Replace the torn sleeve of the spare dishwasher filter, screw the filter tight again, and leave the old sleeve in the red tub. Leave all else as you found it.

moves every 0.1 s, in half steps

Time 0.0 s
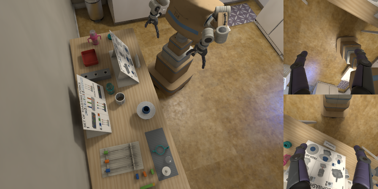C565 R531767518500600500567500426126t500426646i500574647e540695576 L604746434500600500433500574126t500575646i500426647e634688481

R501498504 L501498504
L501500502
L501502494498498501500
L502508482495494503500
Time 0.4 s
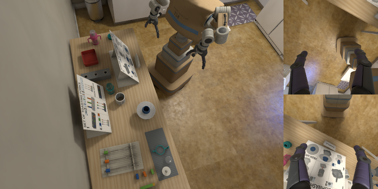C565 R531767518500600500567500426126t500426646i500574647e540695576 L604747432499600500432500574126t500575646i500426647e634688480

L503516464491490504500
L503520447488490503500
L505522432483490504500
L510522418476492504500e468536478
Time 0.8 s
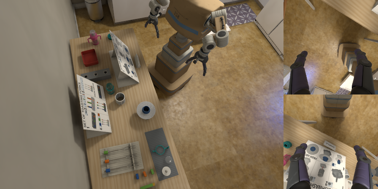C565 R531767518500600500567500426126t500426646i500574647e540695576 L605752419497599490427505568126t500575646i500426647e630692477

L513516407467496501500e459542479
L511510401462500497500e459546479
L507502399457508493500e458550480
L499492402456518488500e460552483
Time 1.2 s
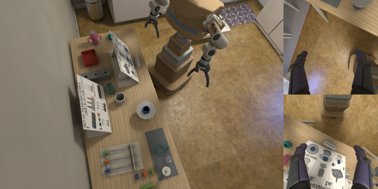C565 R531767518500600500567500426126t500426646i500574647e540695576 L607755396500593464429525566126t500575646i500426647e622701473

L488486410456528484500e459554486
L473484424457536478500e458554487
L458486441462540475500e459558493
L448494458468544473500e464554493
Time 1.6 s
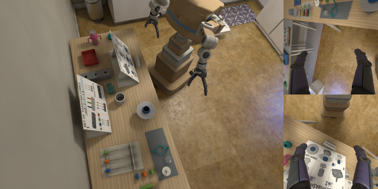C565 R531767518500600500567500426126t500426646i500574647e540695576 L600752380501580440454554571126t500575646i500426647e614712471

L441502472474546472500e468554495
L441510487481542472500e474548498
L446516498486538476500e477540498
L456518503492530481500e487534502
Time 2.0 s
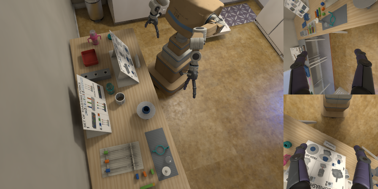C565 R531767518500600500567500426126t500426646i500574647e540695576 L588755376496572431488568572126t500575646i500426647e608722471

L467516508494524484500e491524497
L481510508496514491500
L493502507498506497500
hold
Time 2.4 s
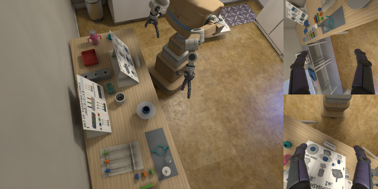C565 R531767518500600500567500426126t500426646i500574647e540695576 L584757376494571430499570571126t500575646i500426647e606726471

hold
L503498505
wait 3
L504496509
L505494511
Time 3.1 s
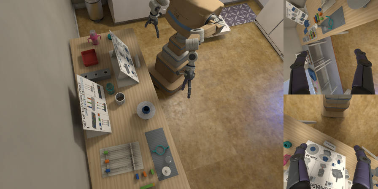C565 R531767518500600500567500426126t500426646i500574647e540695576 L584757377494571430498570571126t500575646i500426647e606726471

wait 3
L503498505
L505496504499500498500
L509492499496498498500
L514486496492496496500
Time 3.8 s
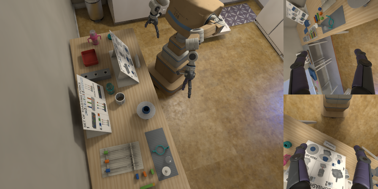C565 R531767518500600500567500426126t500426646i500574647e540695576 L585756376495571429499571571126t500575646i500426647e606726472

L517484493488496493500e496516493
L514480493487496492500e500524493
L513478491484496491500e497526492
L513474491482496488500e497524495
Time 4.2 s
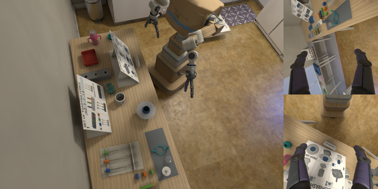C565 R531767518500600500567500426126t500426646i500574647e540695576 L588753373501564423501577564126t500575646i500426647e605731471

L506472494481496486500e497526499
L497472499480498485500e496530501
L486474504478502481500e491538501
L478480510479504480500e494542502
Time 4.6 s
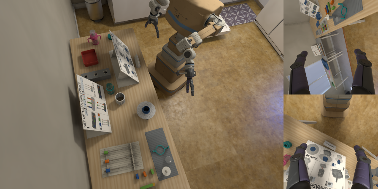C565 R531767518500600500567500426126t500426646i500574647e540696576 L587747372509552415510585552126t500575646i500426647e603737471

L468486517479506480500e495544503
L460496522480508477500e492548506
L450506529481510475500e493550504
L444518535483510475500e497550507
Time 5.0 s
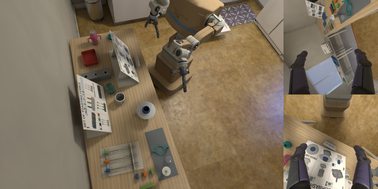C565 R531767518500600500567500426126t500426646i500574647e540695576 L578746375511538408527588540126t500575646i500426647e602748472

L443530541486512476500e497550509
L444542542488512475500e498550511
L445552547489514473500e499552510
L450560548492512474500e504548509
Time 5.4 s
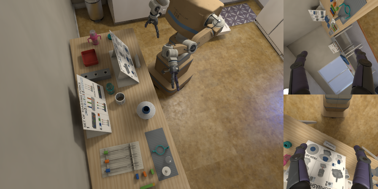C565 R531767518500600500567500426126t500426646i500574647e540695576 L565755384510528404546584529126t500575646i500426647e601759474

L458560545494512477500e504544509
L467560541496510479500e504538509
L473558539497510481500e506536508
L481552537496508483500e506530506
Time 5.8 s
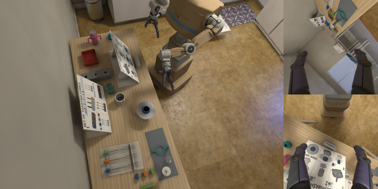C565 R531767518500600500567500426126t500426646i500574647e540695576 L557769392507523403561576522126t500575646i500426647e603767476

L485546532498506487500e506526508
L491534523501506490500e504520507
L495522518500504493500e503512505
L501508512
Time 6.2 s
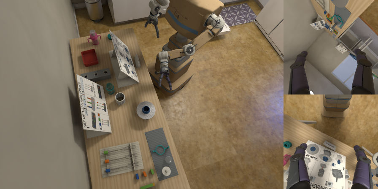C565 R531767518500600500567500426126t500426646i500574647e540695576 L554777397505521402568571519126t500575646i500426647e604772477

L502500506
hold
hold
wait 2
L504494502
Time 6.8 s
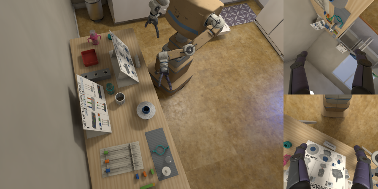C565 R531767518500600500567500426126t500426646i500574647e540695576 L554778397505521402568571519126t500575646i500426647e604772477

L504492502
hold
hold
hold
hold
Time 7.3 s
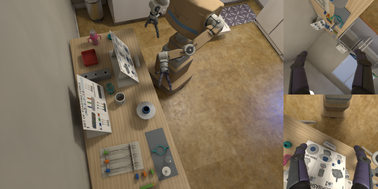C565 R531767518500600500567500426126t500426646i500574647e540695576 L554777397505521402568571519126t500575646i500426647e604772477

B503503500
L502496503 B506506501
B510510501
B514513501
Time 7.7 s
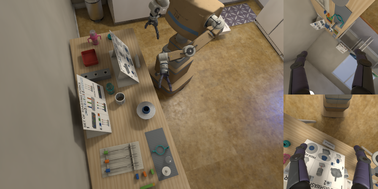C565 R531767514500600500567500426126t500426646i500574647e540695572 L554777393505521402568571519126t500575646i500426647e604772474

B517517502
B521520503
B524523503
B528527503
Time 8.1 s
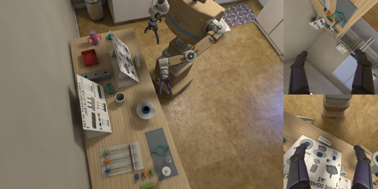C565 R530767500500600500567500426126t500426646i500574647e539695560 L555777379506521402568571519126t500575646i500426647e604772462

B531530503
B533532503
B535534504
B537536504
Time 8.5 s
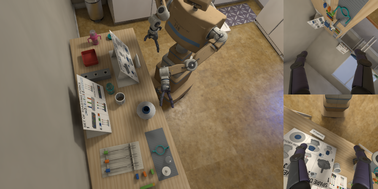C565 R530767479500600500568500427126t500426646i500574647e538695540 L556777358507521403568571520126t500575646i500426647e604772442

B541539504
B542541505
B542542505
B544543505
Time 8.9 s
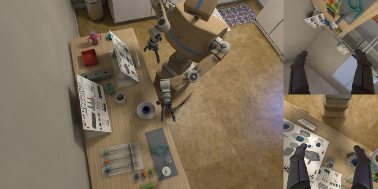C565 R530767453500600500569500428126t500426646i500574647e536695514 L557778332508521403568571521126t500575646i500426647e604772417

B545543505
B546544505
B545544505
B544543505
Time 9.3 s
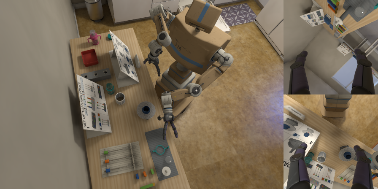C565 R530767425500600500570500429126t500426646i500574647e536695486 L559778304509521403567571522126t500575646i500426647e604772391

B545543505
B544543505
B543542504
B542540504
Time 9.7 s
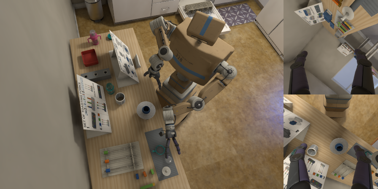C565 R530767398500600500571500430126t500426646i500574647e535695459 L561778278511521403567571523126t500575646i500426647e605772364

B540539504
B537537504
B535535504
B532531504
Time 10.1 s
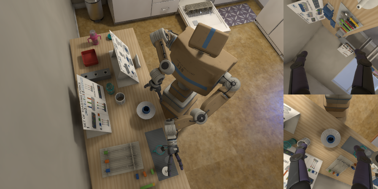C565 R531767375500600500572500431126t500426646i500574647e535695436 L563778255512521403567571524126t500575646i500426647e606772342

B530529503
B527526503
B523522503
B520519502
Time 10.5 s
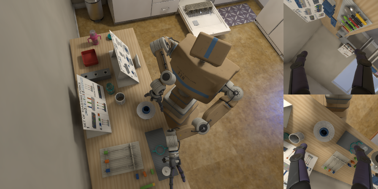C565 R531767359500600500573500431126t500426646i500574647e535695419 L564778240513521403567571524126t500575646i500426647e607772325

B516516501
B513512501
B509508501
B505505501
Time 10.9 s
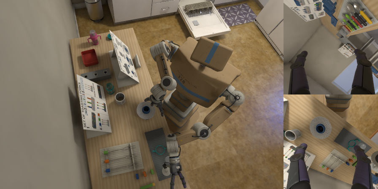C565 R532767352500600500573500432126t500426646i500574647e535695411 L565778233513521403566571525126t500575646i500426647e608772318

hold
hold
hold
hold
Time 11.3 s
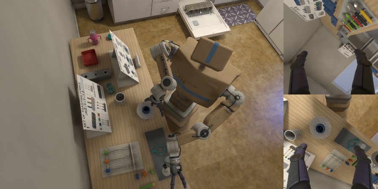C565 R532767352500600500573500432126t500426646i500574647e535695410 L565777233513521403566571524126t500575646i500426647e608772317

hold
hold
hold
E495503
E474513
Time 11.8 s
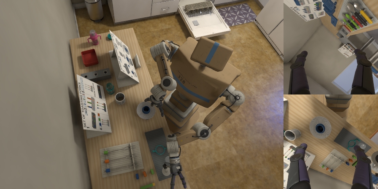C565 R532767352500600500573500432126t500426646i500574647e535695410 L565777233513521403566571524126t500575646i500426647e608772317

E443528
E409545
E385557
E377561
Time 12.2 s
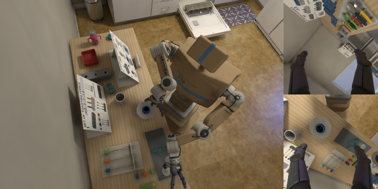C565 R532767352500600500573500432126t500426646i500574647e535695410 L565777233513521403566571524126t500575646i500426647e608772317

E386557
E413543
hold
hold
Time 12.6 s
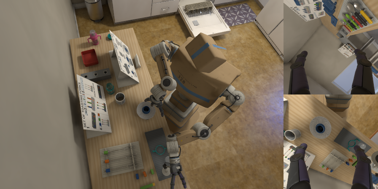C565 R532767352500600500573500432126t500426646i500574647e535695410 L565777233513521403566571524126t500575646i500426647e608772317

hold
hold
hold
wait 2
R500508508500508500500t500501500i500499500 L490494518506512494500
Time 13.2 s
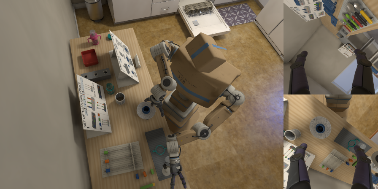C565 R532767352500600500573500432126t500426646i500574647e535695410 L565777233513521403566571524126t500575646i500426647e608772317

R496520511500516500500t500506502i500491503 L477494535512524487500t500499501i500502501
R493524515500520500500t500504500i500496500 L472492542513530485500t500499500i500501500
R493524515500522500500t500506502i500491503e477506507 L470492543511532485500
R495524515500522500500t500513503i500480504 L470492543509534484500t500496501i500506502
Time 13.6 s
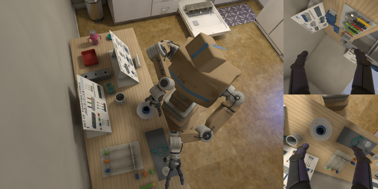C565 R530772354500600500563500422120t500431647i500568648e530697411 L559777240496529405577562516126t500573646i500427647e613774313

R495524515500522500500t500502499i500499498 L470492541507534485500t500499500i500499500e536506472
R496524513500520500500 L471494539504534487500t500497501i500505502e544506468
R494524513500520500500t500497497i500508496 L470496541502536486500t500501499i500498499e543518478
R493524515500520500500t500501499i500501498 L472496543499538489500t500498501i500505501
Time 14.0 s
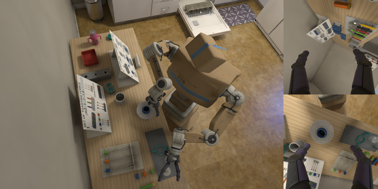C565 R529777356500600501550501413114t500434646i500564647e525699412 L551777248476534409585552497124t500571647i500430648e621775307

R495526515498522499500t500504500i500496500 L469494545497538491500t500500499i500499498
R495526515498522499500t500505500 L470494543492536491500t500497501i500504501
R496524513500520500500t500505500i500494501 L470494541488536492500t500501499i500497499
R494524513500520500500t500513501i500481502 L470494541485536493500t500501499i500499499
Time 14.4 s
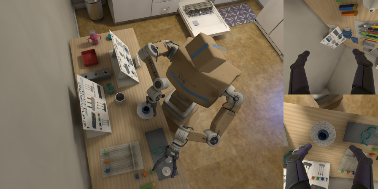C565 R528783359500600500536500407104t500439646i500560647e519702413 L544776257455533417585545471121t500570647i500432648e626784309

R494522513500520500500t500502500i500496500 L470496541485534493500t500501499i500498499
R495524515500522500500t500500499i500499499 L471500545483534493500t500496501i500505501
R496524513500520500500t500498499i500501498 L472500548481534494500t500499500i500499500
R496524513500520500500t500501500i500499499 L474502550481534494500t500496501i500505501
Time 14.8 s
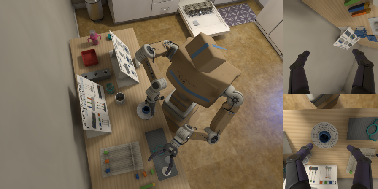C565 R526789361500600500521500402094t500443646i500553647e515706413 L537776266437527427577535446120t500569647i500432648e631793315

R494522513499520502500t500505500i500497499 L477506552481532494500t500501499i500498499
R494524513500520500500t500507500i500497500 L480510557479530493500t500497501i500505501
R496524513500522500500t500505500i500495500 L483512562478530491500t500500499i500500499
R496524513500522500500t500503500 L487518567479530487500t500497501i500505501
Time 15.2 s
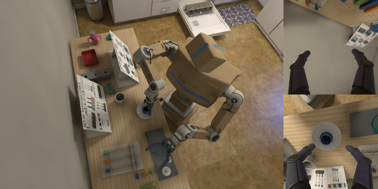C565 R525795363500600500505500400084t500449646i500550647e511710414 L531779277423521440564521426116t500567647i500434648e635799318

R496524513500520500500t500502500i500495500 L494524572481530486500t500500499i500500499
R493524515500520500500t500502500i500496500 L503528578486530483500t500496501i500505501
R494524513499520502500t500508500i500495500 L511534583490530478500t500500499i500498499
R496524513500520500500t500503500i500496500e489514503 L519538586496530474500t500496501i500505501
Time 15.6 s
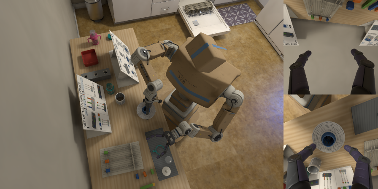C565 R524801365500600500490500400076t500452646i500544647e507714415 L531785294415526455548505412111t500564647i500437648e641802319

R494522513500522500500t500508500i500495500 L524540583498528472500t500501499i500497499
R494522513500520500500t500503500i500490500 L526544584500528473500t500497501i500505501
R496520511498516499500t500502500i500497500 L524544583500530475500t500500499i500499499
R500512508498510499500t500505499i500491499 L525544581501532477500t500496501i500505501
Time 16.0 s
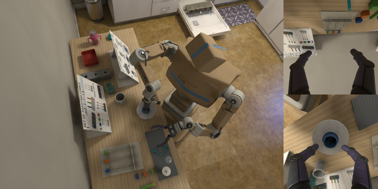C565 R522806368500600500476500403062t500458646i500537647e505717416 L537795312413541473529496404108t500563647i500439648e641806326

Rt500502500i500502500 L525544579501532477500t500499499i500500499e478488491
R501498503500502500500 L527548582502534480500t500496501i500505501e499470458
L527548580502534482500t500500499i500500499e515460440
L527548580504536482500t500496500i500505500e519466447
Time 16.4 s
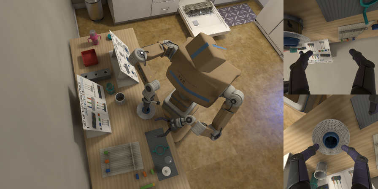C565 R522806368501600500473500404061t500460646i500538647e504718416 L542805330415553493505494400102t500560647i500441648e641803321

L527546580504538487500t500500499i500499499e516482476
L525548581504538489500t500497500i500504500
L518550577502538492500t500501500i500499500
L505556564504538495500t500501500i500498500
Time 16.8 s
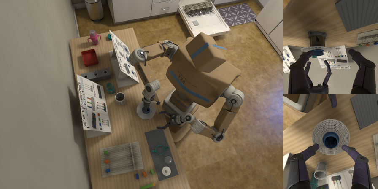C565 R522806368501600500474500404062t500460646i500539647e504717416 L547816347421559516477496403098t500558646i500443647e645803320

L495562555505538497500
L487556536506532500500i500498499
L483544522506524502500
L488526511501512503500
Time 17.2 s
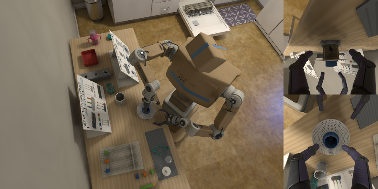C565 R522806368501600500474500404062t500460646i500539647e504717416 L545829356428559536455500411102t500559646i500441647e645806323

L496510505499506502500
L501500503500502500500
hold
hold
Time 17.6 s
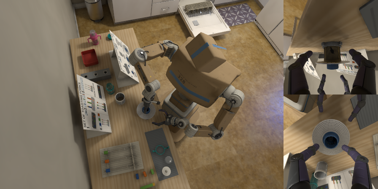C565 R522806368501600500474500404062t500460646i500539647e504717416 L544830357429559538453500412102t500559646i500441646e645806324

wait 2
L498498499
R503496503 L499500497
hold
R501496503
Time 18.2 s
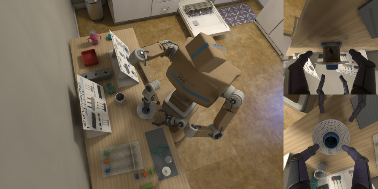C565 R522806368501600500474500404062t500460646i500539647e504717416 L544830357429559538453500412102t500559646i500441646e645806324

hold
hold
R500508500499514502500 L484512510
R500518500499528502500 L467526519
R500530500500530500500 L451536529
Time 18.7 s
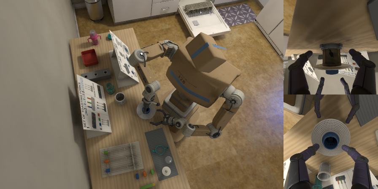C565 R522809368500600500461500408062t500460646i500539647e504719415 L539834359429559539452500412102t500559646i500441646e642807326

R501538503500526500500 L441540534
R501540503500514500500 L446530531
R501536503 L461514523
R502520501 L479504512
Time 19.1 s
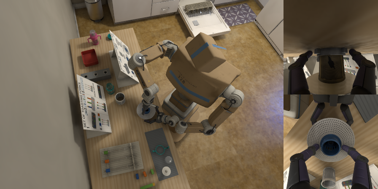C565 R522818368500600500453500411062t500460646i500539647e503725413 L529840365429559539452500412102t500559646i500441646e634807332

R502506501 L494498506
hold
Rt500506500i500494500 Lt500493500i500506500
R501496503t500512500i500488500 Lt500487500i500513500
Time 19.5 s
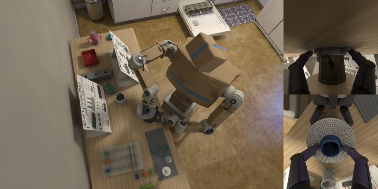C565 R522818368500600500454500411057t500463646i500537647e503726413 L528840365429559538453500412097t500556646i500443646e633807332

Rt500512500
Rt500507499i500490498 L502498501i500513500
Rt500515495i500476493 Lt500507500i500501500
Rt500525491i500464486 Lt500499501i500511500
Rt500526491i500462485 Lt500487500i500526497
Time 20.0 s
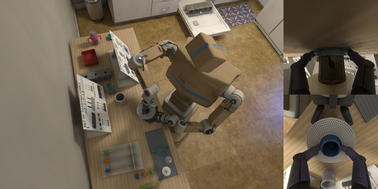C565 R522818368500600500454500411046t500469646i500531646e502726413 L528840365429559538453500412083t500553647i500454646e633807332

Rt500527491i500461484 Lt500473498i500540492
hold
Lt500470495i500543488
hold
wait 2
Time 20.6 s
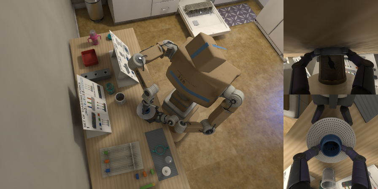C565 R522818368500600500454500411045t500470646i500531646e502726413 L528840365429559538452500412075t500548646i500457646e633807332

R502496501500476500500
R502496501500448500500e507486498
R501496503500418500500
R501496503500398500500
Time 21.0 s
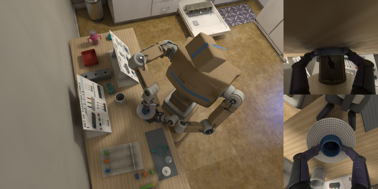C565 R522818368500600500487500401045t500470646i500531646e503724413 L528840365429559538453500412075t500548646i500457647e633807332

R501496503500390500500t500525492i500462485
R501496503500384500500e514480494
R501496503500384500500
R504496501500388500500
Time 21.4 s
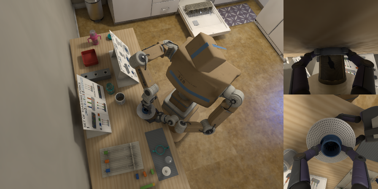C565 R522818368500600500564500423045t500470646i500531646e506720413 L528840365429559538453500412075t500548646i500457646e633807332

R502496501499388502500e517480493
R501496503499390502500
R501496503500390500500
R501496503500388500500e505496497
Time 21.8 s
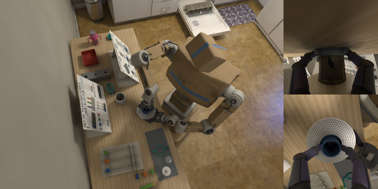C565 R522818368500600500600500495045t500470646i500531646e508716412 L528840365429559538453500412075t500548646i500457646e633807332

R501496503500388500500e501502498
R501496503500386500500
R501496503500386500500e501502498
R503496503499388502500
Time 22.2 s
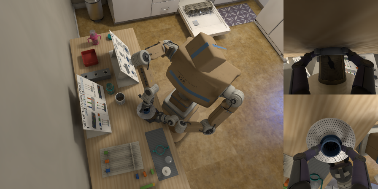C565 R522818368500600500570500571045t500470646i500531646e509715412 L528840365429559538453500412075t500548646i500457646e633807332

R501496503499390502500e496510499
R501496503500386500500
R501496503500388500500e498504499
R501496503500388500500
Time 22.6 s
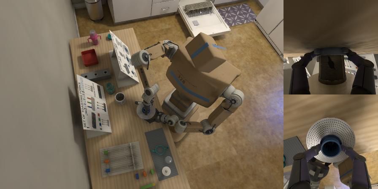C565 R522818368500600500496500600045t500469646i500531646e509716412 L528840365429559538453500412075t500548646i500457646e633807332

R501496503500386500500e500500500
R501496503500388500500
R501496503500390500500e498504499
R501496503500388500500
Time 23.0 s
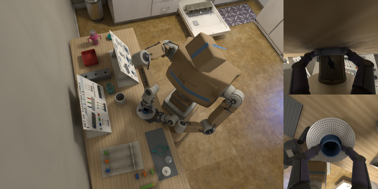C565 R522818368500600500423500563045t500469646i500531646e509716412 L528840365429559538453500412075t500548646i500457646e633807332

R499496502500388500500e498504499
R501496503500386500500
R501496503498388499500
R501496503498394499500t500519495i500471491
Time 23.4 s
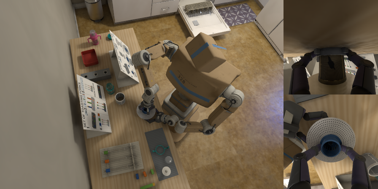C565 R522818368500600500401500486045t500469646i500531646e510714412 L528840365429559538453500412075t500548646i500457646e633807332

R501496503500434500500t500506499i500490498
R502496501500474500500t500499500i500501500
Rt500497500i500503500
Rt500495500i500504500
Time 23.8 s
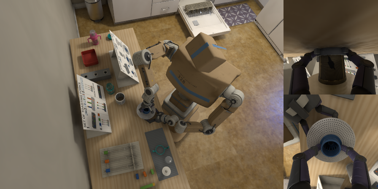C565 R522817368500600500410500457050t500467646i500533647e511713412 L528840365429559538453500412075t500548646i500457646e633807332

Rt500493500i500506500
Rt500495500i500505500
R501498503i500503500
hold
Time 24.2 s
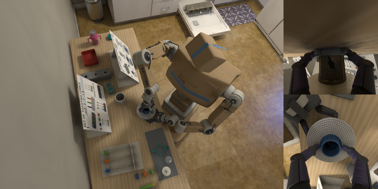C565 R522817368500600500409500458061t500461646i500538647e511713412 L528840365429559538453500412075t500548646i500457646e633807332

hold
hold
R502498501500546500500
R502498501500592500500
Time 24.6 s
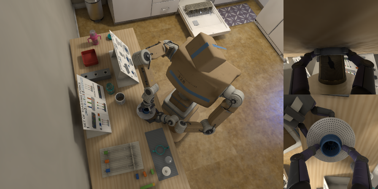C565 R522817368500600500402500479061t500461646i500538647e510714412 L528840365429559538453500412075t500548646i500457646e633807332

R502498501500612500500
R501498503502612501500
R501496503502614501500
R502496501499612502500
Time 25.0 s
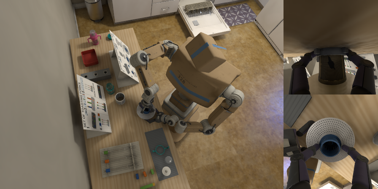C565 R522817368500600500419500558061t500461646i500538647e507718412 L528840365429559538453500412075t500548646i500457646e633807332

R502498501499610502500
R502498501500612500500e492518500
R501498503500612500500
R501498503500612500500
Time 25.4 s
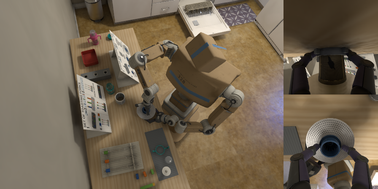C565 R522817368500600500488500599061t500461646i500538647e504722413 L528840365429559538453500412075t500548646i500457646e633807332

R504498501500610500500
R504498501500614500500
R502498501500612500500
R502498501500612500500e501506496
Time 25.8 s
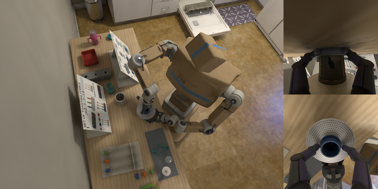C565 R522818368500600500565500576061t500461646i500538647e502727413 L528840365429559538453500412075t500548646i500457646e633807332

R502496501500610500500e506496495
R504496501500612500500
R501496503500614500500e503500497
R501498503500614500500
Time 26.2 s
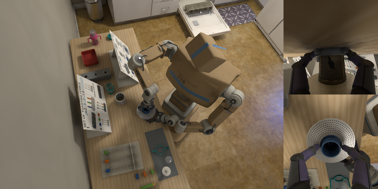C565 R522817368500600500600500503061t500461646i500538647e502727413 L528840365429559538453500412075t500548646i500457646e633807332

R502498501500612500500e503498497
R502498501500612500500t500501500i500499500
R502496501500610500500t500505499i500493499e503496499
R501498503500604500500t500501500i500499500
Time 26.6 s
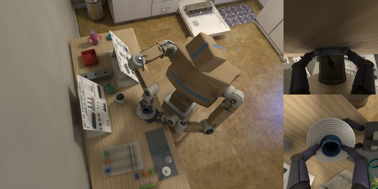C565 R522817368500600500570500428056t500463646i500535646e502726413 L528840365429559538453500412075t500548646i500457646e633807332

R501498503500566500500t500506499i500492499e500500500
R502498501500524500500t500500501i500501500
hold
Rt500504501i500501501
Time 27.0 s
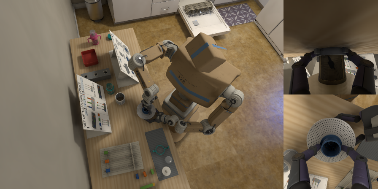C565 R522818368500600500554500416054t500464646i500535646e503726413 L528840365429559538453500412075t500548646i500457646e633807332

Rt500505500
Rt500506499
Ri500494499
Rt500511497i500482496
Rt500518494i500470491
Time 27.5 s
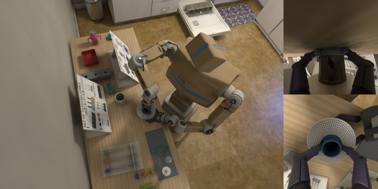C565 R522818368500600500555500416048t500469646i500534647e503726413 L528840365429559538453500412075t500548646i500457646e633807332

R501496503500492500500t500522493i500466489
R501496503500454500500t500521493i500467489
R501496503500412500500
R501496503500392500500t500519494i500467489e509480499
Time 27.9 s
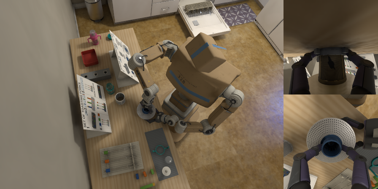C565 R522818368500600500579500439046t500471645i500534647e503725413 L528840365429559538453500412075t500548646i500457646e633807332

R501496503500390500500i500468490
R503496503500388500500t500518495
R503496503500386500500
R501496503499388502500e516476495
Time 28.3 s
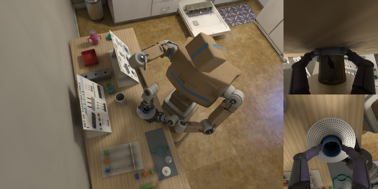C565 R522817368501600500599499517046t500471645i500534647e505721413 L528840365429559538452500412075t500548646i500457646e633807332

R501496503499388502500i500470490
R501496503499388502500
R501496503500388500500t500518495i500471491
R501496503500388500500
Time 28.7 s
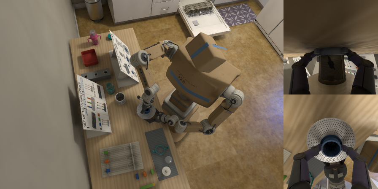C565 R522817368501600500555500584047t500470646i500533647e508717412 L528840365429559538453500412075t500548646i500456646e633807332

R501496503499386502500t500517495i500472491e508494496
R501496503499386502500
R501496503500386500500e501502498
R501496504500390500500
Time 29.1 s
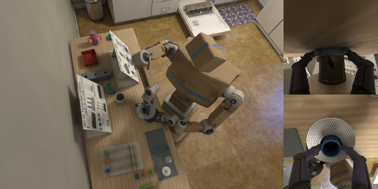C565 R522817368500600501474500597047t500470646i500533647e509715412 L528840365429559538453500412075t500548646i500457646e633807332

R499496504498390499500e497502501
R501496503498388499500e496506501
R501496503500388500500
R501496503500388500500e498504499
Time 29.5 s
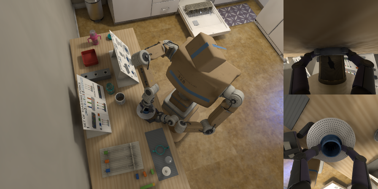C565 R522817368500600501411500546047t500470646i500533647e509715412 L528840365429559538453500412075t500548646i500457646e633807332

R499496502498388499500
R499496502498388499500i500475493
R501496503500396500500t500513497i500482496
R501496503500434500500t500504499i500494499
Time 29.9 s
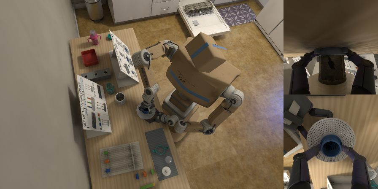C565 R522817368500600500405500468045t500470646i500532646e510713411 L528840365429559538453500412075t500548646i500457646e633807332

Rt500499500i500501500
Rt500497500i500503500
Rt500495500i500505500
Rt500493500i500506500
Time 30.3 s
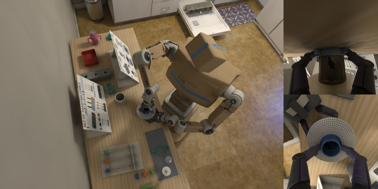C565 R522817368500600500409500458051t500466646i500534646e511713412 L528840365429559538453500412075t500548646i500457646e633807332

Ri500504500
Rt500497500
hold
hold
R502498501500546500500
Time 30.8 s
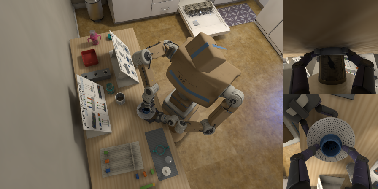C565 R522817368500600500409500458060t500461646i500538646e511713412 L528840365429559538453500412075t500548646i500457646e633807332

R502498501500592500500
R502498501500612500500
R502498501500610500500
R502498501500612500500
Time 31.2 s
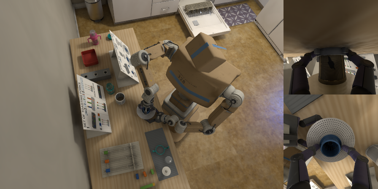C565 R522817368500600500404500530060t500461646i500538646e507717412 L528840365429559538453500412075t500548646i500457646e633807332

R502496501500614500500
R502498501500610500500
R503498499501610503500
R502498501502612501500
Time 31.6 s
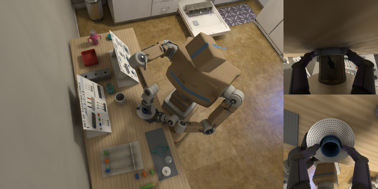C565 R522817367500600500458500591060t500461646i500538646e505722413 L528840365429559538453500412075t500548646i500457646e633807332

R504498501500612500500
R502496501500614500500e494516500
R502498501500610500500
R502498501500614500500e497516497
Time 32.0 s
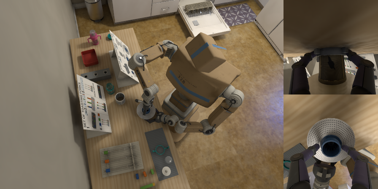C565 R522817367500600500538500592060t500461646i500538646e503726413 L528840365429559538453500412075t500548646i500457646e633807332

R502498501500614500500e501504496
R501496503500612500500
R503496503500612500500e503500497
R504498501500610500500
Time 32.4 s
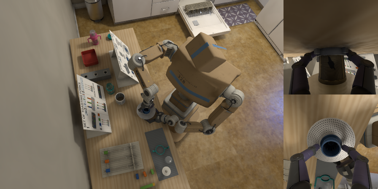C565 R522817367500600500594500533060t500461646i500538646e502726413 L528840365429559538453500412075t500548646i500457646e633807332

R502498501500612500500e503500497
R501498503500612500500e503500497
R501496503500612500500t500501500i500499500e503500497
R502496501500610500500t500505500i500493500e503500497
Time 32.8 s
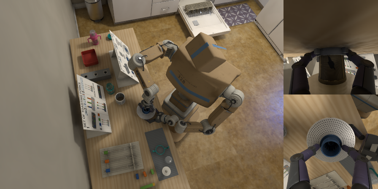C565 R522817367500600500588500452060t500461646i500538646e502726413 L528840365429559538453500412075t500548646i500457646e633807332

R502498501500602500500t500501500i500499500
R502498501500566500500t500505499i500492499
R501498503500526500500t500499500i500501500
hold
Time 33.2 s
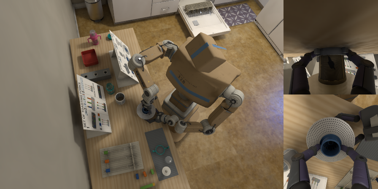C565 R522817367500600500554500416051t500465645i500533646e502727413 L528840365429559538453500412075t500548646i500457646e633807332

Rt500504501i500496501
Ri500495500
Rt500505500i500495500
Rt500504499i500493499
Rt500514496i500479494
Rt500522493i500467488
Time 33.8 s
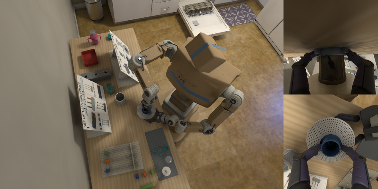C565 R522817367500600500555500416048t500468646i500532647e502727413 L528840365429559538453500412075t500548646i500457646e633807332

R502498501500492500500t500523493i500466488
R502496501500454500500i500469489e508488496 Lt500472497i500542487
R501496503500412500500t500520494i500471490
R501496503500390500500i500472491
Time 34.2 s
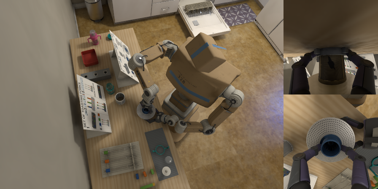C565 R522817367500600500579500439045t500469646i500530646e503725413 L528840365429559538453500412075t500548646i500457646e633807332

R502496501500390500500t500518495i500473492
R502496501500388500500i500474492e514478494
R501496503500388500500
R501496503500386500500t500517496i500475493
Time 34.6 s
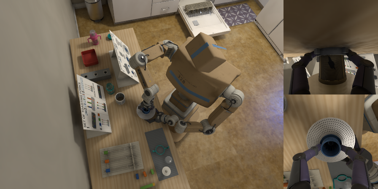C565 R522817367500600500599500517045t500469646i500531646e505721412 L528840365429559538453500412075t500548646i500457646e633807332

R501496503500388500500
R501496503498388499500e516478497
R501496503498386499500
R501496503499388502500t500516496i500476493
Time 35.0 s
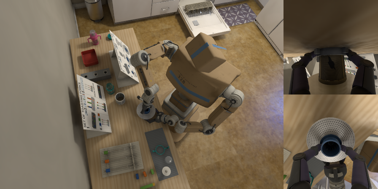C565 R522817367501600500554500584046t500469646i500531646e508717412 L528840365429559538453500412075t500548646i500457646e633807332

R502496501499388502500e508492496
R501496503500388500500
R499496502500390500500e498504499
R499496502500390500500
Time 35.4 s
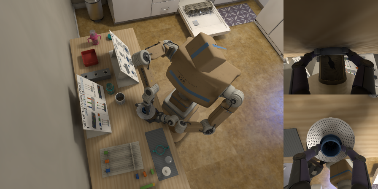C565 R522817367500600500474500597046t500469646i500531646e509715412 L528840365429559538453500412075t500548646i500457646e633807332

R500496500500390500500e498504499
R502496501500386500500
R501498503498388499500e498504499
R502498501498388499500
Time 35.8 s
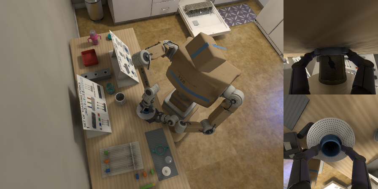C565 R522817367500600500412500547046t500469646i500531646e509715412 L528840365429559538453500412075t500548646i500457646e633807332

R502496501500386500500e498504499
R502496501500386500500
R499498502500396500500t500512498i500482496
R502498501500432500500t500504499i500494499
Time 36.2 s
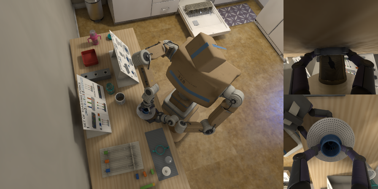C565 R522817367500600500405500467046t500469646i500531646e510714412 L528840365429559538453500412075t500549646i500457646e633807332

R502498501500476500500t500499500i500501500
Rt500497500i500503500
Rt500495500i500505500
Rt500494500i500507500
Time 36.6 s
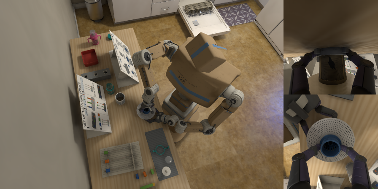C565 R522817367500600500410500457052t500465646i500533646e511713411 L528840365429559538453500412075t500549646i500457646e633807332

Ri500505500
Rt500498500
hold
hold
R501496503500546500500
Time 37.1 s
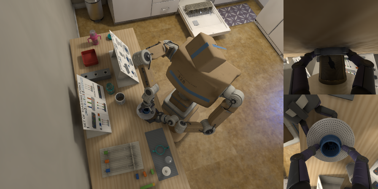C565 R522817367500600500409500458061t500461646i500538646e511714411 L528840365429559538453500412075t500549646i500457646e633807332

R501496503500592500500
R501498503500612500500
R501498503500614500500
R502498501500612500500
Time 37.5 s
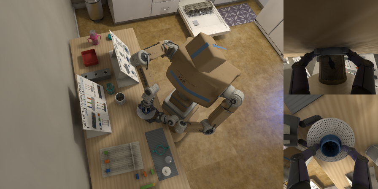C565 R522817367500600500405500530061t500461646i500538646e507718412 L528840365429559538453500412075t500549646i500457646e633807332

R502498501500612500500
R501498503500612500500
R501498503502614501500
R502498501502614501500
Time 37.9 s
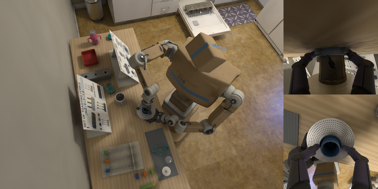C565 R522817367501600500458500591061t500461646i500538646e504722413 L528840365429559538453500412075t500549646i500457646e633807332

R504498501499614502500e497514497
R501498503499612502500
R501496503500612500500
R501498503500614500500e499510497
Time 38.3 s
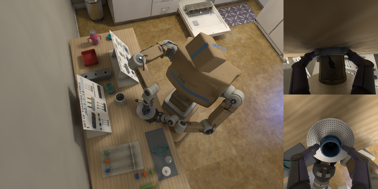C565 R522817367500600500538500593061t500461646i500538646e503726413 L528840365429559538453500412075t500549646i500457646e633807332

R502498501500614500500
R502496501500610500500e503500497
R502498501500612500500e503498497
R504498501500610500500e501504496
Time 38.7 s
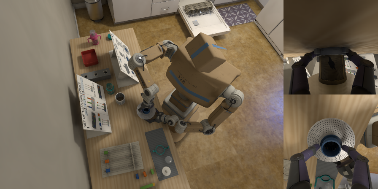C565 R522817367500600500594500533061t500461646i500538646e503726413 L528840365429559538453500412075t500548646i500457646e633807332

R501498503501612498500e501502498
R501498503500614500500
R502496501500612500500t500501500i500499500e503498499
R502496501500610500500t500505500i500493500
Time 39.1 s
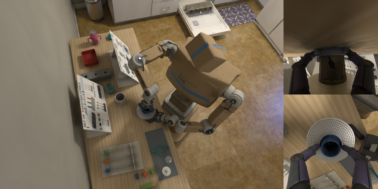C565 R522817367500600500588500453060t500461646i500538646e503726413 L528840365429559538453500412075t500549646i500457646e633807332

R501496503500606500500t500501500i500499500e500500500
R501498503500568500500t500506499i500492499
R502498501500524500500t500499500i500501500
R504498501
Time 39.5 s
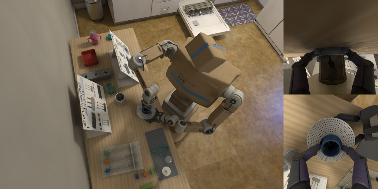C565 R522817367500600500554500416051t500466646i500533646e503726413 L528840365429559538453500412075t500548646i500457646e633807332

Rt500504501i500501501
Rt500505500
hold
Ri500496499
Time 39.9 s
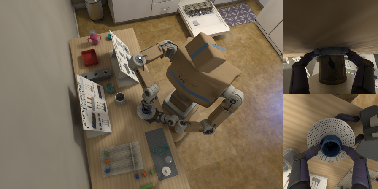C565 R522817367500600500555500416049t500468646i500534647e503726413 L528840365429559538453500412075t500548646i500457646e633807332

Rt500510497i500483496
Rt500520494i500470491
R502498501500492500500t500525492i500465488
R502496501500454500500t500523493i500468489
R501496503500412500500e509482497
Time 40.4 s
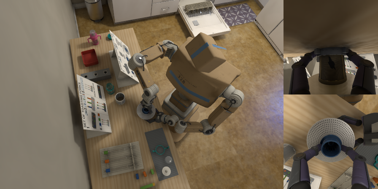C565 R522817367500600500572500431045t500470646i500531646e503726413 L528840365429559538453500412075t500548646i500457646e633807332

R501498503500392500500t500521494i500471491
R502496501500390500500t500519495i500473492
R502496501500386500500t500518495i500474492
R502496501500384500500i500475493e513476498
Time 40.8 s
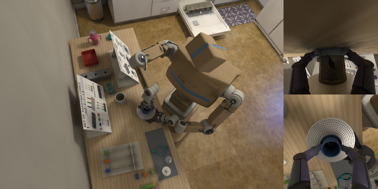C565 R522817367500600500600500506045t500470646i500531646e505722412 L528840365429559538453500412075t500548646i500457646e633807332

R501498503500388500500t500517495
R501496503500388500500i500476493
R501496503498388499500
R501496503498388499500
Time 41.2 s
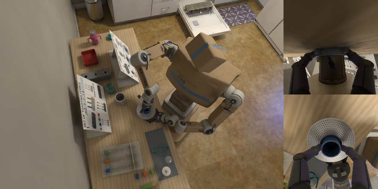C565 R522817367501600500562500578045t500469646i500531646e507717412 L528840365429559538453500412075t500548646i500457646e633807332

R501496503499388502500
R502496501499390502500
R502496501500386500500e503500497
R501496503500388500500
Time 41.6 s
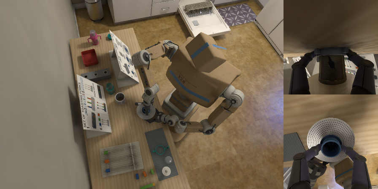C565 R522817367500600501485500599045t500469646i500531646e509715412 L528840365429559538453500412075t500548646i500457646e633807332

R501496503498386499500e497502501
R501496503498386499500e497502501
R501496503500388500500e498504499
R501496503500390500500
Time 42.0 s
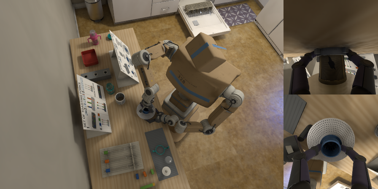C565 R522817367500600500416500555045t500469646i500531646e509715412 L528840365429559538453500412075t500548646i500457646e633807332

R501494503500388500500e501502498
R501494503500388500500
R500492500498386499500
R502490501498394499500
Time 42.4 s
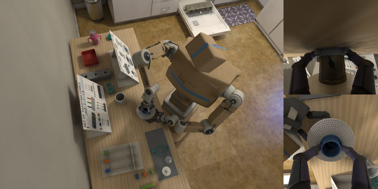C565 R522816367500600500403500476045t500470646i500532646e510713412 L528840365429559538453500412075t500548646i500457646e633807332

R501492503500428500500
R502494501500464500500
R502494501
hold
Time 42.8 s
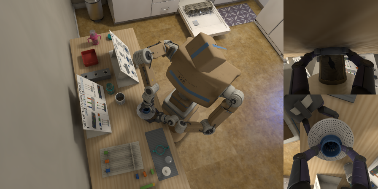C565 R522815367500600500412500453045t500470646i500532646e512711412 L528840365429559538453500412075t500548646i500457646e633807332

hold
hold
R502478501 Lt500485499i500522496
R499456502500502500500 Lt500501500i500500501
R495444503500514500500 Lt500502500i500498500
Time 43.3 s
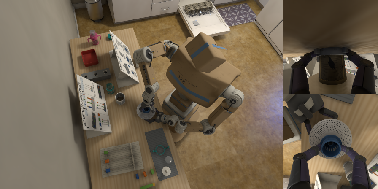C565 R522811367500600500411500453045t500470646i500532646e512708414 L528840365429559538453500412076t500549646i500456646e633807332

R489446501500526500500 Lt500504500i500497500
R464468501502534501500 Lt500509500i500488500
R441496502502536501500 Lt500512500i500483500
R428510502500538500500 Lt500511500i500486500
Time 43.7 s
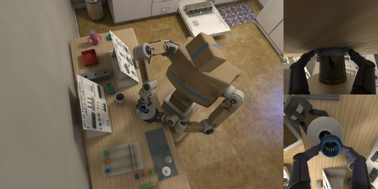C565 R514805367500600500403500475045t500470646i500532646e511706417 L528841365429559538453500412096t500558646i500446647e633807332

R424512501500540500500 Lt500502500i500494500
R426512502499538502500 Lt500498500i500500499
R428514502499538502500e470542501 Li500502500
R441518502499538502500 Li500501500
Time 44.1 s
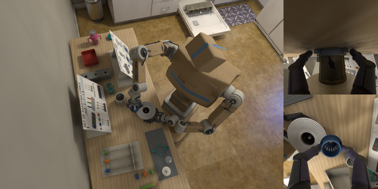C565 R498808367500600500400500503045t500470646i500532646e505713418 L528840365429559538453500412103t500560646i500441646e633807332

R449524503499538502500 L504496499t500498500i500502500
R460530502499538502500e484546491 L519488491t500494501i500508501
R472534502499538502500e484550491 L538476480t500496500i500503500
R481540500500538500500 L554466469499502504500t500494501i500510501
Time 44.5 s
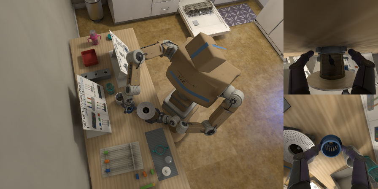C565 R488815367500600500405500532045t500470646i500532646e501722418 L532838363429559538453500412094t500556647i500445647e636807330

R487544500499538502500 L561460465496506507500t500499500i500502500
R496548501499540502500 L550468474489512513500t500499500
R499548502499538502500 L530478486485516520500t500499499i500502499
R501546503500534500500 L517486493483518526500t500497499
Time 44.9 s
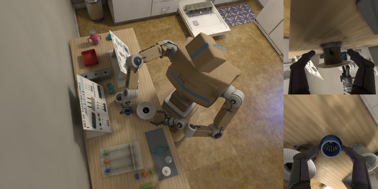C565 R486825367500600500418500557045t500470646i500532646e499731416 L542832357426555539447489416089t500554647i500449647e646807325

R501542503500530500500t500513497i500482496 L513488493481518528500t500496500i500504500
R502524501499518502500t500504499i500494499 L509490497481518528500t500496500i500504500
Rt500499500i500501500 L509488499481518528500t500496500i500505500
R503498503t500497500i500503500 L509490497479516527500i500505500e520504504
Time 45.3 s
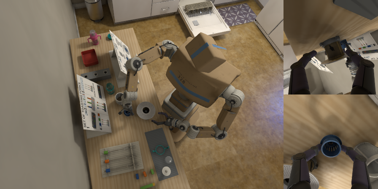C565 R486831367500600500427500569048t500469646i500533646e499736415 L544830356421545542441466427079t500549646i500453647e653807324

Rt500495500i500504500 L507492498479514527500t500492500i500505500
Rt500491500i500507500 L505492497479514527500t500492500i500505500
R501494503t500493500 L507492498479512527500t500497500i500508500
R502482501t500496500i500503500 L506490500478512529500i500504500
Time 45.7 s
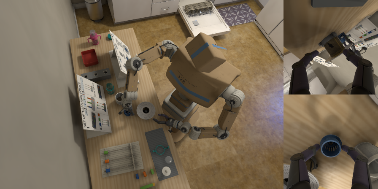C565 R486831367500600500427500568062t500461646i500539646e498735415 L545828355418537544443444440066t500542646i500459647e657808324

R502466501 L504490499478512529500t500496500i500505500
R501452503 L504492499479510527500i500505500
R503446503 L504492499479508527500t500490500i500505500
R503448503 L504492501478508529500t500495500i500505500
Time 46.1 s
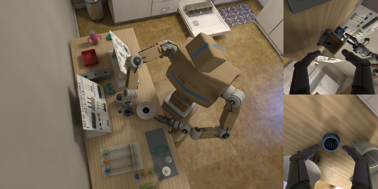C565 R486823367500600500427500568063t500460646i500540646e498730417 L545826355415527545452424455056t500537646i500465647e660808325

R502460501 L504492499478508529500t500495500i500505500
R501478503 L504494499476508528500t500495500i500505500
L504494499476506528500t500495500i500505500
R501498503 L504492501476506528500t500495500i500505500
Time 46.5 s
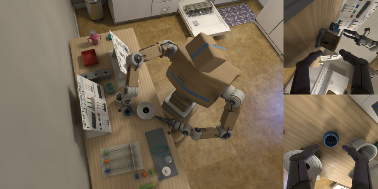C565 R486818367500600500427500568063t500460646i500540646e499727417 L546825355413517546468410472044t500531646i500470647e663808325

L504490501476504528500t500495500i500505500
L502492501478504529500t500495500i500505500
L504494501478504529500t500495500i500505500
L504492501476502528500t500495500i500505500
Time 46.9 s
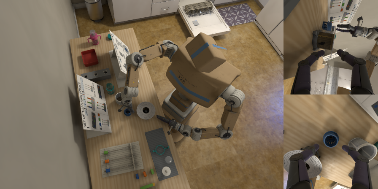C565 R486818367500600500427500568063t500460646i500540646e499727417 L546824355412506547487401489032t500525646i500476647e663808325

L504494499480500525500i500503500
L502494501486500517500t500492498i500511497
Lt500499500i500501500
L501496503499500502500t500493498i500510497
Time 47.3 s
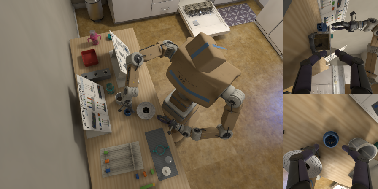C565 R486818367500600500427500568063t500460646i500540646e499727417 L546823354412500547500400500018t500518645i500483645e664808325

Lt500502501i500497501
L502498501t500501501
Lt500503501
L499498502t500499500i500499501
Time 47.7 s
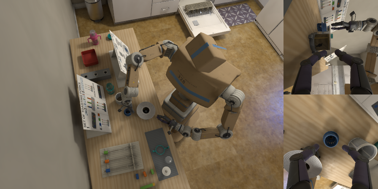C565 R486818367500600500427500568063t500460646i500540646e499727417 L546823354412500547500400500021t500519646i500482646e664808326

L489498509t500499500
L476498516t500499500i500499500
L464496520t500496499i500505499
L461496523t500499500i500501500
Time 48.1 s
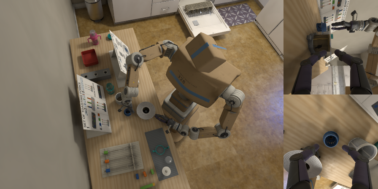C565 R486818367500600500427500568063t500460646i500540646e499727417 L542823357412500547500400500020t500518646i500482646e659809327

L466496523t500497499i500505499
L472498516t500501500i500499500
L484498510i500500501
Lt500501501i500499501
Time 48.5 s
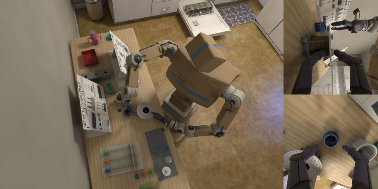C565 R486818367500600500427500568063t500460646i500540646e499727417 L535823360412500547500400500016t500517645i500484646e653810329

hold
Lt500496501i500505500
Lt500495500
Lt500494500i500505500
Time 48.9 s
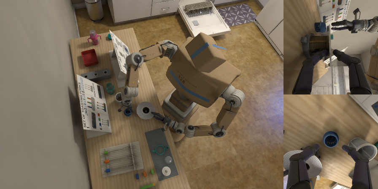C565 R486818367500600500427500568063t500460646i500540646e499727417 L535823360412500547500400500010t500513646i500487647e653810329

Lt500494500i500506500
Lt500495500i500505500
Lt500495500i500506500
Li500504499
Lt500491495i500515493
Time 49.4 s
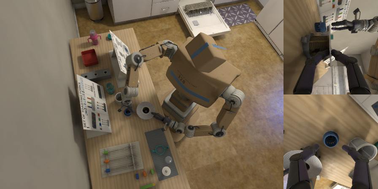C565 R486818367500600500427500568063t500460646i500540646e499727417 L535823360412500547500400500000t500508647i500491648e653810329

Lt500482489i500527483
Lt500476484i500535475
Lt500477486i500534477
Rt500494500i500506500 L501494503
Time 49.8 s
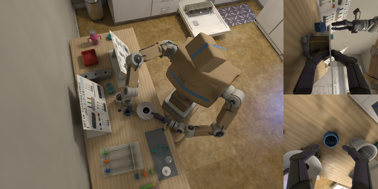C565 R486818367500600500427500568063t500460646i500540646e499727417 L535823360412500547500400500000t500506645i500493646e653810329

L501484503
Ri500506500 L504474499
L512468489
Rt500499500 L522468476
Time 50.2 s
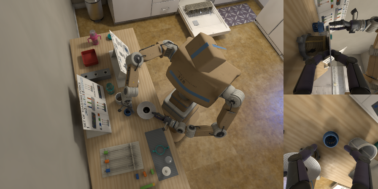C565 R486818367500600500427500568075t500454646i500545646e499727417 L536819359412500547500400500000t500506645i500493646e654809327

L542478452
L560492437e551482472
L570498425
R503494503t500494500i500506500 L570498425
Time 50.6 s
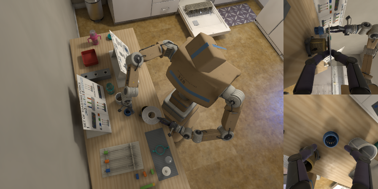C565 R486818367500600500427500568075t500454646i500546646e499727417 L547817347412501547499400500000t500506645i500493646e665806321

R501480503t500491500i500509500 L568496425
R504462501 L565498428
R520446502 L557498438
R541442504 L544496455
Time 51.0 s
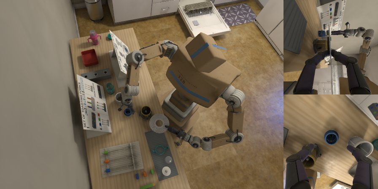C565 R488811367500600500427500568092t500445646i500554647e500723418 L561817332412501547499400500000t500506645i500493646e676799316

R566458504 L524496476
R587484502 L509498490
R596496503
R598500502e512494487
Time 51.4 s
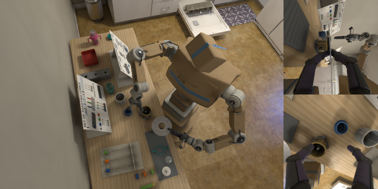C565 R504806367499600500427499568093t500445646i500554646e501718419 L564817328412500547500400500000t500506645i500493646e678797315

R594508502e517496480
R583516503e516504476
R554526502
R527532502
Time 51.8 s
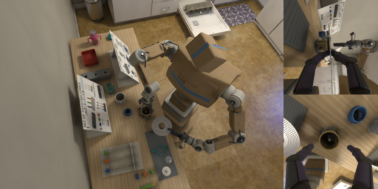C565 R521810367499600500427499568093t500445646i500554646e504719414 L564817328412500547500400500000t500506645i500493646e678797315

R507524504
hold
R501500504
R501498503
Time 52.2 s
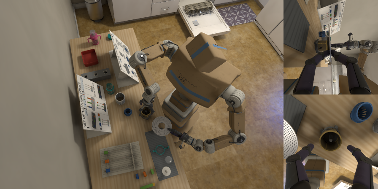C565 R522813367500600500427500568093t500445646i500554646e504721413 L564817328412500547500400500000t500506645i500493646e678797315

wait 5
R499498504 L501496504
hold
hold
hold
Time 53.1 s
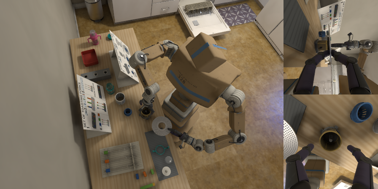C565 R522813367500600500427500568093t500445646i500554646e504721413 L564817328412500547500400500000t500506645i500493646e678797315

R501510504
R501526504
R499538504
R499542502
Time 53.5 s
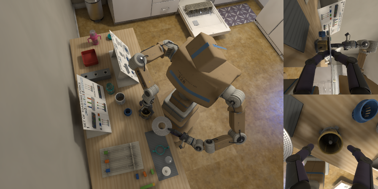C565 R522820368500600501427499568093t500445646i500554646e504724412 L564817328412500547500400500000t500506645i500493646e678797315

R501538504
R501528504
R499516502
hold
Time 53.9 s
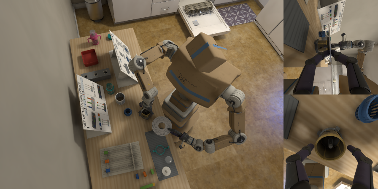C565 R522825368500600501427499568093t500445646i500554646e503729411 L564817328412500547500400500000t500506645i500493646e678797315

hold
R501496504t500509500i500494500
Ri500488500
Rt500512500i500488500
Rt500501500i500497500
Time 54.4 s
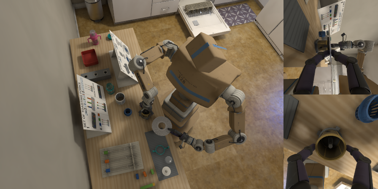C565 R522825368500600500427500568076t500453646i500546646e503729411 L564817328412500547500400500000t500506645i500493646e678797315

Rt500506500i500491500
Rt500512500i500482499
Rt500515499i500478498
Rt500518498i500475497
Ri500475496
Rt500518498
hold
R499496502
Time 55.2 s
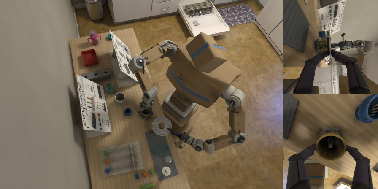C565 R522825368500600500427500568073t500455646i500545647e503729411 L564817328412500547500400500000t500506645i500493646e678797315

R499480502
R501458503
R501436504
R498420506
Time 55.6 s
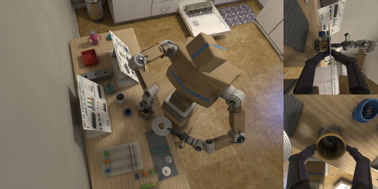C565 R522817368500600500427500568073t500455646i500545647e503724413 L564817328412500547500400500000t500506645i500493646e678797315

R493414517
R483416533
R469448559
R455482582e461486576
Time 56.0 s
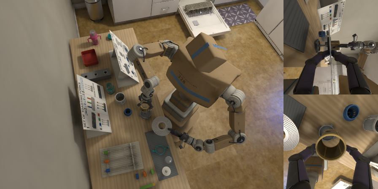C565 R518802374499600500427500568073t500455646i500545647e500714423 L564817328412500547500400500000t500506645i500493646e678797315

R448502591e459498584
R450506591e461508584
R451512589e465512585
R455524582
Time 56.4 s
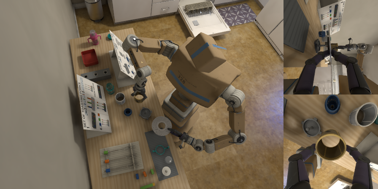C565 R507804393500600500427500568073t500455646i500545647e492715442 L564817328412500547500400500000t500506645i500493646e678797315

R465544564
R478560543
R488568524
R497568510
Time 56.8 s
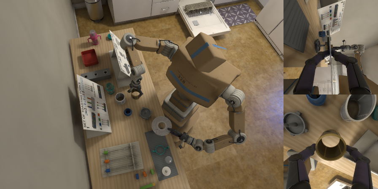C565 R501816403500600500427500568073t500455646i500545647e487723449 L564817328412500547500400500000t500506645i500493646e678797315

R501560504
R501546503t500513499i500481498
R502526501t500505500i500493500
R502506501t500499500i500501500
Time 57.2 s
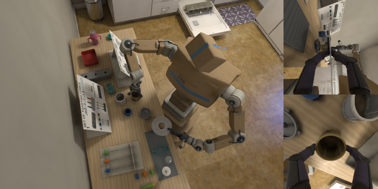C565 R501827404500600501427500568074t500455646i500545647e486730447 L564817328412500547500400500000t500506645i500493646e678797315

Rt500497500i500503500
Rt500495500i500505500
Rt500490500i500509500
Rt500492500i500507500
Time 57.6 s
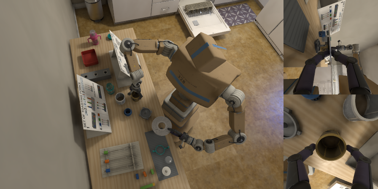C565 R501827404500600500427500568084t500449646i500550647e486730447 L564817328412500547500400500000t500506645i500493646e678797315

Rt500496500i500504500
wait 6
R502498501
hold
hold
R502498501
hold
R502494501
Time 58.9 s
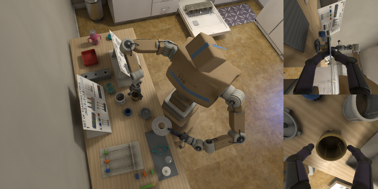C565 R501827403500600500427500568092t500445646i500554647e486730447 L564817328412500547500400500000t500506645i500493646e678797315

R501478503
R501458503e506470508
R499434502
R490422499
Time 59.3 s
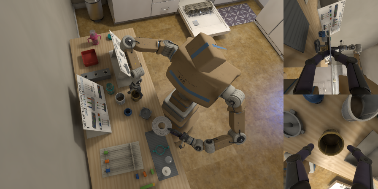C565 R501819403500600500427500568092t500445646i500554647e487725449 L564817328412500547500400500000t500506645i500493646e678797315

R459436491
R427464485
R409486482
R405496481t500499500i500501500
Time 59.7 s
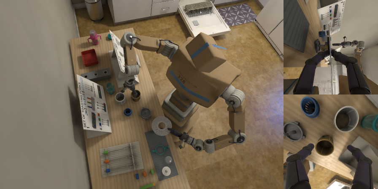C565 R488810400500600500427500569092t500445646i500554647e488721450 L564817328412500547500400500000t500506645i500493646e678797315

R409500482
R417502484499500502500
R442514490
R468524494
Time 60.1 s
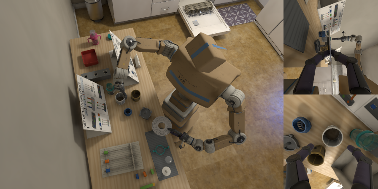C565 R471811396501600500427501569094t500445646i500555647e488723445 L564817328412500547500400500000t500506645i500493646e678797315

R490520499
R497506501
hold
R502498501
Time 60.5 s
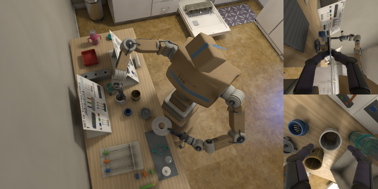C565 R469814396500600500427500569094t500445646i500555647e488725444 L564817328412500547500400500000t500506645i500493646e678797315

hold
hold
R501512503
R501528503t500502500i500499500
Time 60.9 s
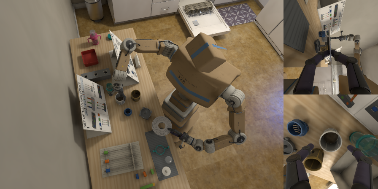C565 R469816396500600500427500568094t500445646i500555647e488726443 L564817328412500547500400500000t500506645i500493646e678797315

R501538503t500501500
R504542501
R504538501
R502532501
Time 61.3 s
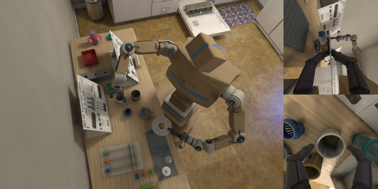C565 R469825396500600500427500569092t500446646i500554647e487731442 L564817328412500547500400500000t500506645i500493646e678797315

R501516503
R501504503
hold
Rt500505500i500495500
Rt500511500i500489500
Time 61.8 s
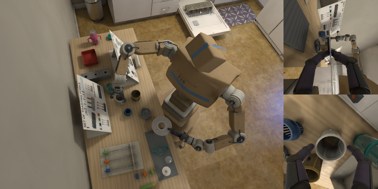C565 R469827396500600500427500569091t500446646i500553647e486732442 L564817328412500547500400500000t500506645i500493646e678797315

Ri500489500
Rt500508500i500495500
Rt500494500i500499500
Rt500500501i500490499
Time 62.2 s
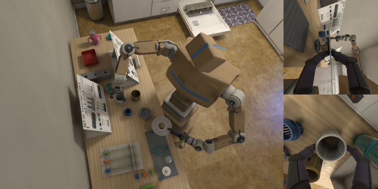C565 R469827396500600500427500569077t500454646i500547647e486732442 L564817328412500547500400500000t500506645i500493646e678797315

Rt500507500i500480498
Rt500517498i500473496
Ri500477497
Rt500519498i500475496
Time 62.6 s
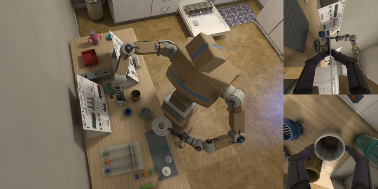C565 R469827396500600500427500569073t500452646i500542646e486732442 L564817328412500547500400500000t500506645i500493646e678797315

hold
hold
R502478501
R502456501
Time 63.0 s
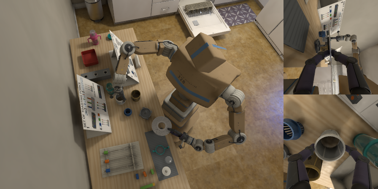C565 R469824396500600500427500569073t500453646i500542646e486731442 L564817328412500547500400500000t500506645i500493646e678797315

R501430503
R506414502
R519412491
R540420481
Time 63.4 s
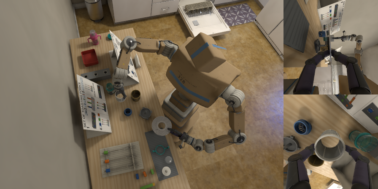C565 R471807395500600499427500569073t500453646i500542646e488723444 L564817328412500547500400500000t500506645i500493646e678797315

R563450467
R580478458e518478464
R590494453e523478455
R592496454e521486452
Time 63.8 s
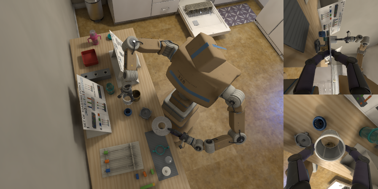C565 R488803386499600500427499569073t500453646i500542646e492717438 L564817328412500547500400500000t500506645i500493646e678797315

R592496454e522492450
R590496455
R592496455
R590496455
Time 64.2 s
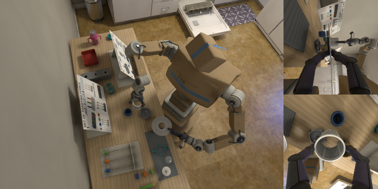C565 R507802375499600500427499569073t500453646i500542646e498715427 L564817328412500547500400500000t500506645i500493646e678797315

R588498454
R578504459
R555516473
R526526489
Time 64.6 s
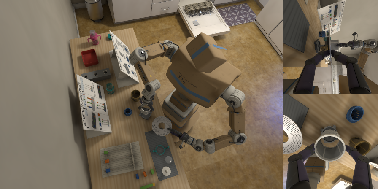C565 R521805368500600501427499569073t500453646i500542646e504716416 L564817328412500547500400500000t500506645i500493646e678797315

R509518499
R503506503
R501500503
hold
hold
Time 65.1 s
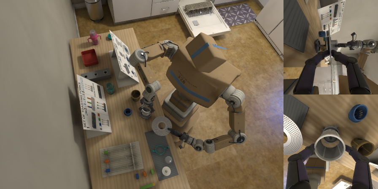C565 R522807367500600500427500569073t500453646i500542646e504718415 L564817328412500547500400500000t500506645i500493646e678797315

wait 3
R499496504
hold
R501498504
R501498504
hold
R499502504
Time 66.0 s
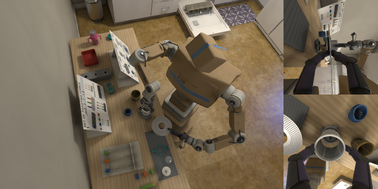C565 R522807368500600500427500569073t500453646i500542646e504718415 L564817328412500547500400500000t500506645i500493646e678797315

R499520504505500504500
R499540504510500509500
R502550501511500512500
R507550498511500512500
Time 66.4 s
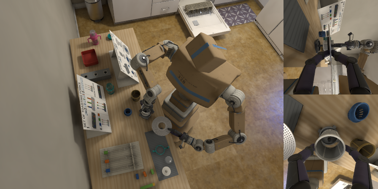C565 R522815368495600506427492568073t500453646i500542646e508722409 L564817328412500547500400500000t500506645i500493646e678797315

R504538499
R502526501501500503500
R501514504
R501508504
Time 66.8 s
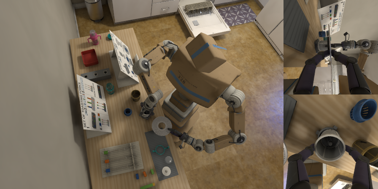C565 R522821367492599509428488568073t500453646i500542646e510727405 L564817328412500547500400500000t500506645i500493646e678797315

R502502501
R505498497
R507498498
R505500497
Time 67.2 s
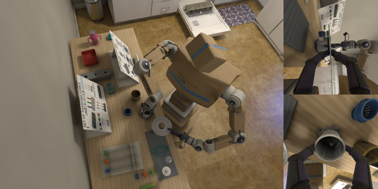C565 R523822366492599509428488568073t500453646i500542646e511727404 L564817328412500547500400500000t500506645i500493646e678797315

R502502501
R501504503498500499500
R498506506495500496500
R496506507492500491500
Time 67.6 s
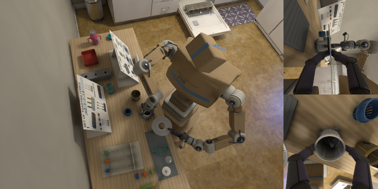C565 R523823366493599508428489568073t500453646i500542646e510728405 L564817328412500547500400500000t500506645i500493646e678797315

R493506508491500489500
R493506510490500491500
R494506511492500491500
R498504508494500494500 Lt500478487i500534477
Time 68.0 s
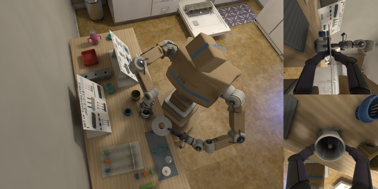C565 R522825367500600501427499569073t500453646i500542646e503730411 L564817328412500547500400500000t500506645i500493646e678797315

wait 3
Rt500509500i500487499
Rt500499500i500499500
Rt500498500i500502500
Rt500496500i500504500
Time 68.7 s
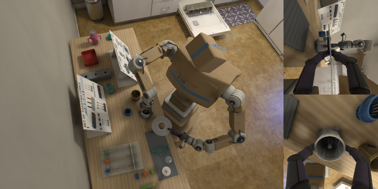C565 R522826368501600500427501569077t500450646i500544646e502730412 L564817328412500547500400500000t500506645i500493646e678797315

Rt500491500i500511500
Ri500512500
R499498502t500497500i500508500
hold
Rt500502500
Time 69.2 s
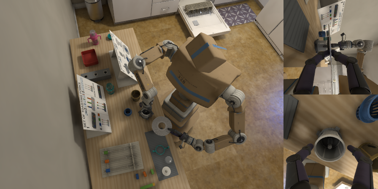C565 R522826368501600500427501569093t500445646i500555647e502730412 L564817328412500547500400500000t500506645i500493646e678797315

Ri500499500
Rt500501500
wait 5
R501486504
R501464504
R499436504t500502500i500496500
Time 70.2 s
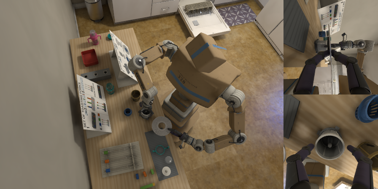C565 R522823368501600500427501569092t500445646i500554646e502728412 L564817328412500547500400500000t500506645i500493646e678797315

R495410503t500507500i500488500
R470418501t500504500i500495500 L491496514
R430450501t500503500e497468522 L476496530498500499500
R400484504t500501500i500498500 L457494549
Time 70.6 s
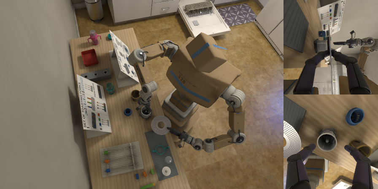C565 R515808367501600500427501569080t500450646i500547647e502719417 L562817331412500547500400500000t500506645i500493646e677798315

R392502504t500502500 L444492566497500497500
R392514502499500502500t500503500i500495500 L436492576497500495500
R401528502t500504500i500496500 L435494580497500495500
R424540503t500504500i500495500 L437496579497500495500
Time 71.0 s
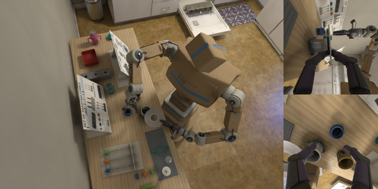C565 R492811367501600500427501569074t500453646i500543646e500722419 L548816346412504547497400502000t500506645i500493646e666804319

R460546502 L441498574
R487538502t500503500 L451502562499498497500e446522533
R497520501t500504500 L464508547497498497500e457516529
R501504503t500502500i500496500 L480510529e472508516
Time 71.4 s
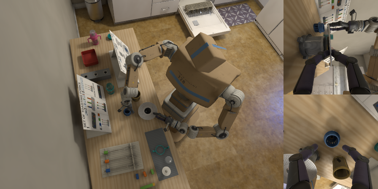C565 R486819367501600500427500569067t500457646i500540646e499727417 L537817359412506547494400503000t500506645i500493646e656808326

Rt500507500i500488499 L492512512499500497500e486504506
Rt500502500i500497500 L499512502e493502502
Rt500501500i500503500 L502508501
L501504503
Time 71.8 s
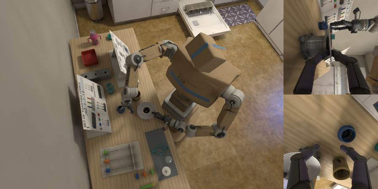C565 R486819367500600500427500569058t500461646i500535646e499727417 L536820360412508547493400504000t500506645i500493646e654809327

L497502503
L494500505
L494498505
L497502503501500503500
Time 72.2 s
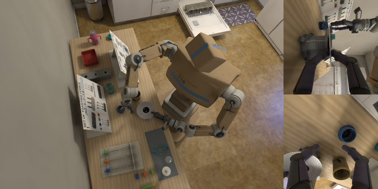C565 R486819368500600500427500569063t500460646i500539646e499727417 L535821361412508547493400504000t500506645i500493646e653809327

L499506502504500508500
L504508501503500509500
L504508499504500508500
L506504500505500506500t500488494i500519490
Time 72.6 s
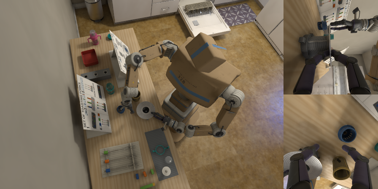C565 R486819368500600500427500569063t500460646i500539646e499727417 L535822361412502547499400501000t500506645i500493646e653810329

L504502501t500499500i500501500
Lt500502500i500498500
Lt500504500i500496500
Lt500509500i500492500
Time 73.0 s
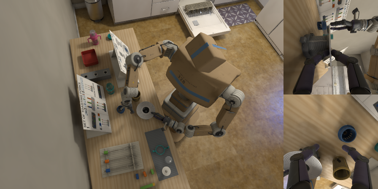C565 R486819368500600500427500569063t500460646i500539646e499727417 L535823361412500547500400500002t500508646i500490646e653810329

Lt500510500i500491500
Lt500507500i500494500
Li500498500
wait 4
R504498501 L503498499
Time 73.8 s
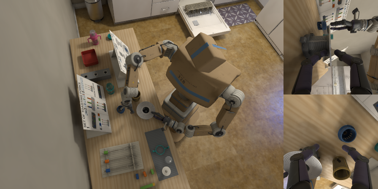C565 R486819368500600500427500569063t500460646i500539646e499727417 L535823361412500547500400500018t500518646i500483646e653810329

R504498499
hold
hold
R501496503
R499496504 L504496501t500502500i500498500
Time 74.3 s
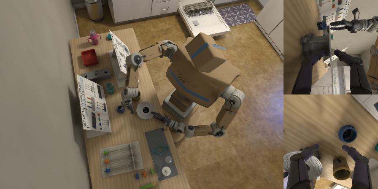C565 R486819367500600500427500569063t500460646i500539646e499728417 L535823360412500547500400500018t500518646i500483646e653810329

R482500509 L509496497
R463502518e493518502 L517498493t500504500i500496500
R442506526e491526503 L524498489
R432512529 L531496487t500505500i500495500
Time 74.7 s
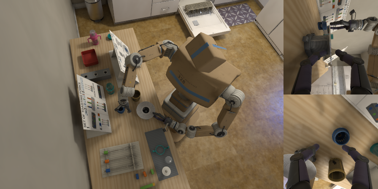C565 R478820370501600500427500569063t500460646i500539646e497730418 L538823359412500547500400500024t500521646i500480646e656810328

R451528522 L532496485
R476540511t500501500i500498500 L532498485t500504500i500496500
R492544506i500499500e501542490 L527498488
R499538502e499538489 L519496491
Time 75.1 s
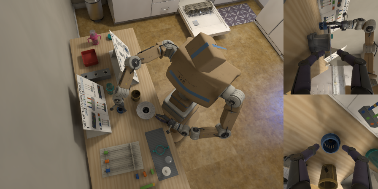C565 R471828373501600500427501569062t500461646i500539646e496737418 L545823356412500547500400500033t500525646i500476646e662809326

R501522503 L512498495
R503506503
hold
Rt500506500i500494500
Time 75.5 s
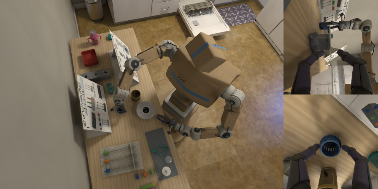C565 R471831373501600500427500569061t500461646i500539646e496739418 L546823355412500547500400500034t500526646i500475647e663808326

Rt500502500i500496500
Rt500511498i500484497
Rt500505500i500495500
Rt500505500i500496500
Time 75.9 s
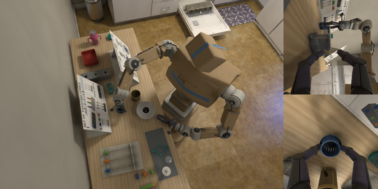C565 R471831373500600500427500569048t500467646i500532646e496739418 L546823355412500547500400500034t500526646i500475647e663808326

Rt500508498i500488498
Rt500518495i500472492
Rt500526491i500461484
Rt500525492i500463485
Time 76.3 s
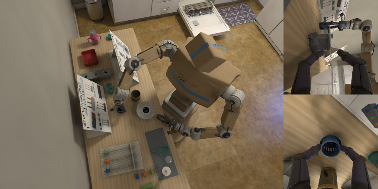C565 R471831373500600500427500569045t500469646i500530646e496739418 L546823355412500547500400500034t500526646i500475647e663808326

Rt500526491i500463485
Rt500525492i500465486
Rt500524492i500466487
Rt500523493i500467488
R503494503 L502498501501500498500t500503500i500497500
R503476503 L501498503510500488500
R502452501 L499500502520500477500t500505500i500494500
R502430501500494500500 L499502502524498472500i500496500
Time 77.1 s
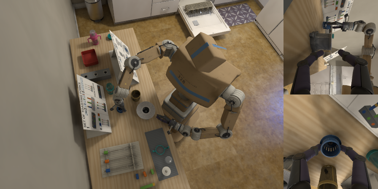C565 R471827373500600500427500569045t500469645i500530646e496736419 L546823355412504547491401492040t500529646i500472647e663808326

R504416501500486500500 L501502503524496472500t500505500i500494500
R505412504500476500500t500522494i500468489 L501500503524496472500
R507416504500468500500 L499502502524496470500t500505500i500494500
R518430504502464501500 L499502502524496470500
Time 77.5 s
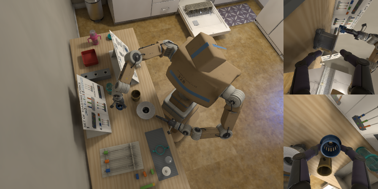C565 R471809373500600499417500556045t500469646i500530646e497725421 L545825355413514546471408474051t500534646i500467647e663808325

R532446504502462501500 L499502502522494471500t500506500i500494500
R553466504500462500500 L499500502522492471500
R570486505501464498500 L499500502524492472500t500506500i500494500
R578498504501464498500i500469489 L499502502524492472500e484504499
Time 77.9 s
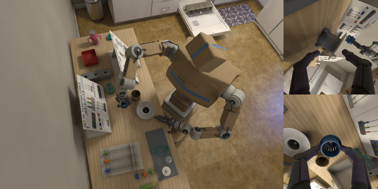C565 R481802373499600500405500531045t500469646i500530646e498717424 L545826355414525545455422457062t500540646i500461647e661808325

R583500503501464498500t500521494 L499502502522492471500t500505500i500494500
R585500504501464498500 L499502502522490471500
R585500504500464500500 L499500504522488471500t500505500i500495500
R583502503500464500500 L501502504521488473500t500504500i500496500
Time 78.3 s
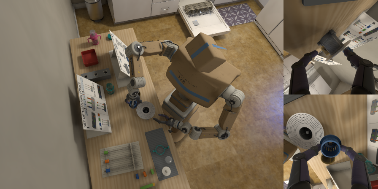C565 R499803374499600500400499504045t500469646i500530646e499714426 L545827355417535544444441442073t500545646i500455647e658808324

R583500503501464498500 L501502503521488473500t500505500i500495500
R583502503501464498500 L499502502521486473500t500504500i500495500
R576506505501464498500 L497502501521486473500t500505500i500495500
R555514505501470498500 L499502502521484473500t500505500i500495500
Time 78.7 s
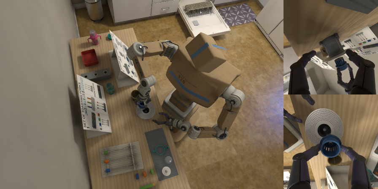C565 R516804374499600500403499477045t500469646i500530646e502713423 L544828356421544542441463428084t500550646i500450647e654807324

R531522501501476498500 L499502502519484472500t500505500i500495500
R514518502501486498500 L499502504519484472500t500505500i500495500
R506508502501494498500 L499502504519482472500i500496500
L499500504519482474500t500504501i500495500
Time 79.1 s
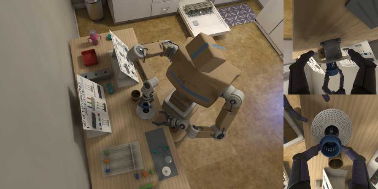C565 R520808374500600500406500466045t500469646i500530646e502715421 L544830356425553540446487417095t500556646i500445647e649807323

L499500504515484478500
L499500502509490484500t500502500
L501500503505496491500
hold
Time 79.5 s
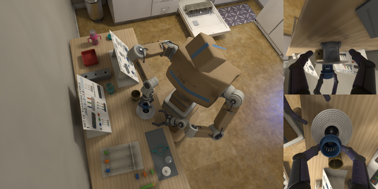C565 R520808374501600500406501466045t500469646i500530646e502715421 L544830356429559538453500412101t500559646i500441647e645805323

hold
L484512510
L466526521
L449536530
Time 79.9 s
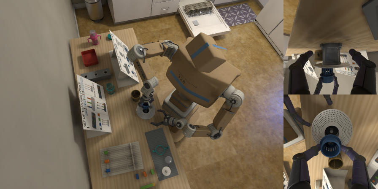C565 R520808374500600500406501466045t500469646i500530646e502715421 L540833358429559539452501412102t500559646i500441647e642806325

L439540533
L444530531
L459516523
L479504512
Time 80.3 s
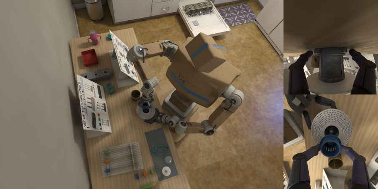C565 R520808374501600500406501466045t500469646i500530646e502715421 L529840364429559539452501412102t500559646i500441647e633806331

L496498505
hold
Lt500492500i500505500
Lt500486500i500511500
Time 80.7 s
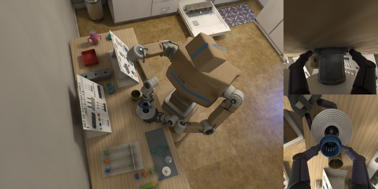C565 R520808374501600500406501466045t500469646i500530646e502715421 L528840365429559539452500412100t500558646i500442647e632806331

Li500511500
Li500511500
Lt500509500i500505500
Lt500499501i500514500
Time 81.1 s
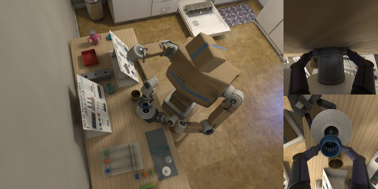C565 R520808374501600500406501466045t500469646i500530646e502715421 L528840365429559539452500412081t500549646i500451647e632807331

Lt500485500i500528497
Lt500473498i500539492
hold
Lt500469495i500542488
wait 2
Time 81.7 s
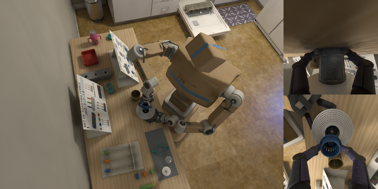C565 R520808374501600500406501466045t500469646i500530646e502715421 L528840364429559538452500412075t500548646i500457647e632806331

R501498503499500502500
hold
hold
R512500474494500513500
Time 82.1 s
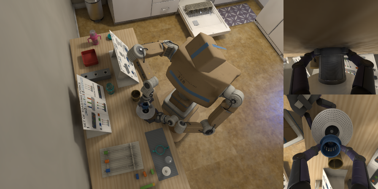C565 R520808374499600500406499466045t500469646i500530646e502715421 L528840364429559538452500412075t500548646i500457647e632806331

R519504452491500522500
R520506464493500521500
R512506489495500515500
R504504501
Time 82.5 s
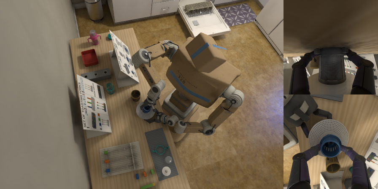C565 R523810368485599495407485466045t500469646i500530646e509714412 L528840364429559538452500412075t500548646i500457647e632806331

hold
R503500503
R507500504
hold
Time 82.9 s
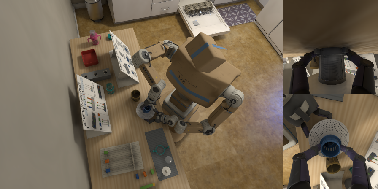C565 R523810368485599495407484466045t500469646i500530646e509715412 L528840364429559538452500412075t500548646i500457647e632806331

R503500503501500496500
R499502502503500490500
R496504499504500487500
R493506496505500483500
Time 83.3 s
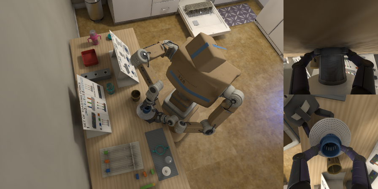C565 R522811368493600497406492466045t500469646i500530646e507716413 L528840364429559538453500412075t500548646i500457647e632806331

R491508495505500483500
R495510496504500489500
R498512499
R502514501
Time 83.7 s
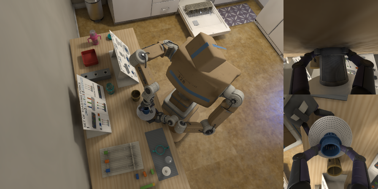C565 R521812367500600499406499466045t500469646i500530646e505718414 L528840364429559538453500412075t500548646i500457647e632806331

R502516501
R504522499t500522493i500468489
R504526499
R505528497t500524493i500465488 L499498502
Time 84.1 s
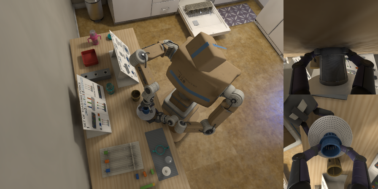C565 R521813368499600499406499466045t500469645i500530645e505719414 L528840364429559538453500412075t500548646i500457647e632806331

R505530497t500526492i500463487
Ri500462487
hold
Ri500462486
hold
R506526494
R506510494
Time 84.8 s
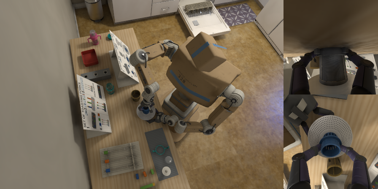C565 R521813368499600499406499466045t500469645i500530645e505719414 L528840364429559538453500412075t500548646i500457647e632806331

R506492495
R505478497
R504468501
R503474503
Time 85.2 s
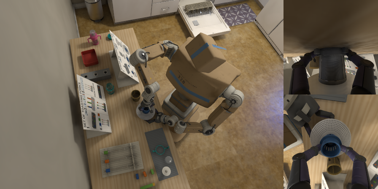C565 R521809367500600500406500466045t500469645i500530645e506717415 L528840364429559538453500412075t500548646i500456647e632806331

R503486503
hold
Ri500463486
hold
hold
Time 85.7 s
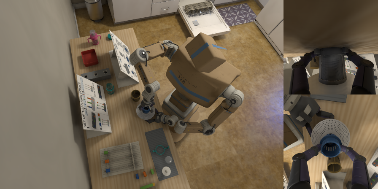C565 R521808367500600500406500466045t500469645i500530646e506716415 L528840364429559538453500412075t500548646i500456647e632806331

R495498522
R488498538
R484496543
R487498540
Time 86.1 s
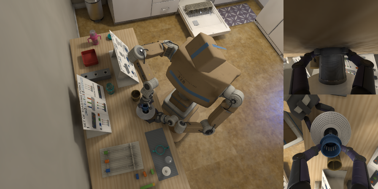C565 R519808373500600499406500466045t500469645i500530646e502715420 L528840365429559538452500412075t500548646i500456647e632806331

R492498527
hold
Rt500524492i500463486
hold
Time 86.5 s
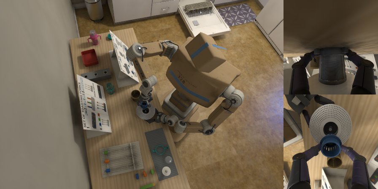C565 R518808376500600499406500466045t500469645i500530646e500715423 L528840365429559538452500412075t500548646i500456647e632806331

hold
R506498494501500504500
R511496485500500508500
R514496481499500510500
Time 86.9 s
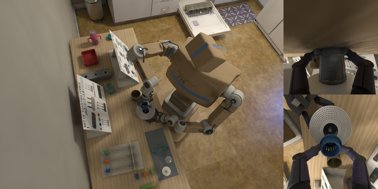C565 R518808375497600500406497466045t500469645i500530646e502715420 L528840365429559538452500412075t500548646i500456647e632806331

R513496479499500510500
R515496471498500514500
R518498468498500518500
R519502479499500523500
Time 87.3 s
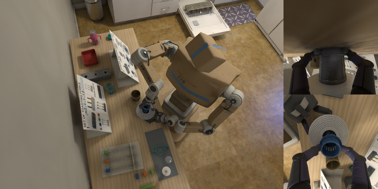C565 R521808369487599499407488466045t500469645i500530646e509714413 L528840365429559538452500412075t500548646i500456647e632806331

R518508491500500525500
R511510499499500516500
R505510504500500508500
R505504506
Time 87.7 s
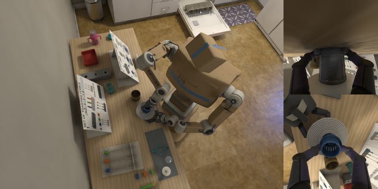C565 R523810367475597499409476466045t500469645i500530646e516714407 L528840364429559538452500412075t500548646i500456647e632806331

R507500504
R507498504501500498500
R505500504501500496500
R501500503502500492500
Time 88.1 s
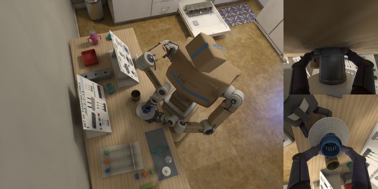C565 R524810368476597499409477466045t500469645i500530646e516715406 L528840364429559538452500412075t500548646i500456647e632806331

R500500500503500490500
R496502499505500485500
R494502500506500481500
R490506499507500479500
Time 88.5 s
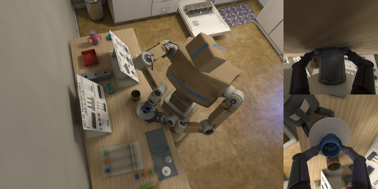C565 R523811368486599503407488465045t500469645i500530646e512716408 L528840364429559538452500412075t500548646i500456647e632806331

R488508498507502479500
R492510500505502485500
R497508503
R501508504
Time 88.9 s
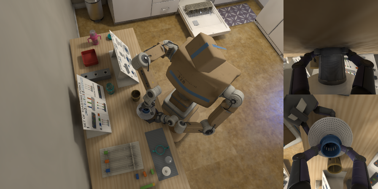C565 R522814367497600507406499466045t500469645i500530646e509719409 L528840364429559538453500412075t500548646i500456647e632806331

R501508503
R502508501496500499500
R502508501495500496500
R501508504491500495500
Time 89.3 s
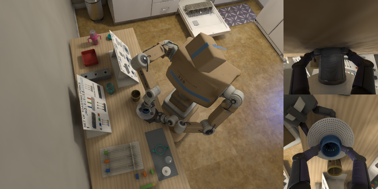C565 R522816367498600505406500466045t500469645i500530646e508721410 L528840364429559538452500412075t500548646i500456647e632806331

R501506504490500497500
R503502503492500498500
hold
hold
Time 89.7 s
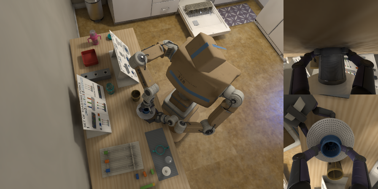C565 R522817367499600499406499466045t500469645i500530646e504722413 L528840365429559538452500412075t500548646i500456647e632806331

R502498501501522498500
R502498501501550498500
R501500503500578500500e496510499
R501500503500598500500
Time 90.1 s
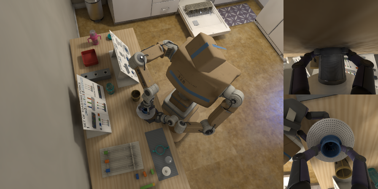C565 R522817367500600500400500498045t500469645i500530645e504723413 L528840365429559539452500412075t500548646i500456647e632806331

R501498503501608498500
R502498501501610498500
R504498501500610500500e496512499
R503498503500610500500e500500500
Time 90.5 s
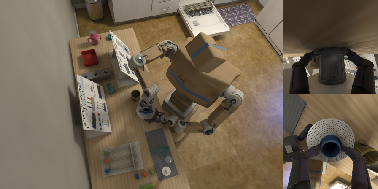C565 R522817367500600500429500571045t500469645i500530646e503726413 L528840365429559539452500412075t500548646i500456647e632806331

R504498501498612499500
R502498501498610499500e500500500
R502498501500610500500
R504498501500608500500e501502498
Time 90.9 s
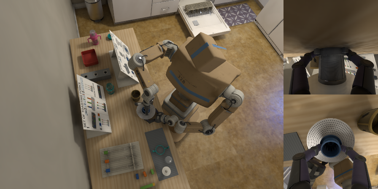C565 R522817367500600500503500600045t500469645i500530646e503726413 L528840365429559538452500412075t500548646i500456647e632806331

R504498501498610499500
R502498501498612499500e500500500
R501498503500612500500e503496499
R501498503499608502500
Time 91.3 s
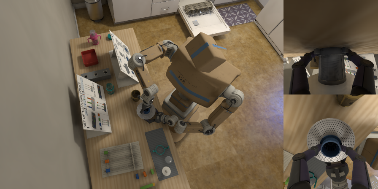C565 R522817367501600500575500566045t500469645i500530646e502726413 L528840365429559538452500412075t500548646i500456647e632806331

R501498503499610502500e503500497
R502498501500612500500
R502498501500612500500e503500497
R502498501500610500500e503500497
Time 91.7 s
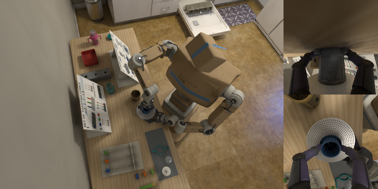C565 R522817367500600500600500491045t500469645i500530646e502726413 L528840365429559538452500412075t500548646i500456647e632806331

R502498501500612500500e503498497
R501498503500612500500e501502498
R501498503500610500500e501504498
R501498503500610500500e503500497
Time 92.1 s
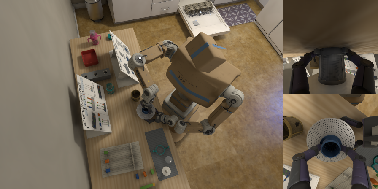C565 R522817367500600500561500421045t500469645i500530646e502726413 L528840365429559538452500412075t500548646i500456647e632806331

R502496501500610500500
R502496501500612500500e503500497
R501498503500610500500
R501496503500602500500t500518495i500472491e498508499
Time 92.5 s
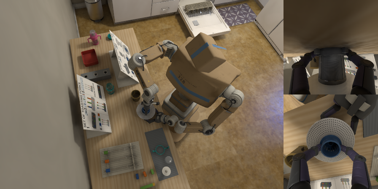C565 R522817367500600500484499401045t500469645i500530646e502727413 L528840365429559539452500412075t500548646i500456647e632806331

R502496501500564500500t500506499i500490498
R502498501502524501500t500499500i500501500
Rt500497500i500503500
Rt500496500i500505500
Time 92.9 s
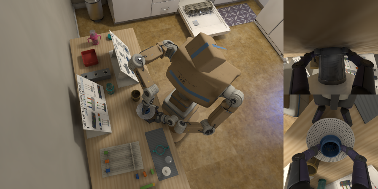C565 R522817367500600500457500410049t500467645i500532646e502727413 L528840365429559538452500412075t500548646i500456647e632806331

Rt500495500i500506500
Ri500505501
hold
hold
hold
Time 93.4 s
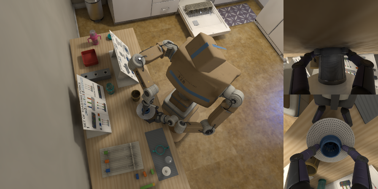C565 R522817367500600500457500410060t500462645i500538647e502727413 L528840365429559538452500412075t500548646i500456647e632806331

R501496503498454499500t500500501
R501496503500408500500
R501498503500390500500e509480497
R504498501500388500500
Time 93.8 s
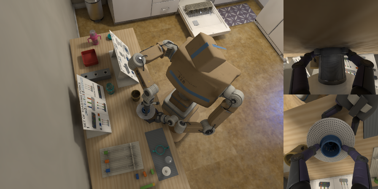C565 R522817367500600500508500400060t500462646i500538647e503725413 L528840365429559538452500412075t500548646i500456647e632806331

R502496501500386500500
R502496501500388500500
R501498503500386500500e514480496
R501498503500386500500
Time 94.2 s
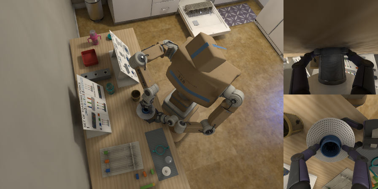C565 R522817367500600500580500440060t500462646i500538647e505721413 L528840365429559538452500412075t500548646i500456647e632806332

R501496503500388500500
R502496501500390500500
R502496501500390500500e516480495
R502498501500388500500
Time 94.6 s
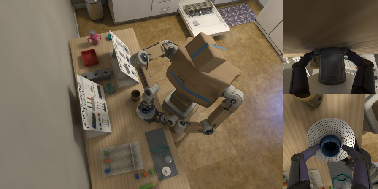C565 R522817367500600500598500518060t500462646i500538647e508717412 L528840365429559538452500412075t500548646i500456647e632806331

R502498501500386500500e508494496
R503498503500390500500
R501496503498390499500e498502499
R501496503498388499500e496506501
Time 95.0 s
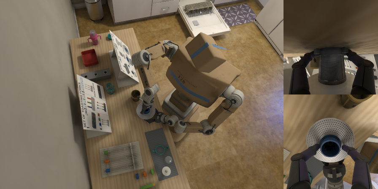C565 R522817367500600500552500585060t500462646i500538647e509715412 L528840364429559538452500412075t500548646i500456647e632806331

R501498503500390500500e498504499
R502498501499388502500e501504496
R502496501499386502500
R502498501500386500500t500501500i500499500e503498499
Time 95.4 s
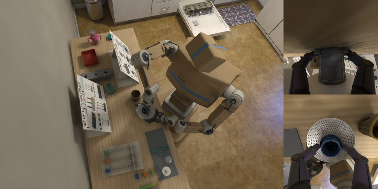C565 R522817367500600500473500596060t500462646i500538647e509715412 L528840365429559538452500412075t500548646i500456647e632806332

R501498503500386500500t500505499i500494499e496506501
R501498503500396500500t500501500i500499500
R501498503500436500500t500505499i500493499
R502496501500478500500t500499500i500501500
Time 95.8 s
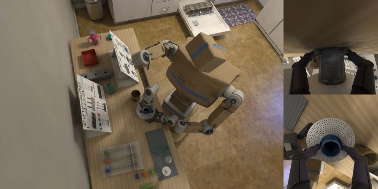C565 R522817368500600500418500557054t500465646i500535646e509715412 L528840365429559538452500412075t500548646i500456647e632806332

hold
Rt500504500i500496500
hold
Ri500496500
R501498503t500504499i500494499
Rt500514497i500479495
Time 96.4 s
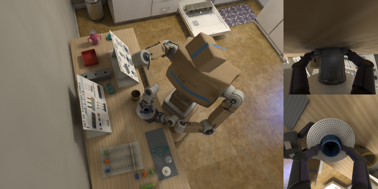C565 R522817367500600500417500555048t500468646i500533646e509715412 L528840365429559538452500412075t500548646i500456647e632806332

Rt500523493i500466488
R502498501500506500500t500525492i500464487
R502498501500546500500i500466488
R502498501500588500500t500522493i500468489
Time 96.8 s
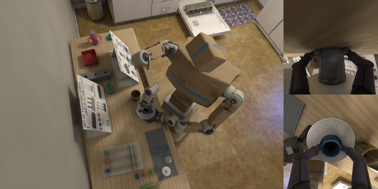C565 R522817367500600500431500573045t500469646i500531646e509715412 L528840365429559538452500412075t500548646i500456647e632806332

R501498503500608500500t500521494i500470490
R501498503500612500500t500519494i500472491
R501498503500612500500t500519495i500473492
R501498503500612500500
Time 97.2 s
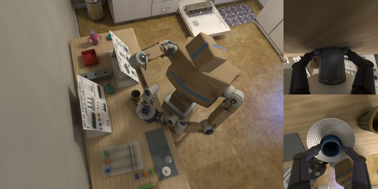C565 R522817367500600500507500600045t500469646i500531646e505720413 L528840365429559539452500412075t500548646i500456647e632806331

R501498503499614502500t500518495i500474492
R501498503500610500500
R501498503500614500500
R504498501500612500500e497516497
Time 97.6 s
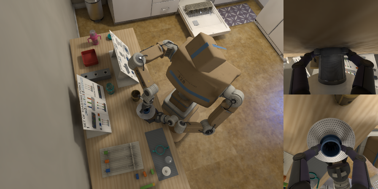C565 R522817367500600500578500562046t500469646i500531646e503725413 L528840365429559539452500412075t500548646i500456647e632806331

R504498501500612500500
R502498501500612500500e501506496
R501498503500612500500
R504498501500612500500e503498497
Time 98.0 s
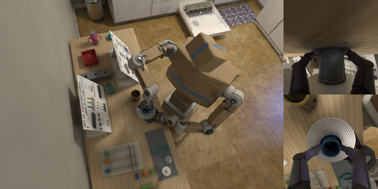C565 R522817367500600500599500483046t500469646i500531646e502727413 L528840365429559539452500412075t500548646i500456647e632806331

R501498503501612498500
R502498501500612500500e503498497
R502498501500612500500e506496495
R504498501500612500500
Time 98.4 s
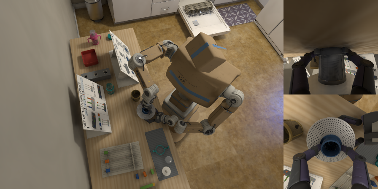C565 R522817367500600500555500416046t500469646i500531646e503726413 L528840365429559538452500412075t500548646i500456647e632806331

R503498503500612500500e500500500
R501498503500612500500
R502498501500612500500e501502498
R502498501500606500500t500513497i500481495e500498500
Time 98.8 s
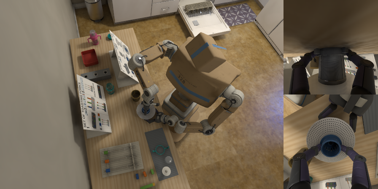C565 R521817367500600500476500403046t500469646i500531646e502727413 L528840364429559538452500412075t500548646i500456647e632806331

R504498501500564500500t500505499i500493499
R504498501500526500500t500499500i500501500
Rt500497500i500503500
Rt500495500i500505500
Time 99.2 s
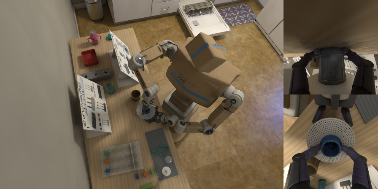C565 R522817367500600500457500410051t500466646i500534646e503727413 L528840364429559538452500412075t500548646i500456647e632806331

Rt500494500i500506500
hold
Ri500502500
hold
hold
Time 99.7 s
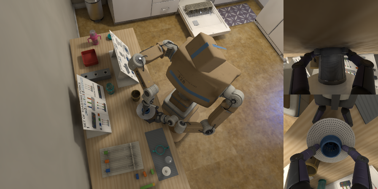C565 R522817367500600500457500410060t500461646i500538646e503727413 L528840365429559538452500412075t500548646i500456647e632806331

R501496503498454499500
R501496503498408499500
R499498502500388500500e509480499
R502498501500390500500
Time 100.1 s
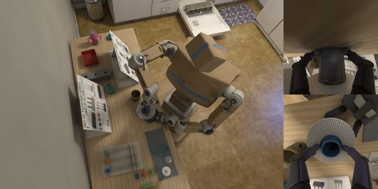C565 R522817367500600500519500402060t500461646i500538646e503724413 L528840365429559538452500412075t500548646i500456647e632806331

R502496501500390500500
R502498501500386500500
R501498503499386502500e514480494
R501498503500386500500
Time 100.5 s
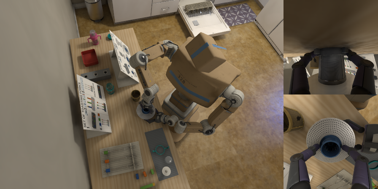C565 R522817368500600500586500448060t500461646i500538646e506720412 L528840364429559538452500412075t500548646i500456647e632806332

R502496501500388500500
R502496501500388500500e516480495
R501496503500386500500
R501498503500388500500e504494499
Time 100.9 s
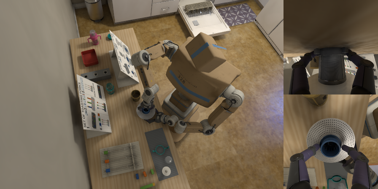C565 R522817367500600500596500528060t500461646i500538646e509716412 L528840365429559538452500412075t500548646i500456647e632806332

R502498501500388500500
R502498501500388500500e501504498
R501496503500390500500
R501498503498388499500e498504499
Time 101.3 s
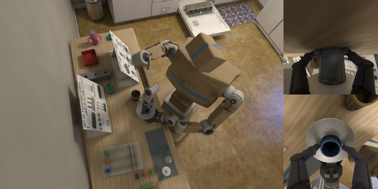C565 R522817367500600500543500590060t500461646i500538646e509715412 L528840364429559538452500412075t500548646i500456647e632807331

R502496501498390499500e493506502
R501498503500390500500
R501498503499386502500e501504496
R502498501499388502500t500501500i500499500
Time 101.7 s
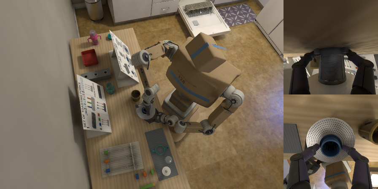C565 R522817367500600500463500593060t500461646i500538646e509716412 L528840364429559538452500412075t500548646i500456647e632806332

R501498503500388500500t500505500i500493500e498504499
R501496503500396500500t500501500i500499500
R501496503500434500500t500505500i500492500
R502498501500476500500t500499500i500501500
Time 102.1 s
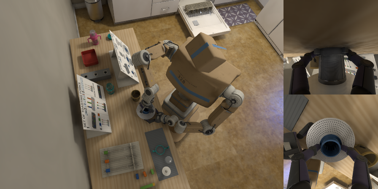C565 R522817368500600500417500556052t500465646i500533646e509715412 L528840364429559538453500412075t500548646i500456647e632806331

R502498501
Rt500505500i500500501
Rt500505500i500500501
hold
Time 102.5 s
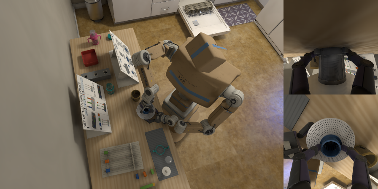C565 R522817367500600500417500555049t500468646i500533647e509715412 L528840364429559538453500412075t500548646i500456647e632806332

Ri500496499
Rt500510498i500484496
Rt500519495i500472491
R502498501500508500500t500524492i500466488
R502496501500546500500t500522493i500467489
R502496501500588500500
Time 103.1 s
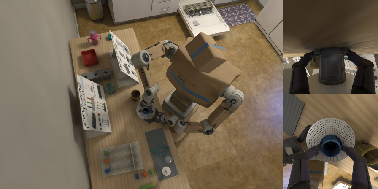C565 R522817367500600500432500573047t500470646i500533647e509716412 L528840365429559538452500412075t500548646i500456647e632806332

R501498503498606499500t500520494i500468489
R501498503498612499500i500469490
R501498503500614500500t500519494
R501498503500610500500 L502498501
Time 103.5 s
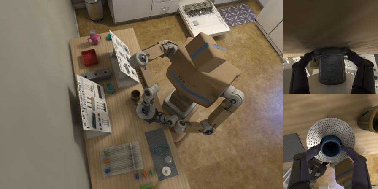C565 R522818367500600500507500600047t500470646i500533647e506720412 L528840365429559538452500412075t500548646i500456647e632806331

R501498503500612500500t500519495
R501498503500612500500i500470491
R502498501499614502500
R502498501499612502500t500518495i500471491
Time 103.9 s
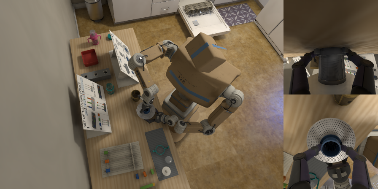C565 R522818367500600500578500562047t500470646i500533647e503725413 L528840365429559538452500412075t500548646i500456647e632806331

R501498503500612500500e496510501
R501498503500612500500e503500497
R503498503499612502500
R504498501499614502500e503496499
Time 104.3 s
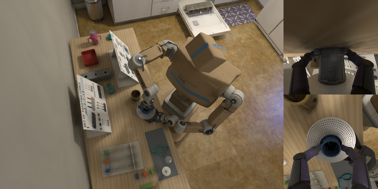C565 R522818367500600500599500484047t500470646i500533647e502727413 L528840365429559539452500412075t500548646i500456647e632806331

R501498503500614500500t500517495i500472491
R501498503500612500500e501502498
R501498503500612500500e501502498
R504498501500612500500e501502498
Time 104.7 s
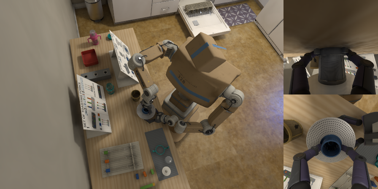C565 R522818367500600500555500416047t500470646i500533647e502727413 L528840365429559539452500412075t500548646i500456647e632806331

R502498501500614500500e503500497
R502498501500612500500
R502498501500612500500e501506496
R502498501500606500500t500513497i500478495e503498497
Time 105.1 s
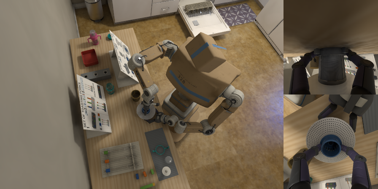C565 R521818367500600499476499403047t500470646i500533647e502727413 L528840364429559538453500412075t500548646i500456647e632806331

R502498501502564501500t500505499i500493499
R504496501501524498500t500499500i500501500
Rt500497500i500503500
R501498503500500500500t500495500i500506500
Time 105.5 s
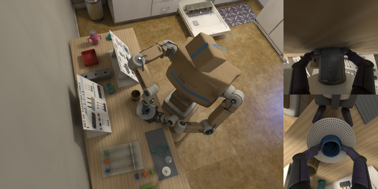C565 R522818367500600500457500410051t500467646i500534647e502727413 L528840364429559538452500412075t500548646i500456647e632806331

Rt500493500i500506500
Ri500503500
Rt500497500
hold
hold
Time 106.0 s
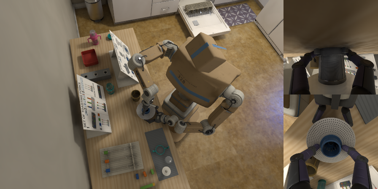C565 R522818367500600500457500410061t500461646i500538647e502727413 L528840364429559538453500412075t500548646i500456647e632806331

R502498501500458500500
R502498501500414500500
R502498501500396500500e509482497
R502498501500394500500
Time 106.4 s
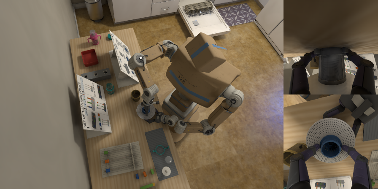C565 R522818367500600500515500401061t500461646i500538647e503725413 L528840364429559538453500412075t500548646i500456647e632806331

R502496501500394500500
R501496503500394500500
R499498502500394500500e514478496
R502498501500396500500
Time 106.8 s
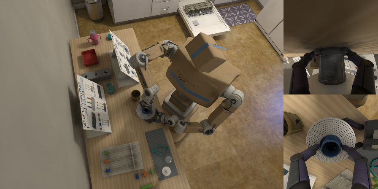C565 R521818367500600500580500440061t500461646i500538647e505721412 L528840364429559538452500412075t500548646i500456647e632806331

R502498501500396500500
R501498503500394500500
R501498503498394499500
R502498501498394499500
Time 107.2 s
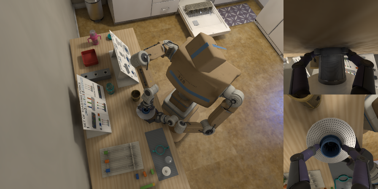C565 R522818367501600500599499513061t500461646i500538647e508717412 L528840364429559538452500412075t500548646i500456647e632806331

R502496501499394502500
R502496501499394502500e503500497
R501498503500396500500
R499498502500394500500e496508499
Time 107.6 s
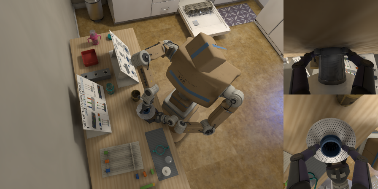C565 R521818367500600500560500580061t500461646i500538647e509716412 L528840364429559538452500412075t500548646i500456647e632806331

R501496503500394500500
R501498503500396500500e498504499
R502498501500394500500
R502498501500396500500e498504499
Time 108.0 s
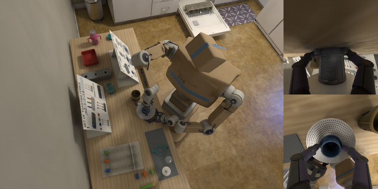C565 R521818367500600500488500599061t500461646i500538647e509716411 L528840364429559538452500412075t500548646i500456647e632806331

R502496501500396500500
R501498503500394500500e501502498
R501498503498396499500e498504499
R501498503498396499500e497502501
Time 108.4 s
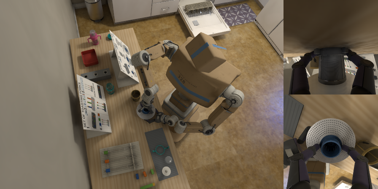C565 R522818367500600500421500562061t500461646i500538647e509716412 L528840364429559538452500412075t500548646i500456647e632806331

R501496503500396500500e501504498
R502496501499396502500t500501500i500499500
R502498501500396500500t500505500i500493499e499504497
R501498503500404500500t500501500i500499500
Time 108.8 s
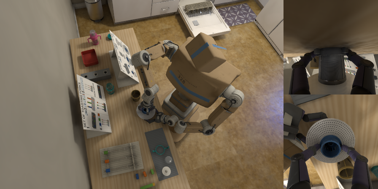C565 R522818367500600500401500490055t500464646i500536646e509716411 L528840364429559538452500412075t500548646i500456647e632806331

R501498503500438500500t500506500i500492499
R501498503500476500500t500499500i500501500
hold
R502496501t500505500i500496500
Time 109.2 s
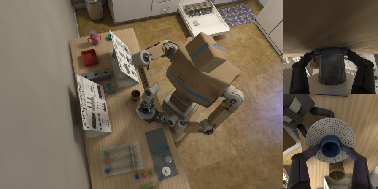C565 R521818367500600500404500471054t500464646i500535646e509715411 L528840364429559538452500412075t500548646i500456647e632806332

Rt500505500
Ri500495500
Rt500504499i500494499
Rt500514496i500479494
Rt500524492i500466487
Rt500527491i500461484
Ri500460484
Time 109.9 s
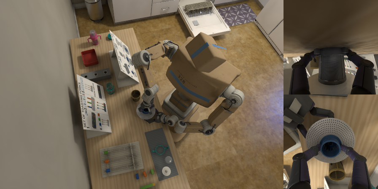C565 R521818367500600500404500471047t500469645i500532646e509715411 L528840364429559538452500412075t500548646i500456647e632806332

hold
hold
R502498501500544500500
R502498501500586500500
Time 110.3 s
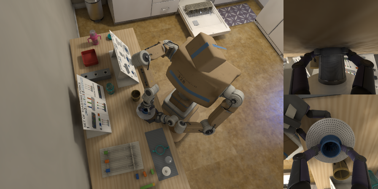C565 R522818367499600500400499492047t500469645i500532647e509716411 L528840364429559539452500412075t500548646i500456647e632806331

R501498503501602498500
R501498503499606497500
R502498501498606499500
R502498501500604500500
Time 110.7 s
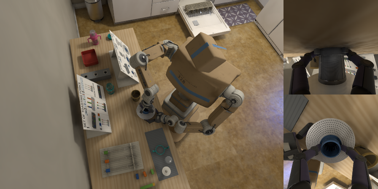C565 R522818367499600500423500564047t500469645i500533647e506720412 L528840364429559538452500412075t500548646i500457647e632806331

R502498501500604500500
R502498501498604499500
R502498501498606499500
R502498501498606499500e493514502
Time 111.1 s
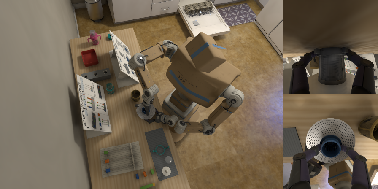C565 R522818367500600501490499600047t500469645i500533647e504725412 L528840364429559538452500412075t500548646i500456647e632806331

R502498501498604499500
R502498501498602499500
R502498501498606499500e496510501
R501498503499606502500
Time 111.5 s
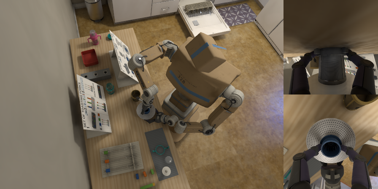C565 R522818367500600500563499578047t500470645i500533647e502727413 L528840364429559538452500412075t500548646i500456647e632806331

R502498501499604502500e501504498
R502498501500602500500e503496499
R501498503499602502500
R502500501499606502500e501500498
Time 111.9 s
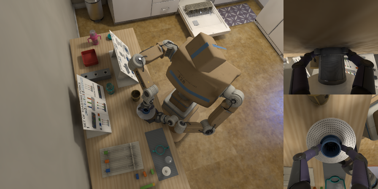C565 R522818367500600500599500513047t500470645i500533647e502727413 L528840364429559538452500412075t500548646i500456647e632806331

R501500503499608502500
R501502503499604502500e503500497
R501502503500604500500e503498499
R502502501500604500500
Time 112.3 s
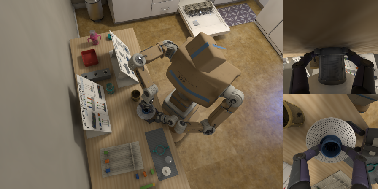C565 R522818367501600500579499439047t500470645i500533647e502727413 L528840364429559538453500412075t500548646i500457647e632806331

R500504500502604501500e502508494
R502504501502604501500e504506493
R502504501501598503500e504506493
R502506501501588503500e504500495
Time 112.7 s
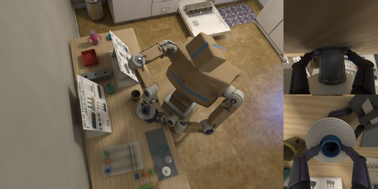C565 R522818367500600499518499402047t500469645i500533647e502728413 L528840364429559538453500412075t500548646i500457647e632806331

R502506501502574501500
R501506503502564501500
R499506502502556501500
R499506502502546501500
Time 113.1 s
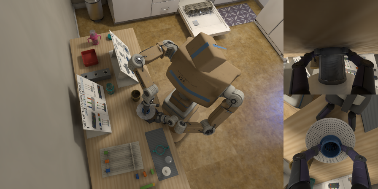C565 R522818367500600499475499403047t500469645i500533647e502729413 L528840364429559539452500412075t500548646i500457647e632806331

R499506502503528499500
hold
hold
R499502502t500519495i500469490 Lt500478498i500532493
R499498502t500507499i500489498 Lt500492500i500511499
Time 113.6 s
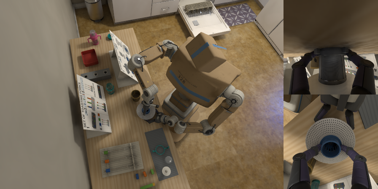C565 R522818367501600499468499405047t500469645i500533647e501729413 L528840364430559539451500413075t500548646i500457647e632806331

Rt500499500i500501500 Lt500501500i500499500
Rt500497500i500503500 Lt500503500i500497500
Rt500495500i500506500 Lt500504500i500496500
R503494503t500498500i500503500e505490497 Lt500512500i500484500
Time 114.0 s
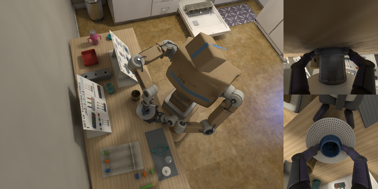C565 R522818367501600500467500406054t500465646i500536647e501729413 L528841365429559539452500412084t500553646i500453647e632806331

R503478503499500502500t500492500i500508500e508474500 Lt500514499
R501460503499494502500t500494500i500505500e511458506 Lt500509500i500490500
R501454504497482503500t500493500i500506500e510458509 Lt500499500
R500454506494470506500t500495500i500505500
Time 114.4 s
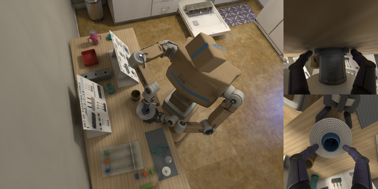C565 R521811368498600498475498403067t500458646i500542647e503722415 L528841365429559539452500412105t500562646i500441647e632806332

R495464515493466508500
R490476524494464506500t500497500i500503500 L504496499
R485486535496466507500t500498500i500502500 L518488491t500499500
R480492542495466509500t500497500i500503500 L535478482
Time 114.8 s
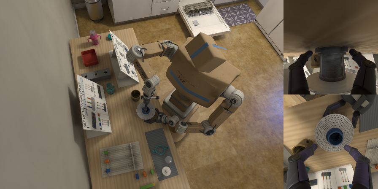C565 R518807373494599492501492400074t500454646i500545647e500717421 L530839363429559538453500412103t500560646i500441647e634807331

R482496545495466509500i500502500 L556468469e543502478
R482498545495464509500t500497500i500503500 L569456461
R480498544496464511500 L568438463
R480498544496466511500t500498500i500503500 L555424471
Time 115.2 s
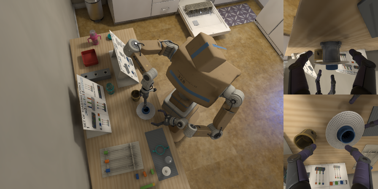C565 R514807382489598486528489405080t500451646i500548647e495716432 L544829356429559538453500412102t500560646i500441647e643806324

R480496544496466511500i500502500e486494546 L541410477
R479496546498466512500t500498500i500503500 L531402482e491440430
R479496546498466512500i500502500 L528398486e490416413
R480498544498466512500t500497500i500503500 L526404489e493406416
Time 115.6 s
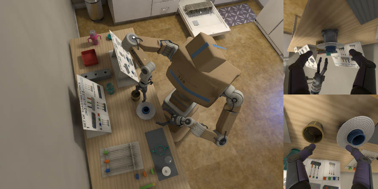C565 R509806391485597480553491415084t500449646i500550647e492715443 L550808352428559537453500412102t500560646i500441647e644794310

R480498544500466515500i500502500 L521420492e495414436
R480498544500468515500t500497500i500503500 L516440495e499434456
R480506544500468515500 L509462497e501460475
R480516542500468515500t500497500i500503500 L504482499
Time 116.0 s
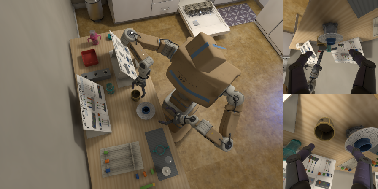C565 R504807400481595475573497431090t500446646i500553647e489717454 L553798350429559538453500412102t500560646i500441647e643780300

R486526531498476512500
R494534519500488506500
R498524508
R501508503499498502500
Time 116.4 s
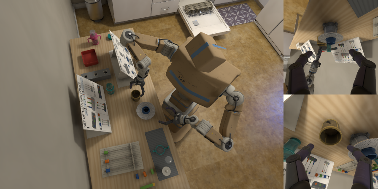C565 R502813404479594473578500438093t500445646i500554647e487723459 L553798350429559538453500412102t500560646i500441647e643780300

hold
R504498501500500500500
hold
hold
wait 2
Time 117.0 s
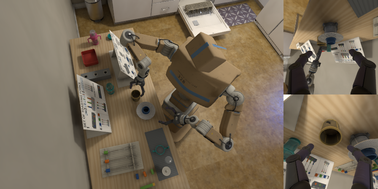C565 R502814404479594473579500438093t500445646i500554647e486724459 L553798350429559538453500412102t500560646i500441647e643780300

R502512501
R500528500
R500540500
R499542502t500501500i500499500
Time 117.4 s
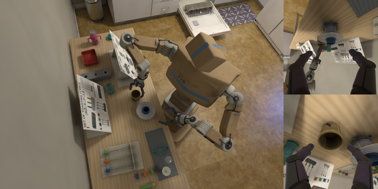C565 R501821404479594473579500438093t500445646i500554647e485728457 L553798350429559538453500412102t500560646i500441647e643780300

R501540503
R504532501
R504518501
hold
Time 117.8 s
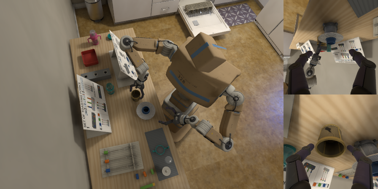C565 R501827404479594473579500438092t500446646i500554647e484734456 L553798350429559538453500412102t500560646i500441647e643780300

hold
Rt500506500i500495500
Rt500512500i500489500
Ri500489500
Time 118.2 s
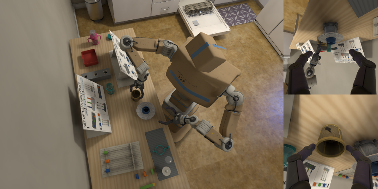C565 R501827404479594473579500438078t500453646i500548647e484734456 L553798350429559538453500412102t500560646i500441647e643780300

Rt500508500i500496500
Rt500496500i500496500
Rt500502500i500487499
Rt500508500i500477498
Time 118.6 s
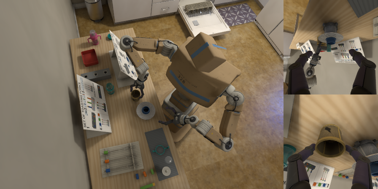C565 R501826404479594473579500438075t500452646i500544647e484734456 L553798350429559538453500412102t500560646i500441647e643780300

Rt500514499i500478497
Rt500520498i500476496
Rt500521498
Rt500520498
Rt500518498i500476496
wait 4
R503498499
hold
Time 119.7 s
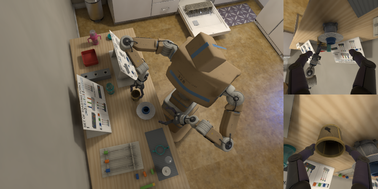C565 R501827404479594473579500438073t500454646i500543647e484734456 L553798350429559538453500412102t500560646i500441647e643780300

hold
hold
R502476501500502500500
R502452501e510458501
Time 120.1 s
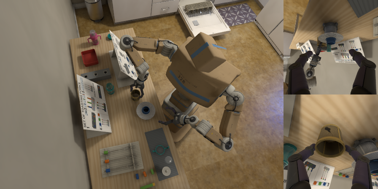C565 R501823404479594473578500437073t500454646i500543647e484733456 L553798350429559538453500412102t500560646i500441647e643780300

R500428500500506500500e515440507
R494412498500510500500
R468412494503514499500
R440426492503514499500
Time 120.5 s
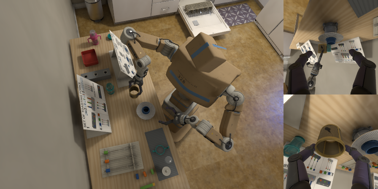C565 R496807403477594475573500432073t500454646i500543647e488720461 L553798350429559538452500412102t500560646i500441647e643780300

R418442487501514498500
R406454485500514500500
R404462484502512501500
R404462484501512503500
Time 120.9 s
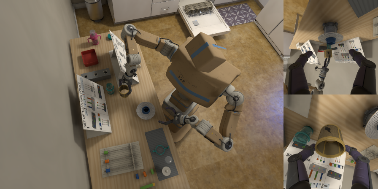C565 R476798399476595478567499425073t500454646i500543647e488720466 L553798350429559538453500412102t500560646i500441647e643780300

R404462486499512502500e503488484
R406462487499512502500
R404462493499514504500
R403466501501514504500 L504498501
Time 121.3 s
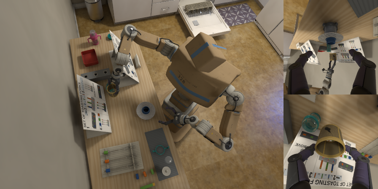C565 R455790397475595480559499419073t500454646i500543647e489717463 L553798350429559538453500412102t500560646i500441647e643780300

R405472521501516503500
R410478541501516503500
R422488561499516504500
R434496578499516504500
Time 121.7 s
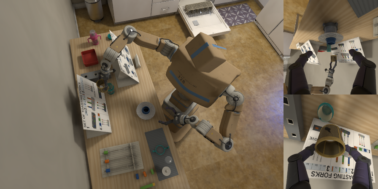C565 R437787407472595483550499413073t500454646i500543647e489718461 L553798350429559538453500412102t500560646i500441647e643780300

R446504590501514504500e500508534
R458508594501512503500
R464508595501512503500
R467508590501512503500
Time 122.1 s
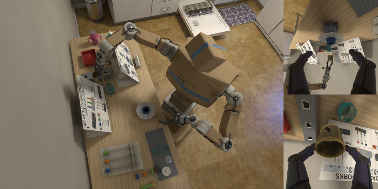C565 R427789427470594486542499409073t500454646i500543647e489720471 L553798351429559538453500412102t500560646i500441647e643780300

R475508574501510503500
R481504555499508502500
R490500531
R498498512
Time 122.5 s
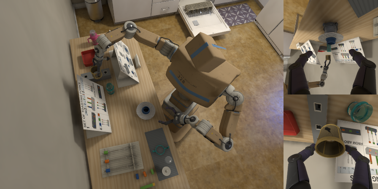C565 R422791437469594486538499407073t500454646i500543647e489723476 L553798351429559538453500412102t500560646i500441647e643780300

R503496503502502501500
hold
hold
hold
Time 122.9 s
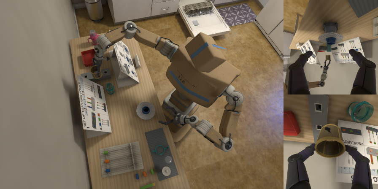C565 R422791437469594487537500407073t500454646i500543647e489723476 L553798351429559538453500412102t500560646i500441647e643780300

B498496500
B494488500
B490479500
B486471500
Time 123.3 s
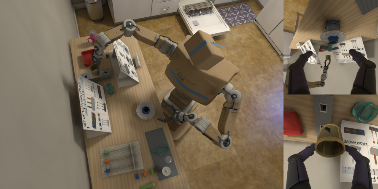C565 R420790443468594488537500407073t500454646i500543647e487723481 L550798357429559539452500412102t500560646i500441647e641780305

B483464500
B480458500
B477453501
B476450501
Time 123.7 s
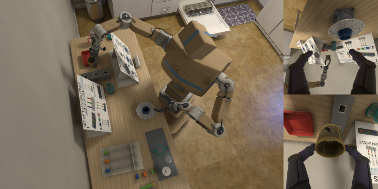C565 R412791462469594487537500407073t500454646i500543647e480723499 L543798376429559538453500412102t500560646i500441647e635780322

B475447500
B475447500
B475449500
B477453500
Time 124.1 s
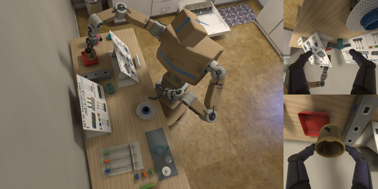C565 R403791485469594487537500407073t500454646i500543647e471723521 L534798399429559538453500412102t500560646i500441647e626780345

B479456500
B482462500
B486469500
B490478500
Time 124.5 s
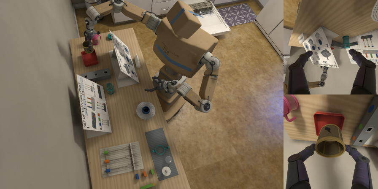C565 R397791501469594487537500407073t500454646i500543647e464723538 L528798414429559538453500412102t500560646i500441647e620780362

B494488500
hold
hold
hold
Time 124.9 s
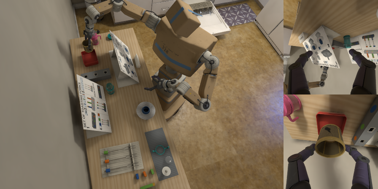C565 R397790502468594487537500407073t500454646i500543647e463723541 L527798416429559538453500412102t500560646i500441647e619780365

hold
hold
hold
hold
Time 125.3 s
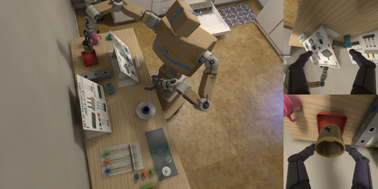C565 R397791502469594487537500407073t500454646i500543647e463723541 L527798416429559538453500412102t500560646i500441647e618780365

R497514497
R490536493
R482560490e483536474
R480572490e481550473
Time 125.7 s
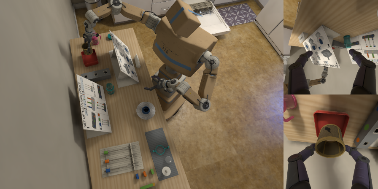C565 R393801501469594488537500407073t500454646i500543647e461727538 L527798416429559538453500412102t500560646i500441647e618780365

R487574494
R497568497
R503566499
R504566499
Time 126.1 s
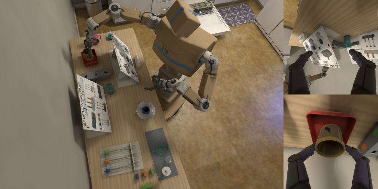C565 R392817500469594488537500407073t500454646i500543647e459736536 L527798416429559538453500412102t500560646i500441647e618780365

R504556501
R504546501t500513499i500481498
R504526501t500504500i500494500
Rt500499500i500501500
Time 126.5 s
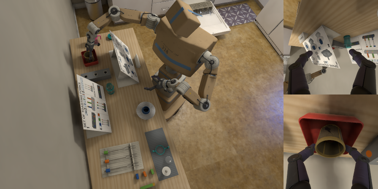C565 R392825500469594487537500407074t500453646i500544647e459741536 L527798416429559538453500412102t500560646i500441647e618780365

Rt500497500i500503500
Rt500495500i500505500
Rt500490500i500512500
Rt500493500i500510500
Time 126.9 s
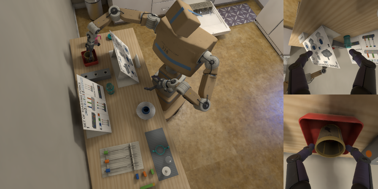C565 R392825500469594487537500407090t500445646i500551647e459741536 L527798416429559538453500412102t500560646i500441647e618780365

Rt500497500
Ri500502500
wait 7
R504494501
hold
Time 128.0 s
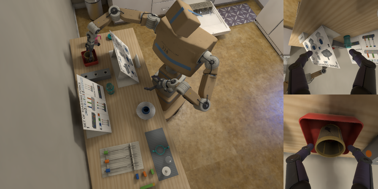C565 R392825500469594487537500407094t500445646i500555647e459741536 L527798416429559538453500412102t500560646i500441647e618780365

hold
hold
R504478501
R504454501
R504430499
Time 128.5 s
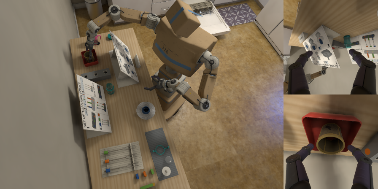C565 R392821500468594487537500407094t500445646i500555647e459739537 L527798416429559538453500412102t500560646i500441647e618780365

R504414499
R508402501
R514400502
R520406504
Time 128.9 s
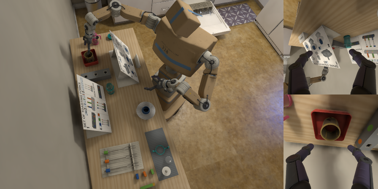C565 R393802500468594487537500407094t500445646i500555647e460731538 L527798416429559538453500412102t500560646i500441647e618780365

R523412505e511458499
R522430505e509464497
R515448505e507472492
R510472503
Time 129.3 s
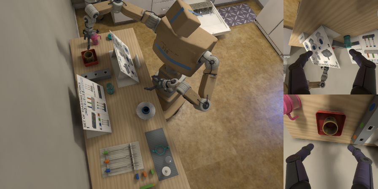C565 R396787501468594487537500407094t500445646i500555647e463724540 L527798416429559538453500412102t500560646i500441647e618780365

hold
R504496499
hold
hold
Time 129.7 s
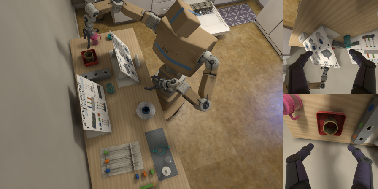C565 R397786501469594487537500407094t500445646i500555647e463723539 L527798416429559538453500412102t500560646i500441647e618780365

hold
hold
hold
hold
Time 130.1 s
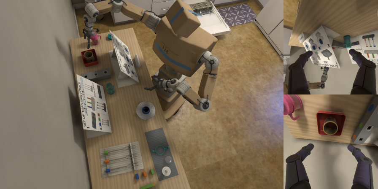C565 R397786501469594487537500407094t500445646i500555647e463723539 L527798416429559538453500412102t500560646i500441647e618780365

done
